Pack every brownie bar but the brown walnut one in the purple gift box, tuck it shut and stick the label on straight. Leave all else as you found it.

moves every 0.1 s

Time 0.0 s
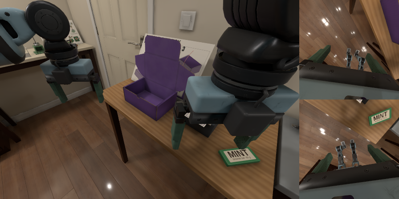C538 R527551282499600500600501500110e603512279 L446562327500600499600500500110e389518276 E500538

hold
R497499494493508506500 L496498494502500500500
R493496485482521515500 L489494484505500500500
R490492479474530519500 L485491478507500500500
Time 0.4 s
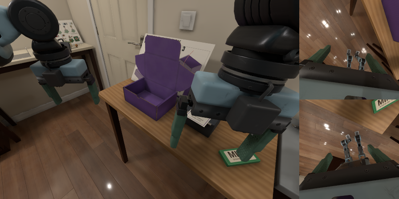C538 R525550278483597485597513479110e606515278 L443560323500600504600500500110e385518273 E500538

R489488478470532519500e528520488 L485491476507500500500
R489484481468532517500e529519485 L484491476507500500500
R489480484467531516500e528521484 L484492477507500500500
R490477486466530514500e526520483 L484491477507500500500
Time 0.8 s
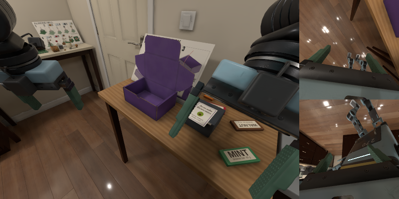C538 R520542270447574459571512431110e618523273 L436557313500599516600500500110e375518262 E500538

R491474489464528513500e524519482 L485491477507500500500
R493471493462526512500e522517481 L485491477507500500500e481511477
R495470496461525510500e521516480 L484492477507500500500e482513477
R496468500460524509500e519515479 L483491477507500500500e483511475
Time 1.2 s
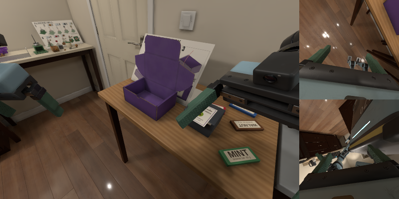C538 R518531268422542453543480412110e628531264 L430553304500597525600500500110e366522251 E500538

R498467502458522509500e518513479 L484491476507500500500e485513476
R499467508460521510500e516511478 L489494482505500500500e489513484
R499468515465522510500 L495497493
R499469525476524512500
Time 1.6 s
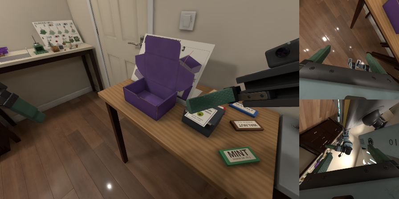C538 R517517271405505468521435427110e635535255 L425550297500594533600500500110e362527244 E500538

R497469534489527513500
R497469542496529513500
R499468547500530512500
R504467549501529512500
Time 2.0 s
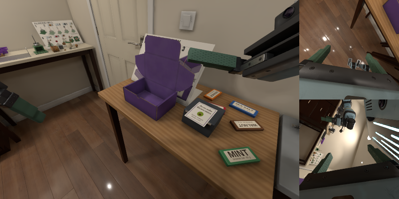C538 R516503289402484510504430429110e637535251 L425550297500595533600500500110e362526244 E500538

R509468548501529513500
R515471546500529513500
R521473544499529513500
R527476541498529514500e496496507
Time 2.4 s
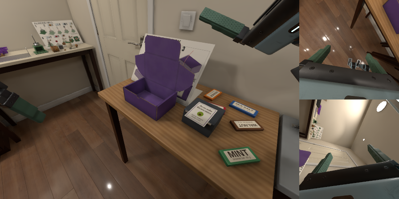C538 R525489311423465553486428432110e635531253 L425550297500595533600500500110e362526245 E500538

R531481538496528514500
R533490534487522518500
R534501529475514525500
R533513524468508530500
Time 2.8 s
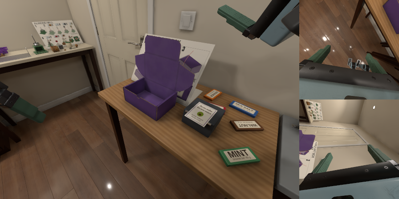C538 R539487325453465581496409459110e634530255 L425550297500595533600500500110e362526244 E500538

R530521520465506531500
R528528515465507531500e501497497
R528533511465508531500e502497495
R527538505465510531500e504500495
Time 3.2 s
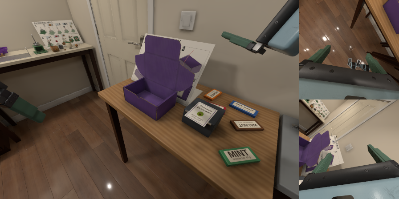C538 R552500330472495596540409507110e635530254 L425550297500595533600500500110e362526244 E500538

R527541499465512530500e502500496
R525546492465514529500e503499494
R524548486465516527500
R523550477464519525500
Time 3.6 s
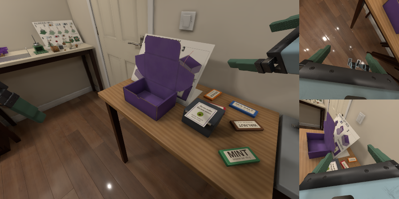C538 R563520326487537592578447533110e636531251 L425550297500595533600500500110e362526244 E500538

R522551470463521523500
R520550461463522520500
R519548453462523517500e503499492
R518544451461525513500e502497495
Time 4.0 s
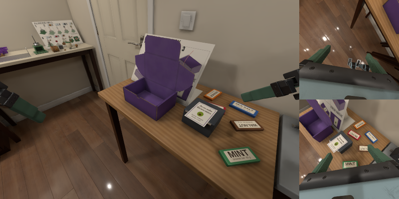C538 R571542308496579562597489520110e638531248 L425550297500595532600500500110e362526244 E500538

R517536454461525510500
R512524467471519506500
R505511485486509502500 L500501500
hold
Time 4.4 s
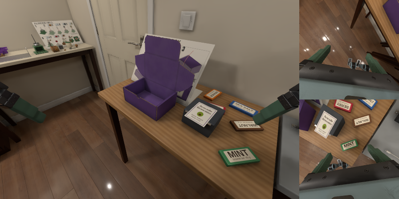C538 R575550296500595533600500499110e638531248 L425550297500595532600500500110e362526244 E500538

hold
hold
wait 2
B501502498
B503505494
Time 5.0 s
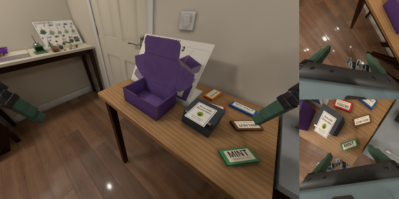C538 R575550297500595533600500500110e638531248 L425550297500595533600500500110e362527245 E500538

B506509489
B508513485
B510516481
B512519478
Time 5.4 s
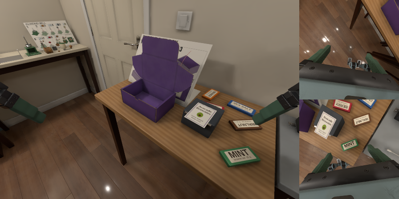C538 R575550297500595533600500500110e638531248 L425550297500595533600500500110e362526244 E500538

B514522474
R500500501 B516525471
B518527468
B519530464
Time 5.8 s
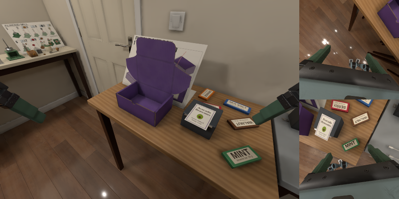C538 R575550297500595533600500500110e638531248 L425550297500595533600500500110e362526245 E500538

B521532462
B522533460
B523534458
B524536456
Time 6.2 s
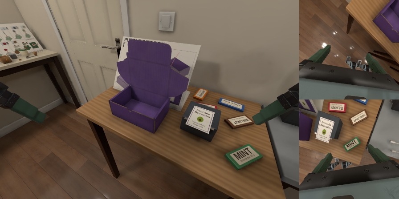C538 R575550297500595533600500500110e638531248 L425550297500595532600500500110e362526245 E500538

B525537456
B525538455
B525538455
B525538455
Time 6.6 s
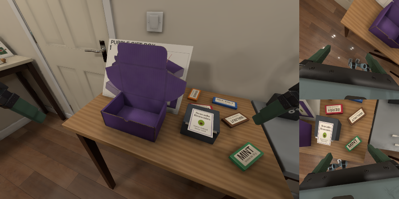C538 R575550297500595533600500500110e638531248 L425550297500595532600500500110e362526244 E500538

B525538454
B525537455
B524536457
B523534459
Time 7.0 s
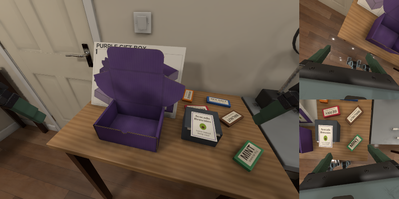C538 R575550297500595533600500500110e638531248 L425550297500595532600500500110e362526244 E500538

B521533461
B520531462
B519529465
B517527468
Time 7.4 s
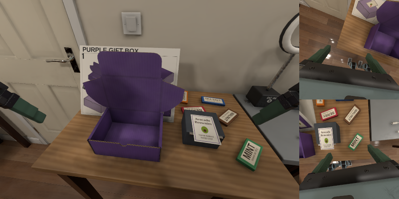C538 R575550297500595533600500500110e637531247 L425550297500595532600500500110e361526247 E500538

B515524472
B514521475
B512518478
B509515482
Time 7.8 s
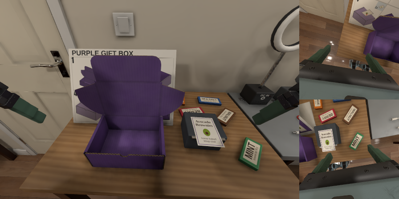C538 R575550297500595533600500500110e638531248 L425550297500595532600500500110e362526244 E500538

B507512486
B505508490
B503504495
hold
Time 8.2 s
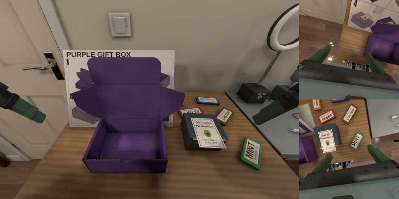C538 R575550297500595533600500500110e638531248 L425551297500595532600500500110e362526244 E500538

hold
hold
hold
hold
E500504
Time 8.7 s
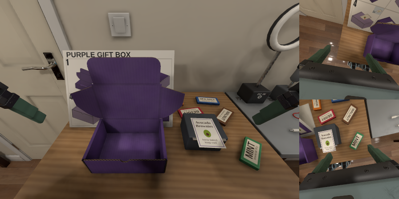C538 R575550297500595533600500500110e638531248 L425550297500595533600500500110e362526244 E500538

E500516
E501529
E501531
hold
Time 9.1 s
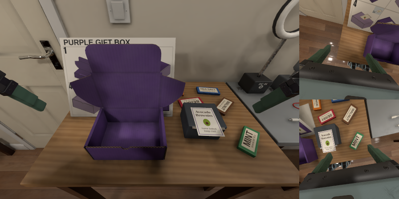C543 R575549297500595533600500499110e638529249 L425549298500595533600500500110e362525246 E500543

hold
hold
hold
hold
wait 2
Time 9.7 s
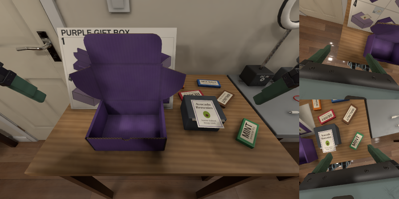C545 R575548298500595533600500499110e638528249 L425548298500595533600500500110e362524246 E500545

R505515504497509501492
R509530507495518502484
R511536508494521502500
R511537508494521502492
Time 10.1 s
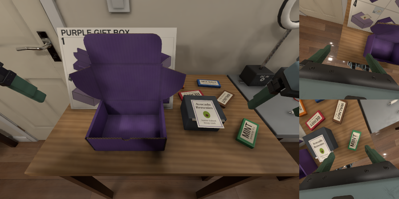C545 R579558300504596526598501478094e638532249 L425548298500595533600500500110e362524246 E500545

R511536508494521502500
R511535508494522502492
R510535508494521502500
R509533508495520502500e500508503
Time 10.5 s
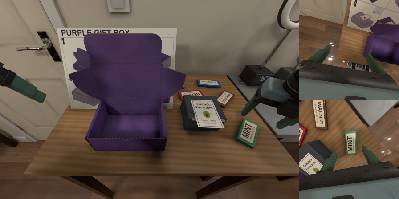C545 R583574304508599514586501448078e639537250 L425548298500595533600500500110e362524246 E500545

R506520505497512501500e500503501
R502507501499504500500
R500500500
hold
hold
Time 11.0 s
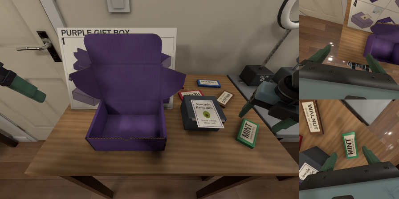C545 R585579305509599511579500439078e638538251 L425548298500595533600500500110e362524246 E500545

hold
R501515498500502500500
R502529497500504500500
R502530497500503500500
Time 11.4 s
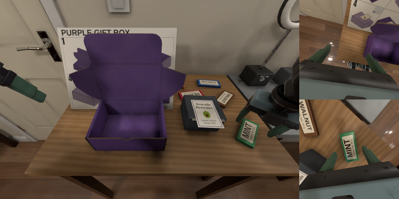C545 R585585304509599510577500437078e639540250 L425548298500595533600500500110e362524246 E500545

R501523498500502500500
R500516499
R500512500
R500507500
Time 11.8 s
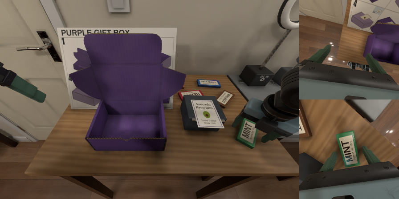C545 R585593304509599510576500435078e639543249 L425548298500595533600500500110e362524246 E500545

hold
hold
R500500500500500500466
hold
hold
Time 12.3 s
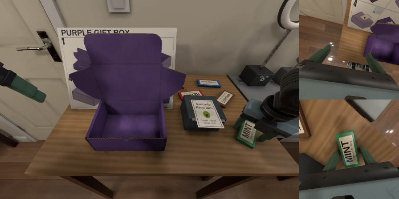C545 R585594304509599510576500435058e639543249 L425548298500595533600500500110e362524246 E500545

hold
hold
hold
R500500500500500500493
R500500500500500500504
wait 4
R500479501
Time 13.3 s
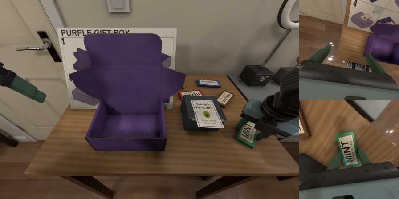C545 R586593304509599510576499435049e639543249 L425548298500595532600500500110e362524246 E500545

R499457501
R494451499500499500500e497482507
R486457497500497500500e493482511
R472470495500493500500e487486521
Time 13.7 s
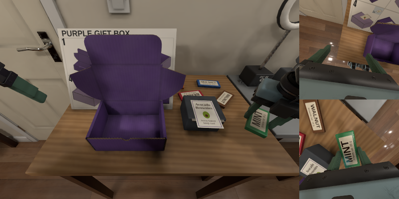C545 R583576304509599511577500437049e638537252 L425548298500595533600500500110e362524246 E500545

R458481494500490500500e483489529
R450489495500489500500e477489535
R448494497500489500500e472488537
R448497498500489500500e468489537
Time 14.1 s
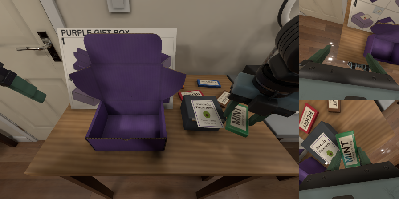C545 R560569301507599512588500452049e628531266 L425548298500595532600500500110e362524246 E500545

R448497498500489500500
R448496498500489501500
R448497498500489501500
R448497499500488501500
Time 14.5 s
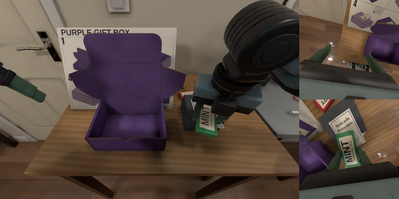C545 R537568300505599513594500467049e612528281 L425548298500595533600500500110e362524246 E500545

R448498500500488500500e457490525
R449499503500489500500
R449500505500489500500
R449502507500489501500
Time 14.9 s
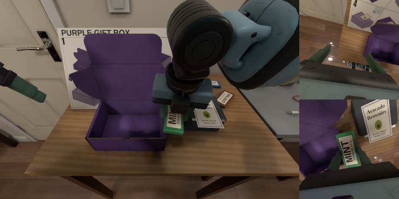C545 R514568302503599513599499484049e592525291 L425548298500595532600500500110e362524246 E500545

R449503509500489501500
R449503510501489501500
R452503509501489500500
R470502505e473499503
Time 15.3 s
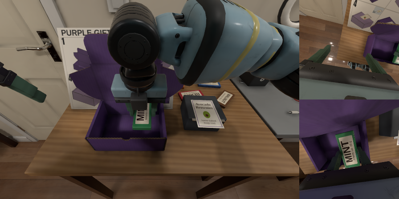C545 R493569306501599514600499499049e571526296 L425548298500595532600500500110e362524246 E500545

R490501502500498501500e492497500
hold
hold
hold
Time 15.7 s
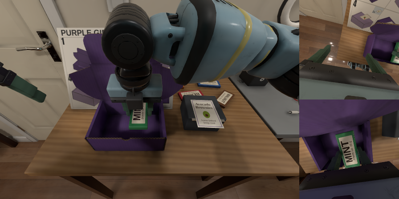C545 R492569306500599514600500500049e569525296 L425548298500595533600500500110e362524246 E500545

hold
R502514502
R504528503
R503535503
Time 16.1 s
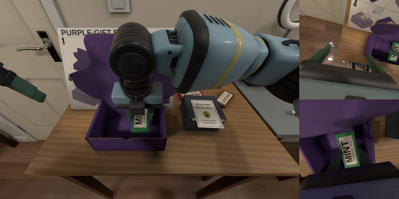C545 R493577307500599514600500500049e570529297 L425548298500595533600500500110e362524246 E500545

R501535501
R500536499
R500534499
R500522500
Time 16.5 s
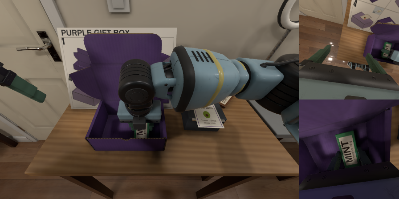C545 R494592307500599514600500500049e571538298 L425548298500595533600500500110e362524246 E500545

R500510500500500500511
hold
R500501500
hold
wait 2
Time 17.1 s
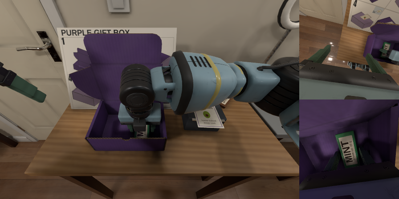C545 R494593307500599514600500500060e571539298 L425548298500595533600500500110e362524246 E500545

R500478499e500485499
R500455498e499472497 Le500500500
R501446498e500469496 Le500500500
R505450499500499500500
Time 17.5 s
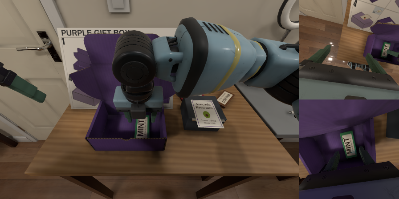C545 R494575306500599514600500500060e571530297 L425548298500595533600500500110e362524246 E500545

R521464502500493500500
R538478506500486500503
R549486508500482500500
R551489508500481499500
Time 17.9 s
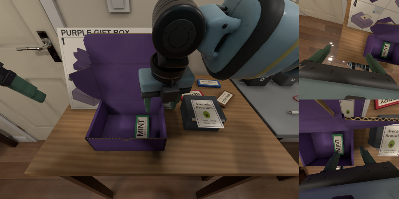C545 R508566308497599514598501518063e585527294 L425548298500595533600500500110e362524246 E500545

R549491510500481499500e546503484
R547493514499481499504
R545498521499481500500
R543503528500480500500
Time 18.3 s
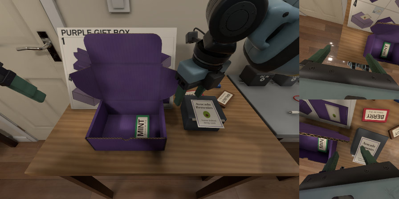C545 R531563316493599512588501548067e603530287 L425548298500595533600500500110e362524246 E500545

R540507533500480500500
R537508535500481499503
R537509536500481499500
R537509537501481500500e508506495
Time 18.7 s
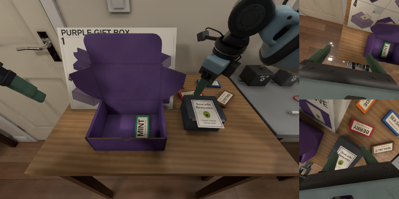C545 R548567331490599509570501571070e612535283 L425548298500595533600500500110e362524246 E500545

R534510539501481500500e503503498
R531512541501481500504
R527514543500481499500
R525513545500480499500
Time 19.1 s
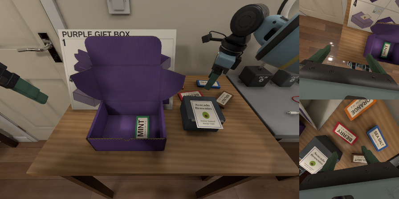C545 R560573347488599506550501587074e610539284 L425549299500595532600500500110e362525246 E500545

R524512543501481500500
R523511542501482500504
R517509534501486499500
R512506525501490499500
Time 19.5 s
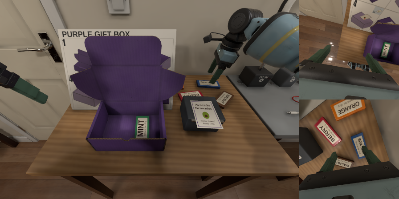C545 R570578365486599502525501597078e599539290 L425549299500595533600500500110e362524246 E500545

R509504519501492499500
R509504518501493500500
R509504519501493500500
R506503513501495499500
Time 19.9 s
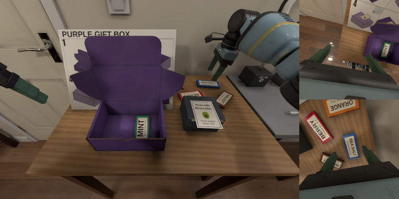C545 R574580373485599501514501599078e586537295 L425549299500595533600500500110e362524246 E500545

hold
hold
hold
R502515501500499500500
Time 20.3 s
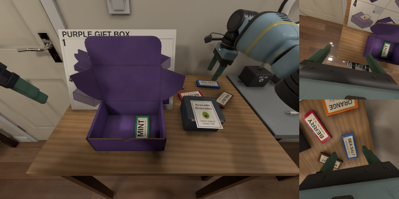C545 R575581373486599502513500599078e583537296 L425549299500595533600500500110e362524246 E500545

R504529502
R504530501
R502522501
R500516500
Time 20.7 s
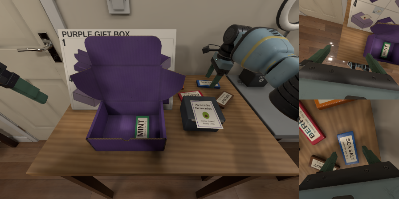C545 R576592374486599501512500599078e584543296 L425549299500595533600500500110e362524246 E500545

R499513500
R500507500
hold
hold
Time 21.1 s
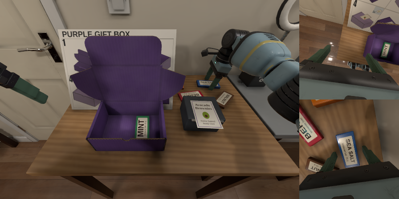C545 R576595374486599501513500599078e584545296 L425549299500595533600500500110e362524246 E500545

R500500500500500500466
hold
hold
hold
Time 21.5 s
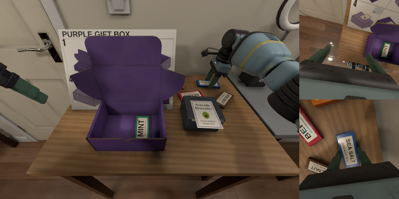C545 R576595374486599501513500599049e584545296 L425549299500595533600500500110e362524246 E500545

hold
hold
R500500500500500500493
R500500500500500500504
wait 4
R500477500
R499456499
R496454493500502500500
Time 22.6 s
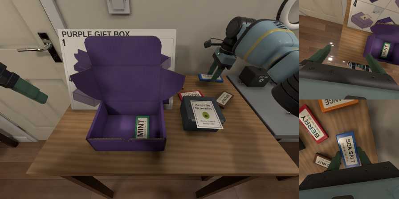C545 R576585374486599502512500599049e583540296 L425549299500595532600500500110e362524246 E500545

R494467486500504500500
R494477481500506500500e536495487
R491486475500508501500
R489493470499509501500
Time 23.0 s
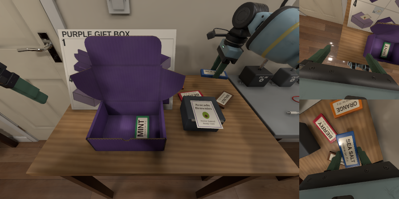C545 R572574364487599504523499597049e597537291 L425549299500595532600500500110e362524246 E500545

R488495468499509501500
R485494462499511501500
R482492455499514501500
R481491450499515500500e527500481
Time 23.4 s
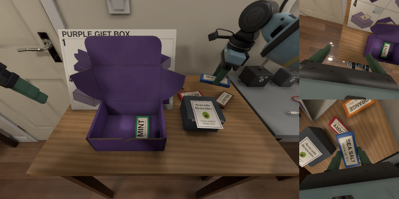C545 R565571347487599506540499592049e611540283 L425549299500595532600500500110e362524246 E500545

R481491449499515500500e523497482
R480491450499515501500e518498485
R478491451499515501500e512497489
R474493453499516500500e505496495
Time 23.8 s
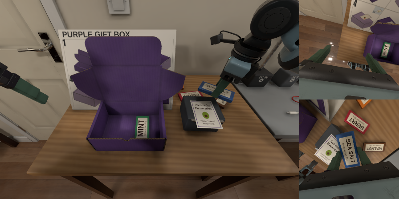C545 R556567326489599509560499580049e619540277 L425550299500595533600500500110e362525246 E500545

R468493456499516500500e500493500
R463495460499515501500
R459495464499515501500
R457496466499515501500
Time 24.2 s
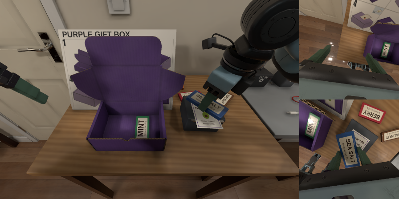C545 R543565311491599511575500566049e616536280 L425549299500595532600500500110e362525246 E500545

R457496467499515500500
R455497472500516500500
R454499480500516500500e460486521
R451503490500515501500e455487520
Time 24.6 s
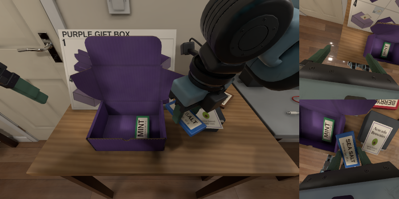C545 R521564299494599513590499544049e601530289 L425549299500595532600500500110e362524246 E500545

R449505500500515501500e450491519
R448506507500516500500e449492516
R447507509500516500500
R447507510500515501500
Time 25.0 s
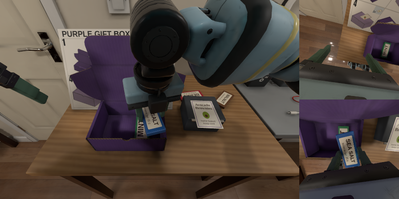C545 R498567301498599513597499522049e578527296 L425549299500595532600500500110e362524246 E500545

R446506510501515501500
R447508510501515500500
R449507510501515500500
R467504507501510501500
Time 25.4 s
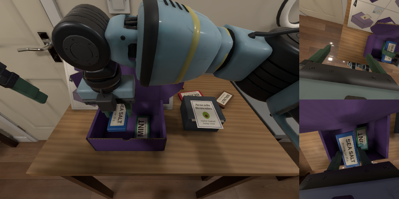C545 R476570305501599514600499501049e554527296 L425549299500595532600500500110e362524246 E500545

R488501503
hold
hold
hold
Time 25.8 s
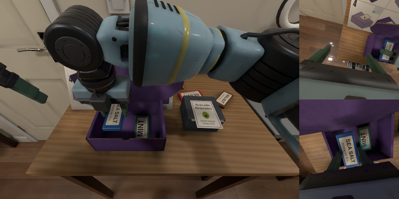C545 R475570306500599514600500499049e551527296 L425549299500595533600500500110e362524246 E500545

hold
R500513503e500504501
R500528506e501513503
R500535505e502517503
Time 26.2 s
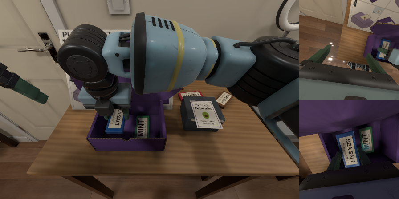C545 R475578308500599514600500499049e551530297 L425549299500595533600500500110e362525246 E500545

R500536501
R500537499
R501535500
R500523500
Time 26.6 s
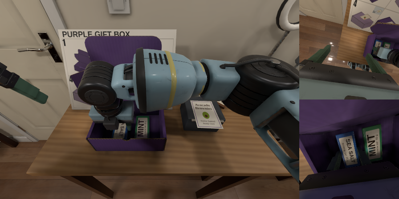C545 R475593308500599514600500499049e552538298 L425549299500595533600500500110e362524246 E500545

R500509500500500500511
R500503499
hold
hold
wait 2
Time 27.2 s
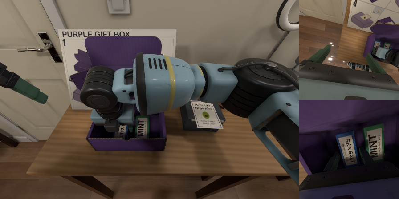C545 R475594307500599514600500499060e552540298 L425549299500595533600500500110e362524246 E500545

R500477500
R500455499e501475498
R501447498e500470498
R506452498e504472496
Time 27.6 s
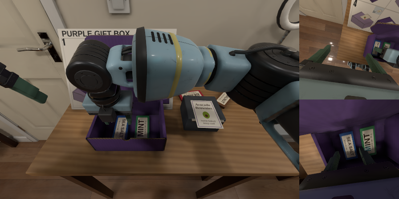C545 R475582307500599514600500499060e552531297 L425549298500595532600500500110e362524246 E500545

R522468502500501500500
R540486504501502501503
R550495506
R553498506501501500500
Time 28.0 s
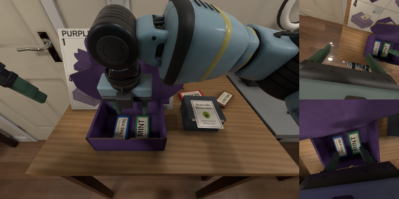C545 R490570308499599516600501498063e567527297 L425549298500595533600500500110e362524246 E500545

R553499505501501500500
R552499505501502501500e553502490
R553499506501502501500e552501486
R553498506501501500504
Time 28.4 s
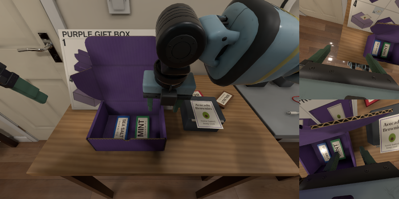C545 R513569311498598518600503496063e590528293 L425549299500595533600500500110e362524246 E500545

R553498505501501500500
R552498506502502500505
R550499510502502501500
R545500515
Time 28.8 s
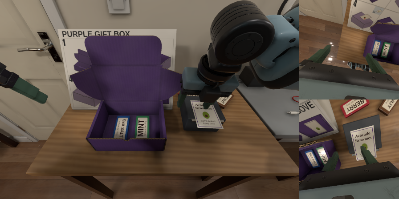C545 R536568314497598521600504494069e610532283 L425549299500595533600500500110e362524246 E500545

R534502525501501500500e521504485
R524504535502502500503e509502494
R515506544502502500500e498504502
R509508550502502501500e491506508
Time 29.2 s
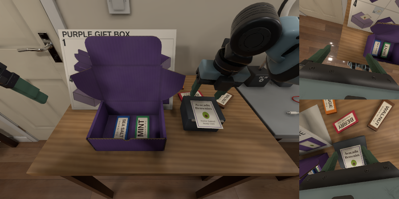C545 R547570328497597522600505492072e615534280 L425549299500595533600500500110e362524246 E500545

R505508552e485505512
R501508553502501501503e478503516
R495508553502502501500
R490508552503502500500
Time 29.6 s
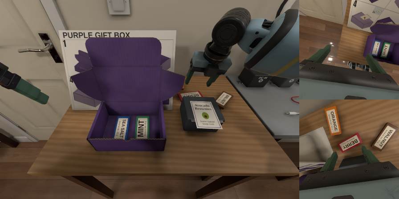C545 R549574348496597524599507490075e606536286 L425550299500595533600500500110e362525246 E500545

R486510551503501500500
R484509551503501501503
R484508547
R484507543502501501500
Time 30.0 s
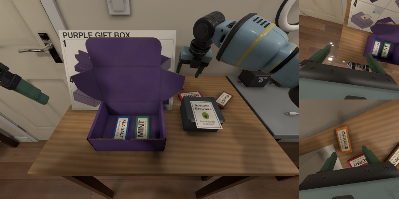C545 R543579372495596526599508488078e588539295 L425550299500595533600500500110e362525246 E500545

R487505532
R493502515502501500500
hold
hold
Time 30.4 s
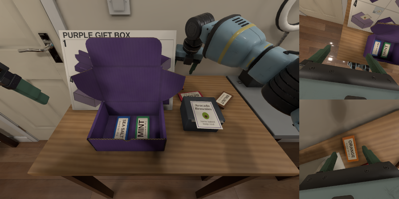C545 R540580380495596528599509487078e578539297 L425550299500595532600500500110e362525246 E500545

hold
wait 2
R499500500
hold
hold
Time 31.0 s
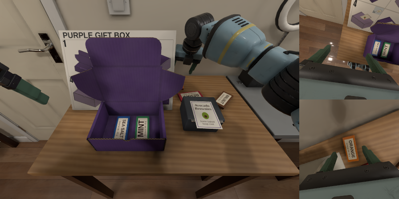C545 R539580380495596528599509487078e578539297 L425550299500595533600500500110e362525246 E500545

hold
R499515498
R498529496500501500500e508512499
R498532496
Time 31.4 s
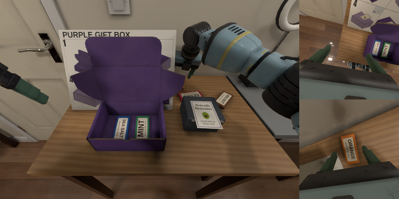C545 R539587379496596528599509486078e579541297 L425549299500595532600500500110e362524246 E500545

R498523497
R498517498
R499513499
R499508500
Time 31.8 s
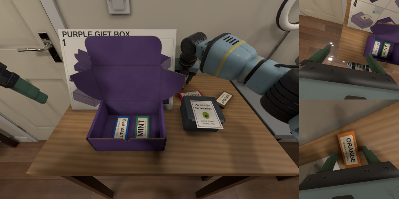C545 R538594378496596528599509486078e580545297 L425549299500595533600500500110e362524246 E500545

hold
hold
R500499500500500500466
R500500500
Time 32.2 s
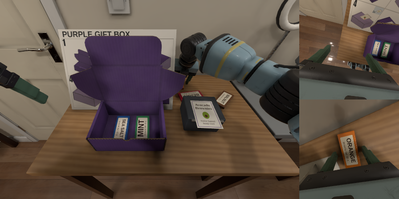C545 R538594379496596528599509486068e580545297 L425549299500595533600500500110e362524246 E500545

hold
hold
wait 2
R500500500500501500493
R500500500500501500504
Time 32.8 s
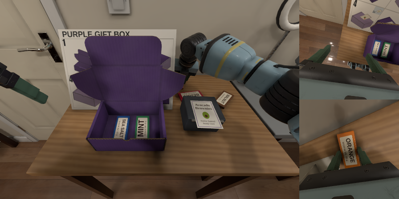C545 R538594379496596528599509486050e580545297 L425549299500595533600500500110e362524246 E500545

R500500500500500500500
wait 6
R501500500
hold
hold
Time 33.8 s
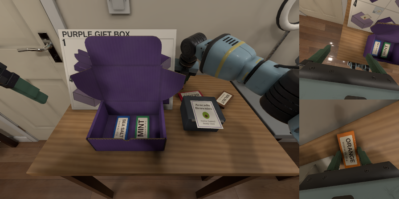C545 R538594379496596528599509486050e580545297 L425549299500595533600500500110e362524246 E500545

hold
R506479500
R511459499
R512452495
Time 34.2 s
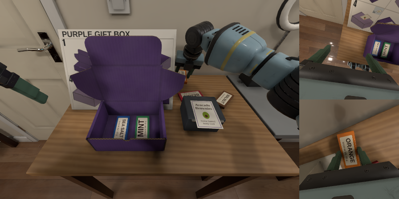C545 R541585378496596529599509485050e582541296 L425549299500595532600500500110e362524246 E500545

R509461488e515479494
R507474474500499500500e528485491
R505486459e539493487
R504493451499498499500
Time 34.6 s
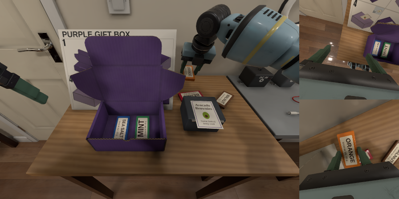C545 R544572365496596529599508487050e594534292 L425549298500595532600500500110e362524246 E500545

R504492448
R502489449499498500500
R503493449
R503493449499498500500e525495483
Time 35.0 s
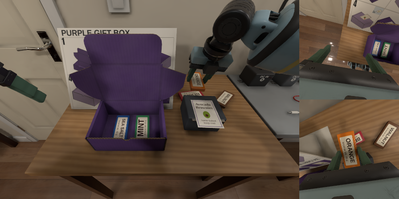C545 R545569346496596529599508489050e608534285 L425548298500595533600500500110e362524246 E500545

R503492449e523493483
R501493450499499500500e519496485
R498496450499498499500e514497488
R492498451e509496492
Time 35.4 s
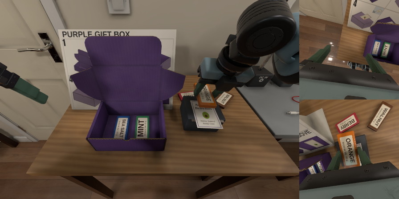C545 R545567321496596529599507492050e617533278 L425549299500595532600500500110e362525246 E500545

R485500454499498500500e500494498
R478503458
R472505462499498499500
R466505472
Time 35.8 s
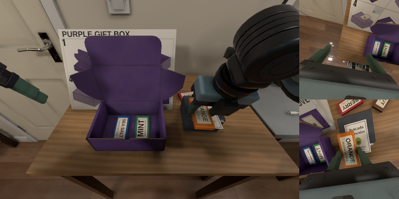C545 R535568304496596528600506495050e614530280 L425549299500595532600500500110e362524246 E500545

R460503483499498500500
R455502495
R452501503500498500500
R450500507e450493520
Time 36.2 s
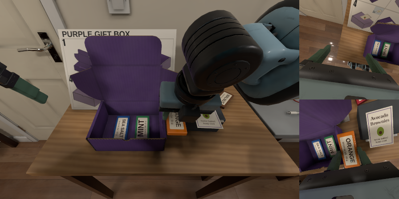C545 R516569302496596527600505497050e596528290 L425549299500595532600500500110e362524246 E500545

R449500508501498500500e449492516
R449500508e451493512
R452500507500498500500
R469499505
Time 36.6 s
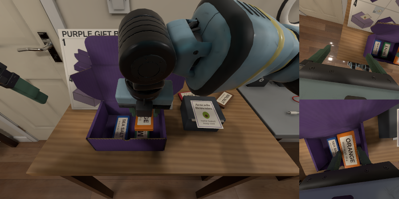C545 R495569305496596527600504499050e575526296 L425549299500595532600500500110e362524246 E500545

R488499502
hold
hold
R500519503
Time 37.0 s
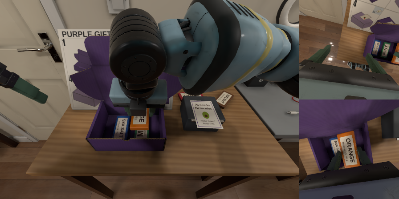C545 R493569306495596528600505499050e572526296 L425549299500595533600500500110e362524246 E500545

R500538506
R501547505
R501544501e501521502
R500529499e499512501
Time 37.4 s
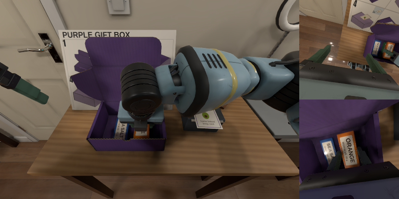C545 R494590308496596527600504499050e573537298 L425550299500595533600500500110e362525246 E500545

R500512499500500500510e500507501
R500504499e501504501
hold
hold
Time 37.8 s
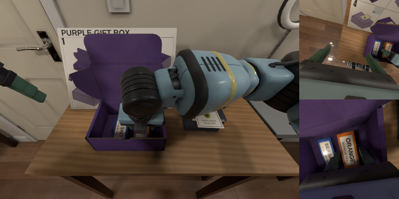C545 R494589307496596527600505499060e573536298 L425548298500595533600500500110e362524246 E500545

hold
hold
R500479500
R501458499500499500500
R504451499501497500500
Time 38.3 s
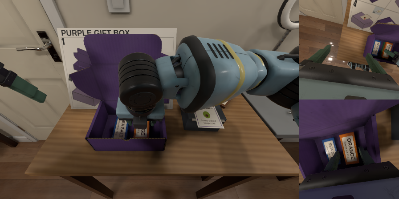C545 R494580307496596527600505500060e573532297 L425548298500595532600500500110e362524246 E500545

R510459500500495499503
R524474504499487499500e526488493
R537488507499480498500
R544494508499476498500
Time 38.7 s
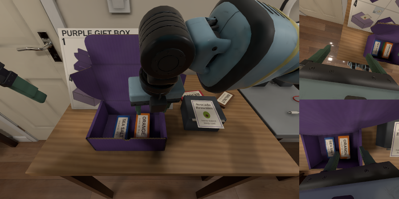C545 R501568308493596526599503514063e584527294 L425548298501595533600500500110e362524246 E500545

R544495508499475498504
R544495509499475498500
R542496510499476497500
R540496513499476497500
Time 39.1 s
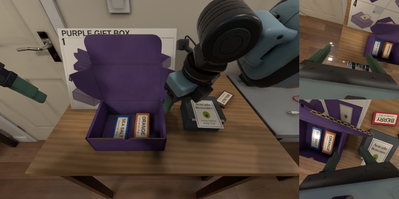C545 R522566312486597521585501553067e603531287 L425548298500595533600500500110e362524246 E500545

R536497519499476497504
R529499526499475497500
R523501532499475498500e505503497
R520502538499476498500
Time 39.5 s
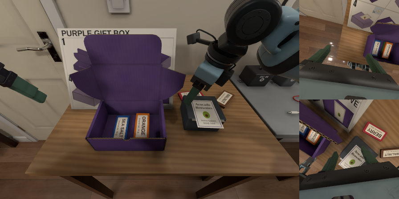C545 R536565323483598513560499580071e611534283 L425548298500595533600500500110e362524246 E500545

R518501542499476497503
R516502542499475497500
R516504541500475498500
R514510537500476498500
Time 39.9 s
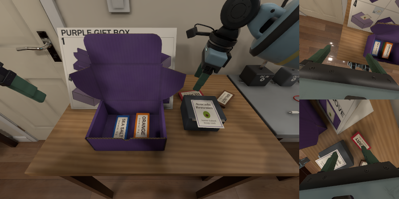C545 R544566340483598505527500596074e606536286 L425548298500595533600500500110e362524246 E500545

R511517533500476497504
R507529525500475497500e482508510
R504535518500477498500e486510508
R502524510500486498500
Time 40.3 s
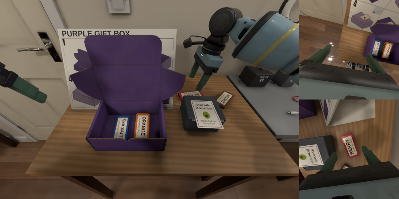C545 R547577352485599498491501600078e598539291 L426549298500595533600500500110e362524246 E500545

R500509503501495499500
hold
hold
R501515499500498500500
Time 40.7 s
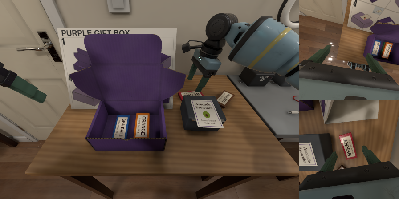C545 R547579353486599498487500599078e598540291 L425548298500595533600500500110e362524246 E500545

R501529498500496500500
R501531498
R501522499500498500500
R500516500
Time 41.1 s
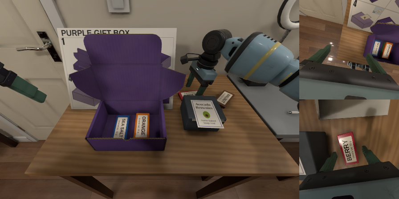C545 R548590352486599498483500598078e599546290 L425548298500595532600500500110e362524246 E500545

R500512500
R500507500
hold
hold
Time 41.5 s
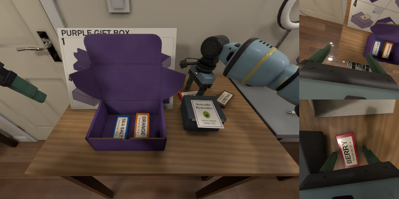C545 R548594352486599497482500598078e599548290 L425548298500595533600500500110e362524246 E500545

R500500500500500500466
hold
R500501500
hold
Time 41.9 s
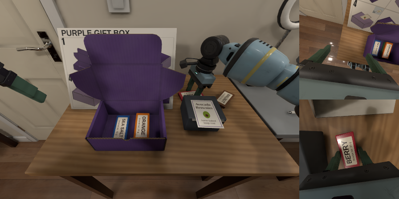C545 R548594352486599498482500598049e599548290 L425548298500595533600500500110e362524246 E500545

hold
hold
R500500500500500500493
R500500500500500500504
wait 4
R500479500
R500458499e498476502
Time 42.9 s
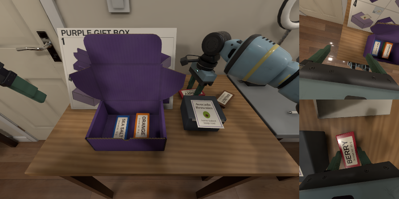C545 R548588352486599498482500598049e599546290 L425548298500595532600500500110e362524246 E500545

R499450496500502500500
R500457489500505500500
R501467474500511500500
R501477460500517500500
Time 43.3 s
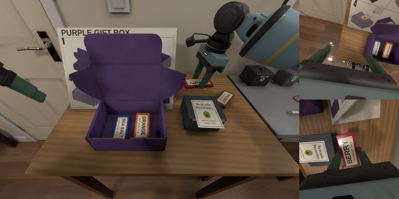C545 R548571344486599500494499600049e602537288 L425548298500595532600500500110e362524246 E500545

R501483453499520500500
R500483452499521500500e526493482
R499484453499521500500e522491483
R497486454499521500500e520491484
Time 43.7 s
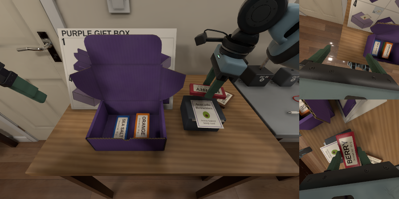C545 R548565326487599504522499598049e614535281 L425548298500595533600500500110e362524246 E500545

R491490455499521501500
R484495457499521501500
R475500461499520500500
R468506465499521500500
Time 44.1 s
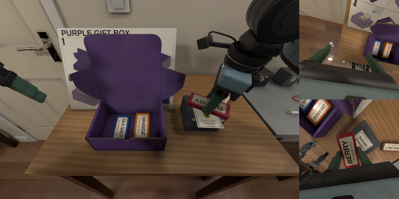C545 R540563306489599508554500584049e616532278 L425548298500595533600500500110e362524246 E500545

R463508469499521500500e480489514
R461508474500521500500
R458506484500520500500
R455505494500520501500
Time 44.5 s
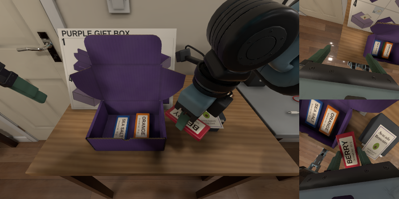C545 R525566297491599511575499567049e604528286 L425548298500595532600500500110e362524246 E500545

R453504503500521501500
R452503508500521501500
R451503510500521500500e450490514
R451503511500521500500e448489510
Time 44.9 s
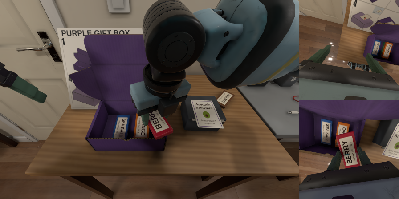C545 R501567300496599512593500537049e583523294 L425548298500595532600500500110e362524246 E500545

R450502511501520500500
R450502511501520501500
R451502510501520501500
R455502510501519501500
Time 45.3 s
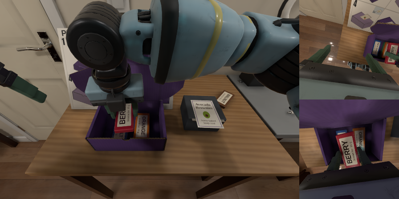C545 R480569305499599514600500507049e560521296 L425548298500595532600500500110e362524246 E500545

R472501507501512500500
R490500503
R500500501500501501500
hold
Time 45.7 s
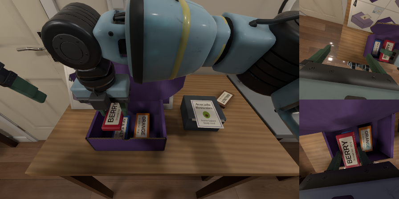C545 R475569306500599514600500499049e551521295 L425548298500595533600500500110e362524246 E500545

hold
R500518503e501507502
R501537505500501500500e502515504
R501546504
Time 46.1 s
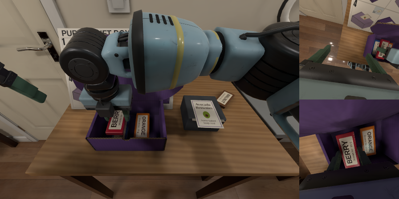C545 R475579307500599514600500498049e552525296 L425548298500595533600500500110e362524246 E500545

R501544501
R500529499
R500512499500500500511
hold
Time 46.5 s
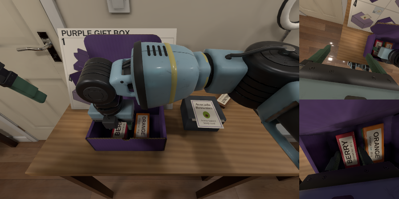C545 R475590307500599514600500498060e552532297 L425548298500595533600500500110e362524246 E500545

R500501500
hold
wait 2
R500498500 L500498500
R500494500e501503500 L500494500e501501505
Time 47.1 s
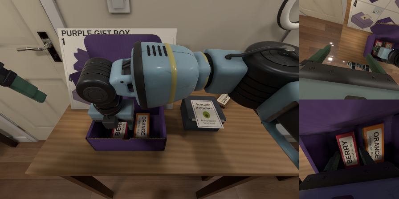C545 R475590307500599514600500498060e552532297 L425548298500595533600500500110e362524246 E500545

R500487500e501504500 L500488499e501499507
R500482500e500499499 L500482500e502493506
R500477500501500500500e500496498 L500477500501500500500e503490507
R500473500e499493497 L500473499e503487507
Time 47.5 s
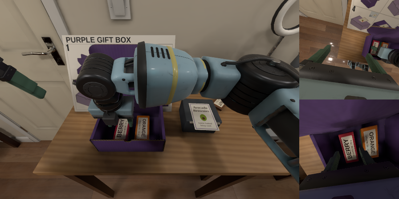C545 R475588309500599515600500498060e552540299 L425546300501594533600500500110e363529251 E500545

R500473500e499487496 L500474500e503483504
R500477500e499485496 L500477500e502482502
R500479501e499486496 L500479500e502483501
R500481500e499487496 L500480500e502484500
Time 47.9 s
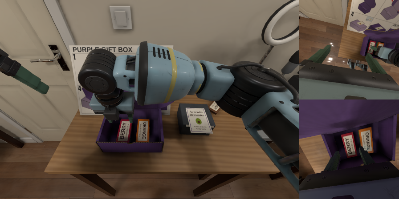C545 R475588313500599515600500498060e552543301 L425546303501594533600499500110e364532256 E500545

R500481500501500500500e499487495 L500481499501500500500e502485500
R500479500e499484494 L500479499e502483499
R499478500e499482493 L500478499e502480498
R500479500e499483492 L500479500e502480498
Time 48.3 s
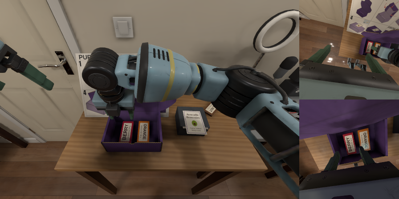C545 R475589318500599516600500498060e551547303 L425547308501594534600499500110e364535260 E500545

R500477500e499482491 L500478500e503480497
R500478500e499481490 L500478500e503480496
R500481499501500500500e498483489 L500480499e503481495
R499480499e498484487 L500480499e503481495
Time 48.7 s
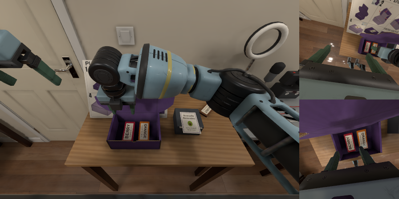C545 R475591325500599516600500498060e551551306 L425549315501594534600499500110e366538266 E500545

R499481500500500500500e497485485 L500481500e504482494
R500485500499500500500e496487483 L500485501e505485494
R500492500499500500500e496491482 L500491502499500500500e505488492
R500499500498500500500e496502487 L500499503e505496497
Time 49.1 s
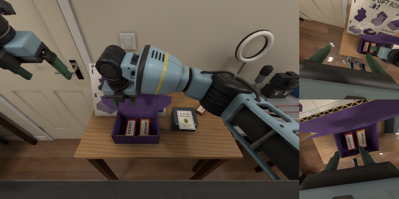C545 R475595337500599515600500498060e549555311 L426553327501594534600499500110e368541275 E500545

R500504500e497509495 L500504503499500500500e503504502
hold
hold
hold
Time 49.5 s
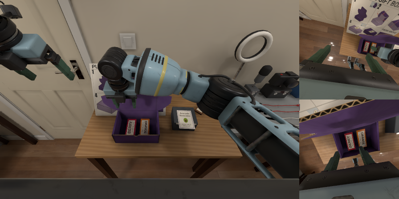C545 R475596337500599514600500498060e548557309 L426555328501595533600499500110e368542275 E500545

hold
B498501500
B491507500
L499499499500500500500 B481516499
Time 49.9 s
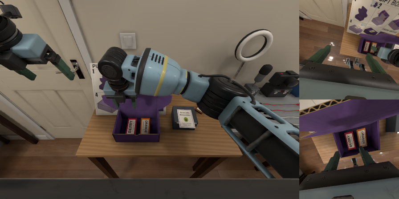C545 R475596336500599513600500498060e548557309 L425555328500595532600500500110e368542275 E500545

B472524498
B467528498
B467528498
L501499500 B473523499
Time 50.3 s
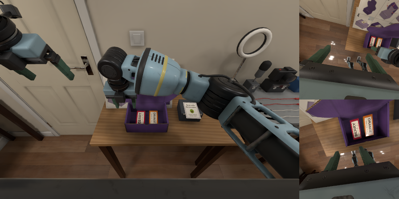C545 R475596337500599514600500498060e550557312 L426554328501594533600499500110e370542278 E500545

B481516499
B491508499
hold
hold
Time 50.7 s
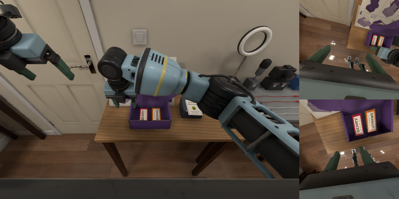C545 R475596337500599514600500498060e548557309 L426554328501595533600499500110e368542275 E500545

hold
hold
hold
hold
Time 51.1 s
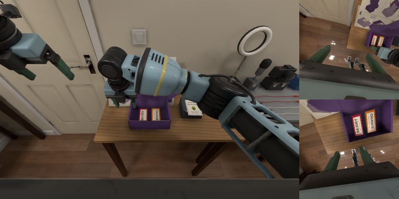C545 R475596337500599514600500498060e548557310 L426554328501595533600499500110e369542276 E500545

hold
hold
hold
R518498507503490503497 L507511512502511498491e497501496
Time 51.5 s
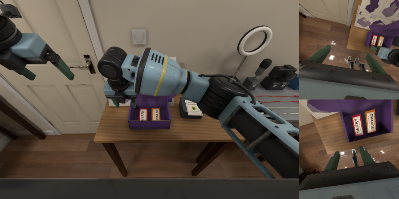C545 R476596337500599515600500500060e548557309 L426555328502594533600499498110e369542275 E500545

R537497515506481506500 L514522524505521496482e496507494
R547497519506478507497 L517526528505525495500e497513497
R545495518506477507495 L518525528505526495489
R543496516506477507500 L517526527506526495500
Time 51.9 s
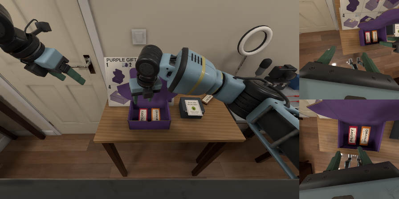C545 R495594344483596522594509534052e572560310 L433566340522591535592493461082e367546274 E500545

R542494516507477507497 L516524527507526495491
R543496516507478506500 L516525526506525495500
R544496517507478506497 L517526526505525494491
R543496516506477507500 L517525526506525494500
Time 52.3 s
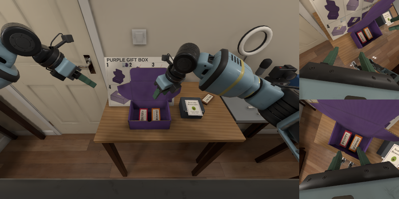C545 R514592351466591523576512564046e595563303 L440577351542586530570491429064e370554278 E500545

R543495516506477507500 L516525526506525495490
R543496516507477507500 L515525525506525495500
R543497517507477507495 L515526525506526495491
R542499518507478506500e519501486 L515525525506525495500
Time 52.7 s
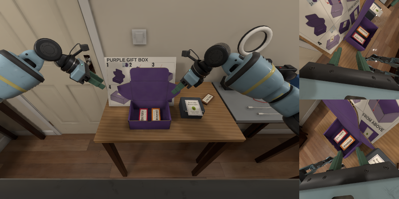C545 R532591358450585517548511587041e609565295 L447588362558580517537493407045e378562285 E500545

R540500520507478506497e512500491 L515525524506525496491
R538501522507477507500 L514525524506525496500
R533507523507477507500 L514525522505524496500
R517514525507478506500 L509514514504514497500
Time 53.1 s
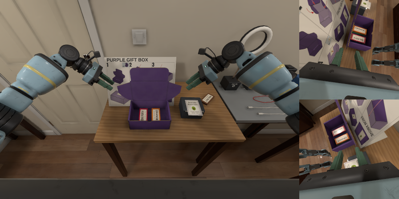C545 R547591367438578508520506598038e611566293 L453598371566575502505498400036e394567297 E500545

R501522525507480505500 L502504505502505499500
R494517517505486504500
R496507506502494501497
hold
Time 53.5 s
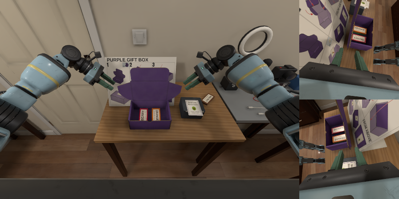C545 R547598374433574499499500600035e601567299 L453599372567574500501500400036e396567298 E500545

R501501500
hold
hold
L500500500
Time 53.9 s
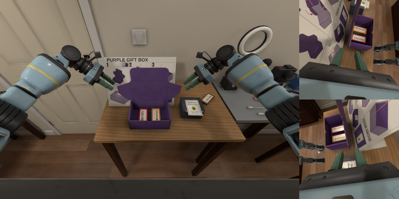C545 R547598374433574499499500600035e601567299 L453599372567574501501500400036e396567298 E500545

hold
hold
R493507500 L507508500
R486515500 L513516501
R483519500 L516519501
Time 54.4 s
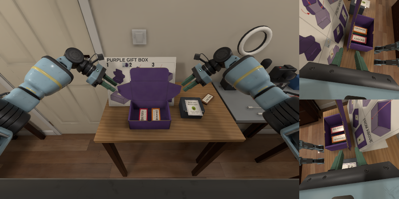C545 R544601374433574499499500600035e599569300 L456602372567574500501500400036e398569298 E500545

R485517501 L515516501e506504502
R489513500 L512512500e505503501
R492509499500500500465 L507508500500500500464e504503500
R496504500 L503505500
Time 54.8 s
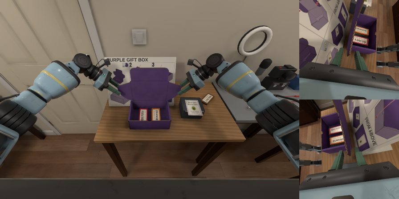C545 R539607374433574499499500600027e596572300 L461608372567574501501500400029e400571299 E500545

hold
L501501500
R500500500
hold
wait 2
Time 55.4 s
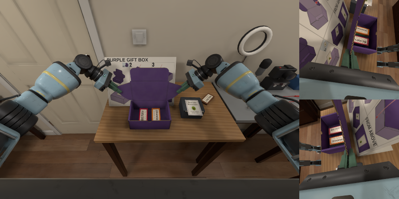C545 R538608374433575499499500600002e596572300 L462609373567574501501500400002e400571299 E500545

R499500499500502500500 L501500499500498500500
R499501495500511500500 L502501495500489500500
R499501490500520500500 L502501490501480500500
R497501486501525500500e536509475 L504501486501475500500
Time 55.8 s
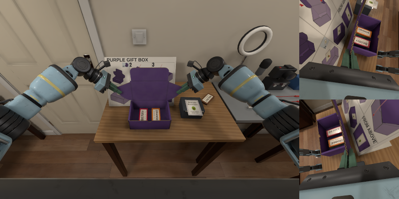C545 R538608372434575510515499599002e603575295 L462609371566574512517500401002e393573294 E500545

R496501486501527501500e533505476 L505501486501473500500
R494501486500527501500 L506501487501473500500
R493501487500527501500 L507502487501473499500
R491502487501527501500 L509502488501473499500
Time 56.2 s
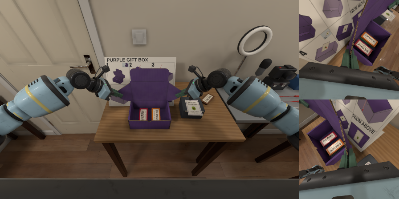C545 R537608367442574535549498587002e615576286 L463609365558574535550502414002e383574285 E500545

R490502487501527501500 L510502488501473499500
R489502488501526501500 L511503489502473499500
R488502490502526502500 L512503491502473498500
R487503492502526502500 L512503492503473498500
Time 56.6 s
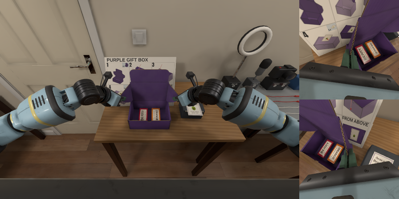C545 R532608361464571561583496555002e615581284 L468609360536571561584504446002e384579284 E500545

R487503493503526502500 L512503493503473498500e524519509
R486503494503526503500 L513504494504473497500e530520511
R486503495503527504500 L513504496504473497500e535521512
R486503497504526504500 L513504497504473496500e539521511
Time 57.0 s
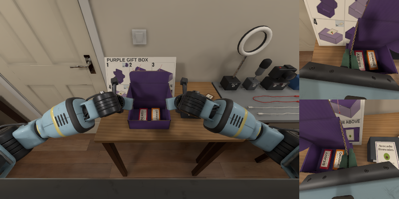C545 R527610359489566574599498517002e602591287 L473610357510566574599502484002e397588289 E500545

R486503498505526504500 L513504497505474496500e541519510
R490505496508519504500 L510506496508481497500
R494507494512510503500 L506509494512489498500
R498509492515503501500 L501511493515497499500
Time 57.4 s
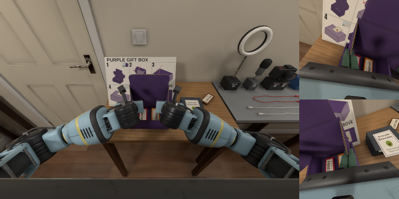C545 R523612357508555583599503488002e590598288 L478612355491556583599497513002e409595290 E500545

R500510492516499500500 L499512492516501501500
R502512493516496499500e514508485 L497513493516504502500
R502513494516495499500e514506486 L497514494517504503500
R502513494516495498500e511507486 L497514495517504503500
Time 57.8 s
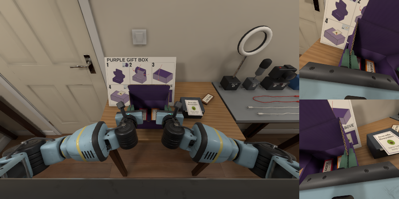C545 R523616354506536593600504492002e595602282 L477616353493537593600495509002e405600284 E500545

R502513495516496498500e508508486 L498514495516504503500
R501509496511497499500 L499509496511503503500
hold
L500501500
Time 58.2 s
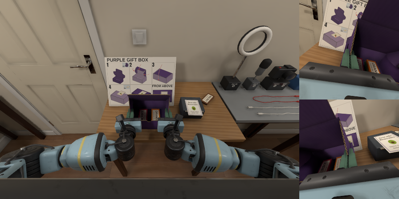C545 R524620353502517599600502497002e597605278 L476621351497517598600497503002e403603280 E500545

L500501501
L500501501500500501522
hold
L500500500
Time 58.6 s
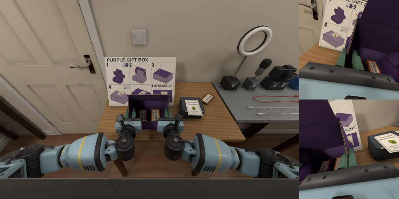C545 R524620352502517598600502498002e597605278 L476621351497518598600498503024e403603280 E500545

hold
R501501500 L500500498
L500498485e498501498
L501496469500500500503e495504493
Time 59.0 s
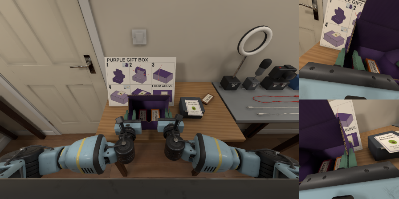C545 R524620352502517598600502498002e597605278 L476620346497518598600498503025e402603280 E500545

L495494466497503503500e485498491
L486491474494508507505e471487492
L478487486491514511500e456470494
L472485495487519514506e447454494
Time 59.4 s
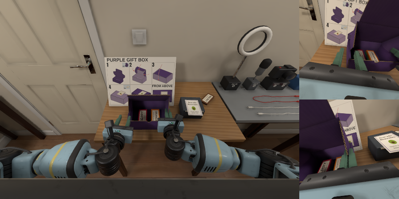C545 R524620352502517599600502498002e597605278 L470616336509529595599510487038e391597276 E500545

L475482503486520516500e452445496
L482481507485521516505e463444499
L490478512486520516500e475447504
L495477515486519515506
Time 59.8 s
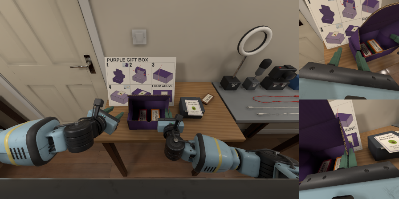C545 R524620352502517599600502498002e597605278 L463609339525549583588525459043e374574276 E500545

L497476516486519515500
L497477516486519515500
L497477516486519514506
L497477516486519515500
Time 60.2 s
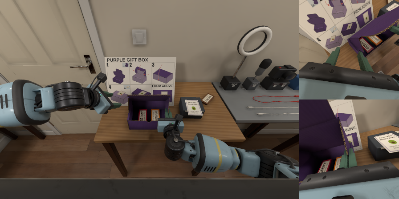C545 R524620352502517599600502498002e597605278 L461597347533573560562531428055e373556281 E500545

L499477516485520515506
L505478516485520516500
L514482515486520515505
L526487515486519514500
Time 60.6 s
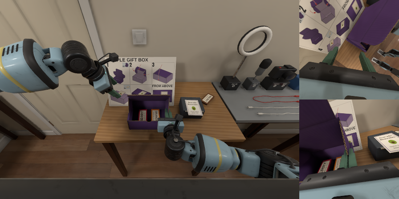C545 R524620352502517599600502498002e597605278 L465589355528590533531524408066e383543291 E500545

L536491516487518514505
L542494515488518514500
L544496512490515512500e567487529
L545497507493510508500e560490520
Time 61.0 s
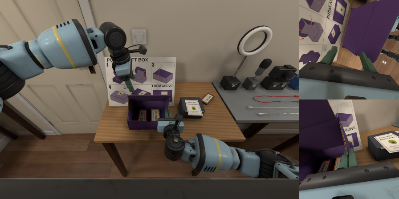C545 R524620352502517599600502498002e597605278 L481586360517598512506512401071e409538306 E500545

L543499501497505505500e548495512
L542501496499502502500e539498508
L538503493e530500505
L528507488e517502503
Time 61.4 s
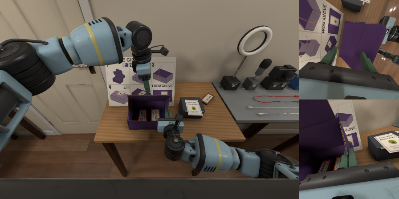C545 R524620352502517599600502498002e597605278 L500587358514599508501508400071e427536310 E500545

L517511485
L507515484
L502519485
L500524487
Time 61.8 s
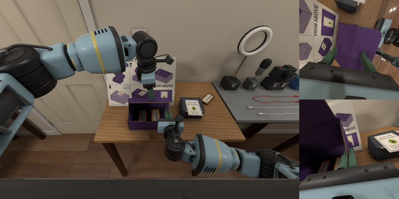C545 R524620352502516599600502498002e597605277 L503592352514599509501509400071e428539311 E500545

L500527491
L500528495
L500527500
L500526508
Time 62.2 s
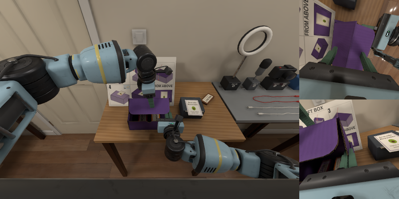C545 R524620352502517599600502498002e597605277 L503602350514599509501508400071e426544311 E500545

L500523512e506509501
L499516510502500500500e503504500
L499510506504500500487
L499506504504500500500
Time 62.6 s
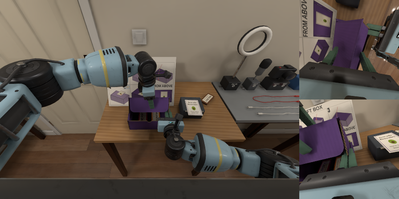C545 R524620353502518598600502498002e597605278 L503608353514599510500510401067e428547311 E500545

L499506504503500500478
hold
L499503502
hold
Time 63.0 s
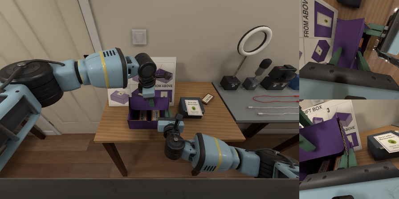C545 R524620353502518598600502497002e597605278 L503609354514598513500513401045e428547311 E500545

hold
hold
R499500499501499501513
hold
R499499498
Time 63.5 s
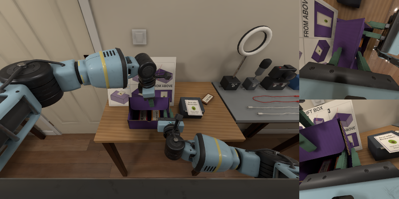C545 R524620353502517598600502498015e597605278 L503609354514598513500513401045e428547311 E500545

hold
R500499493
R500496476
R504493464500500498500e509504489 L499503500502499500500
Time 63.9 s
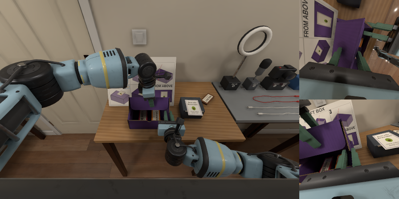C545 R524619345501517598600502498015e598606276 L503609354514598513500513401045e428547311 E500545

R513493466500500493500e516499490 L499507497508499500500
R523495477501499487505e523492491 L499511495513500500500
R534499488501498480500e531483491 L499512494515500500500
R538502497501497474504e533478493 L499513494514500501500
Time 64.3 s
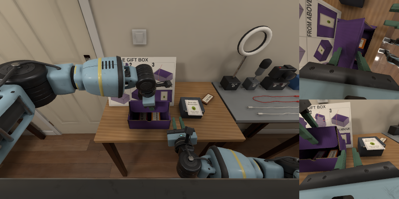C545 R536617337503516599598479501024e608602272 L503613352514594532501532405046e424547311 E500545

R534504502501497470500e526479497 L499513495514500501500
R527508504501497467504 L499514495514500500500
R523508505501496466500 L499514496514500500500
R522508504501496466503 L499513496511500500500
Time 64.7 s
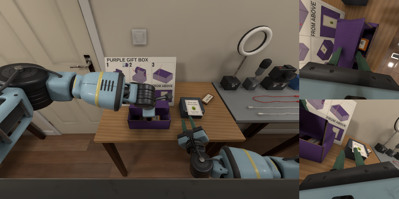C545 R546620338505513599580440504028e617594270 L503617350513586549501549413046e423549310 E500545

R522509504501496466500e512485500 L499511496
R521509505501496466500e510485502 L499508496497500500500
R521510506501497466500e509487501 L499506496488500500500
R519511506501496466500e507489500 L499505495483500500503
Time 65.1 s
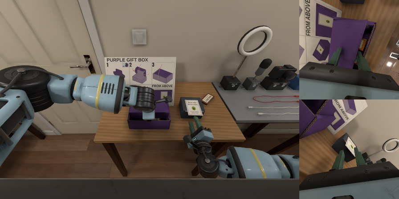C545 R556624340505509599533406507031e622588270 L503620348514589544501545411048e422550310 E500545

R518511507501496466500e506490501 L499504495482500500500
R515510506501497471500 L499504495482500500504
R508506503500499484500 L500505494482500500500
L500504494482499500505
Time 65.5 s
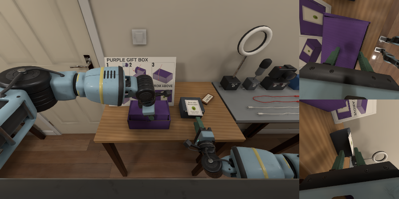C545 R561627342504507600500400507031e624585270 L503621345513597521501521402062e423551310 E500545

L500505493481500500500
L500505493484500500508
L500509492489500499500
R500500500 L500511494494500499507
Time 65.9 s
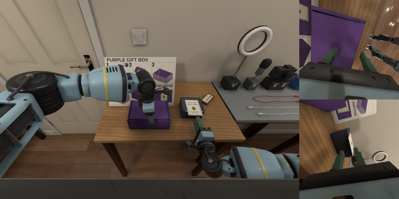C545 R561627341504507600500400507031e624585270 L503623343514599503501503400071e426554310 E500545

L500511496497500500500
L500509499
hold
hold
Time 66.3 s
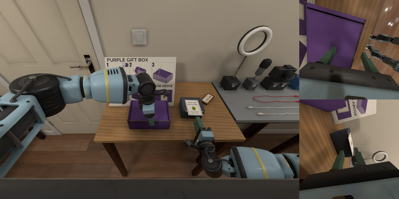C545 R561627342505507600500400507031e624585270 L503626342514599501501501400078e426556311 E500545

R501500514500499500500 L495490504499500500492e497492500
R501500527 L489478510499500499469e491486500
R501498526 L481477521500501497500e485488498
R500501516500500500469 L474487528501501496461
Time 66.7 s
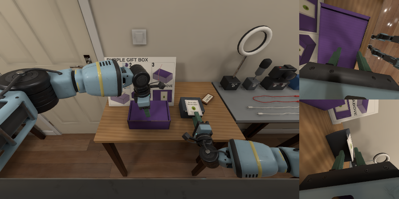C545 R562627350504507600500400507029e622584273 L497619348516599501500501400041e423552310 E500545

R500500508 L472490531501501496500
L471491531501500496466
L471492532502500496500
R501505500 L473493530501501496500
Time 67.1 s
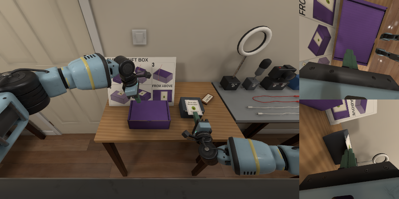C545 R562626352504505600500400505000e622584274 L485615362523597503500503400000e416553309 E500545

L483495520
L495498507501500499500
hold
hold
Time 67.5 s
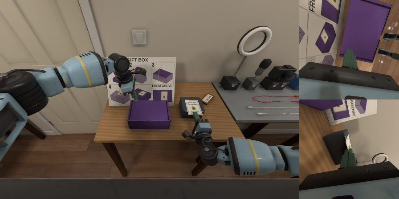C545 R562626352504505600500400505000e622585274 L482614365524597503499504400000e415553309 E500545

hold
hold
hold
L501500502
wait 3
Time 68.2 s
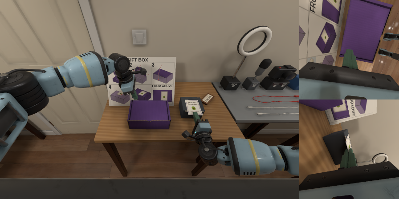C545 R562626352504504600500400504000e622585274 L482614366524597504499504400000e415553309 E500545

R501491501
R501477501
R499467500
R493471498e504487504
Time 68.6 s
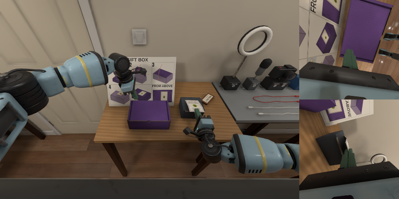C545 R561618352504506600500400506000e624581273 L482614365524597504499504400000e415553308 E500545

R478481497e491498513
R463492497e479511519
R452498496501499500500e468519522
R448501495e462521523
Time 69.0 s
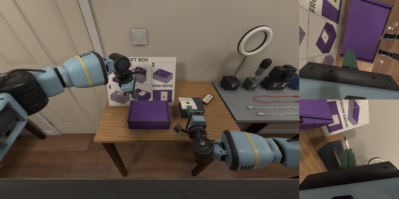C545 R547613350503506600500400506000e617584280 L482614365524597503499504400000e415553308 E500545

R447502494501499500500e458521522
R447503493501499500500e456520519
R448502494e454519516
R448502495501499500500e453517513
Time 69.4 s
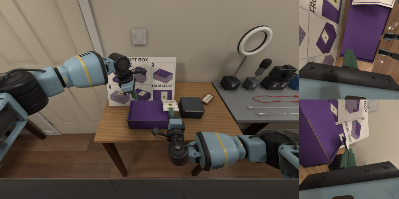C545 R524613348502505600500400505000e598592289 L482614365524597504499504400000e415553308 E500545

R447503494501499500500e452515510
R451501494501499500500e454512508
R469501496
R490502499
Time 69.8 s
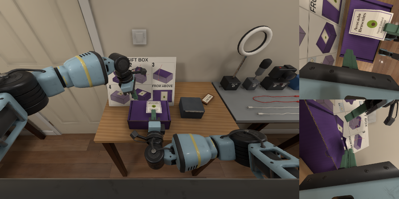C545 R505614346501504600500400504000e580597292 L482614365524597503499504400000e415553308 E500545

R500500500
hold
R500501500 L502501500
R499506501497500500500 L514504500
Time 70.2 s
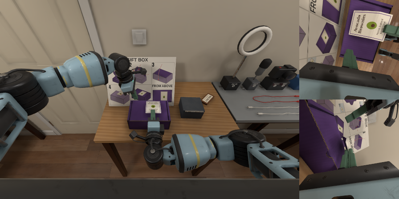C545 R505614346501504600500400504000e580597292 L482614365524597504499504400000e415553308 E500545

R500512501494500500500 L527508499e523501505
R500515501492500500500 L534509499
R501514501492500500500 L534508499500501500500
R499510500495500500500 L533510499
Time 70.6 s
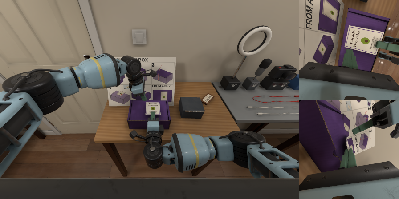C545 R504620347501514599500401514000e580598291 L495618365524597503499504400000e426554311 E500545

L529511499
R500500500 L519514500
L510518500
L503516500
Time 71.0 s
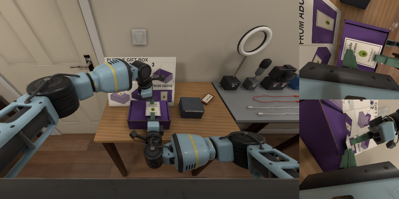C545 R504621347501515599500401515000e580599291 L504624365524597503498503400000e435558311 E500545

L500511500
L499507500
R500500500500500500514
R500498500
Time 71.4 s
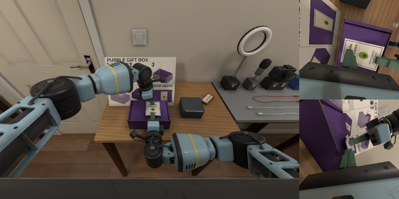C545 R505621347501515599500401515002e580599292 L505625365525597503498504400000e436560311 E500545

R500494498
R500493485
R501494474500500500505 L499505500
R507495474e506503497 L499497501
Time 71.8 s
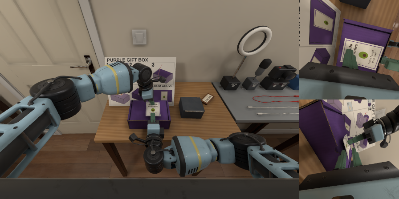C545 R505619340501516599500401516019e580600290 L505625365525597503498504400000e436559311 E500545

R516494481500501500511e513499498 L499490498
R524493488e522495496 L500490481e482489501
R530494493500500500510e529492494 L499496465e474491499
R532495495e532491493 L499508472e483500498
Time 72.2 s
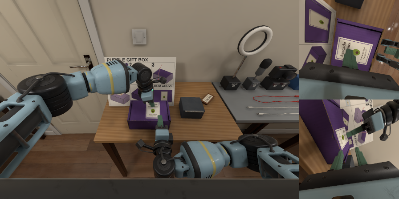C545 R514616334501516599500401516040e589598288 L505622357524597503498504400000e429556311 E500545

R533495496500500500510e532490491 L500515490
R533495497e532489490 L501513500
R533495497500500500510e532488489
R533496496e532488488
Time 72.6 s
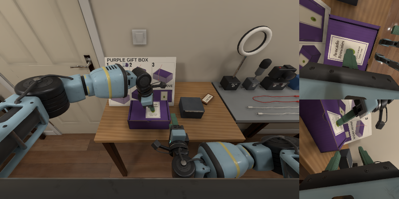C545 R528614332501516599500401516060e604593285 L505625355524597503498504400000e428558311 E500545

R531495497e529487488 L500504500
R519497499 L500497501
R507499500 L500489498
L500489481
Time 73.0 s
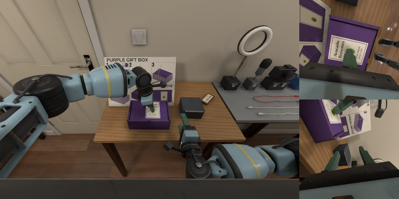C545 R537612331501516599500401516060e612589280 L504624354524597503498504400000e427557310 E500545

L499497466
L499509474
L500515492
L500513500
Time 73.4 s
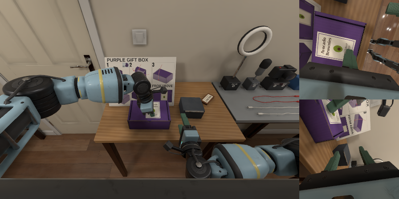C545 R537612331501516599500401516060e612589281 L504626345524597503498504400000e423557310 E500545

hold
L500502500500500500510
L500501499500500500505
hold
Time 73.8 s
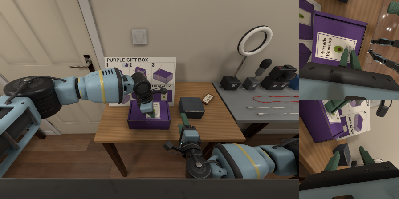C545 R537612331501516599500401516060e612589281 L504626345524597503499504400008e423557310 E500545

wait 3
L500502501
L500503501
L500504501
hold
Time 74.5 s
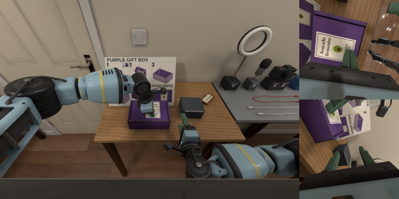C545 R537612331501516599500401516060e612589281 L504626345524597503498504400000e423558310 E500545

hold
R510492502500500500503 L497484500
R521484502500500500506 L491466498500500500514
R525480502 L476465493
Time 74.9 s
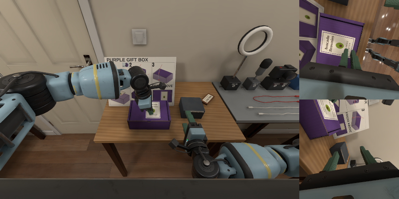C545 R543608331501516599500401516066e616586278 L501616344525597503498504400014e420554309 E500545

R525481501500500500504 L460481486500500500519e459486489
R523482502 L451490485
R522482503 L448491485500500500514
R514490501 L448492484
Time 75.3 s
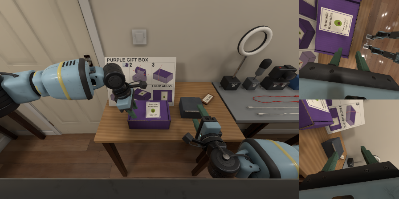C545 R553600332501516599500401516070e627578272 L480612338524597504499505400042e400550303 E500545

R505496500 L448492484499500500515
L448492484e457493470
L448492484499500500514e459492468
L448492484
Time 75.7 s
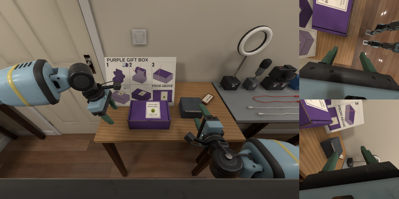C545 R553600332501516599500401516070e628576271 L458608331525597503499504400070e381547290 E500545

L452494485
L471494491
L491498497
hold
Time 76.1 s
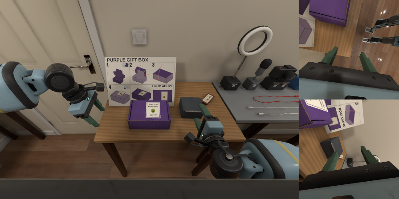C545 R553600332501516599500401516070e628577271 L447606327525597503499504400070e371547280 E500545

hold
hold
L499501500
hold
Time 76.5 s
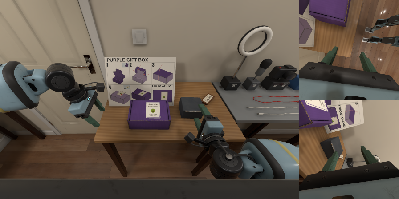C545 R553600332501516599500401516070e628577271 L447606327525597503499503400070e372547280 E500545

hold
L500500500
hold
hold
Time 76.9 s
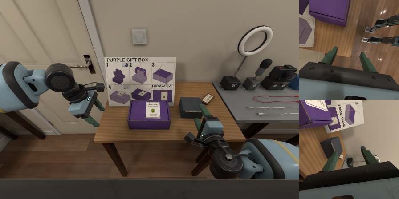C545 R553600332501516599500401516070e628577271 L447606327525597503499503400070e372547280 E500545

hold
hold
hold
hold
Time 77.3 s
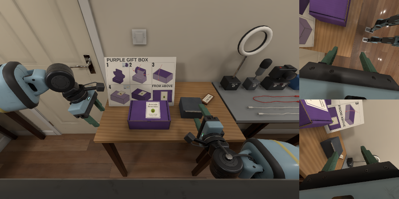C545 R553600332501516599500401516070e628577271 L447606327525597503499503400070e371547280 E500545

done
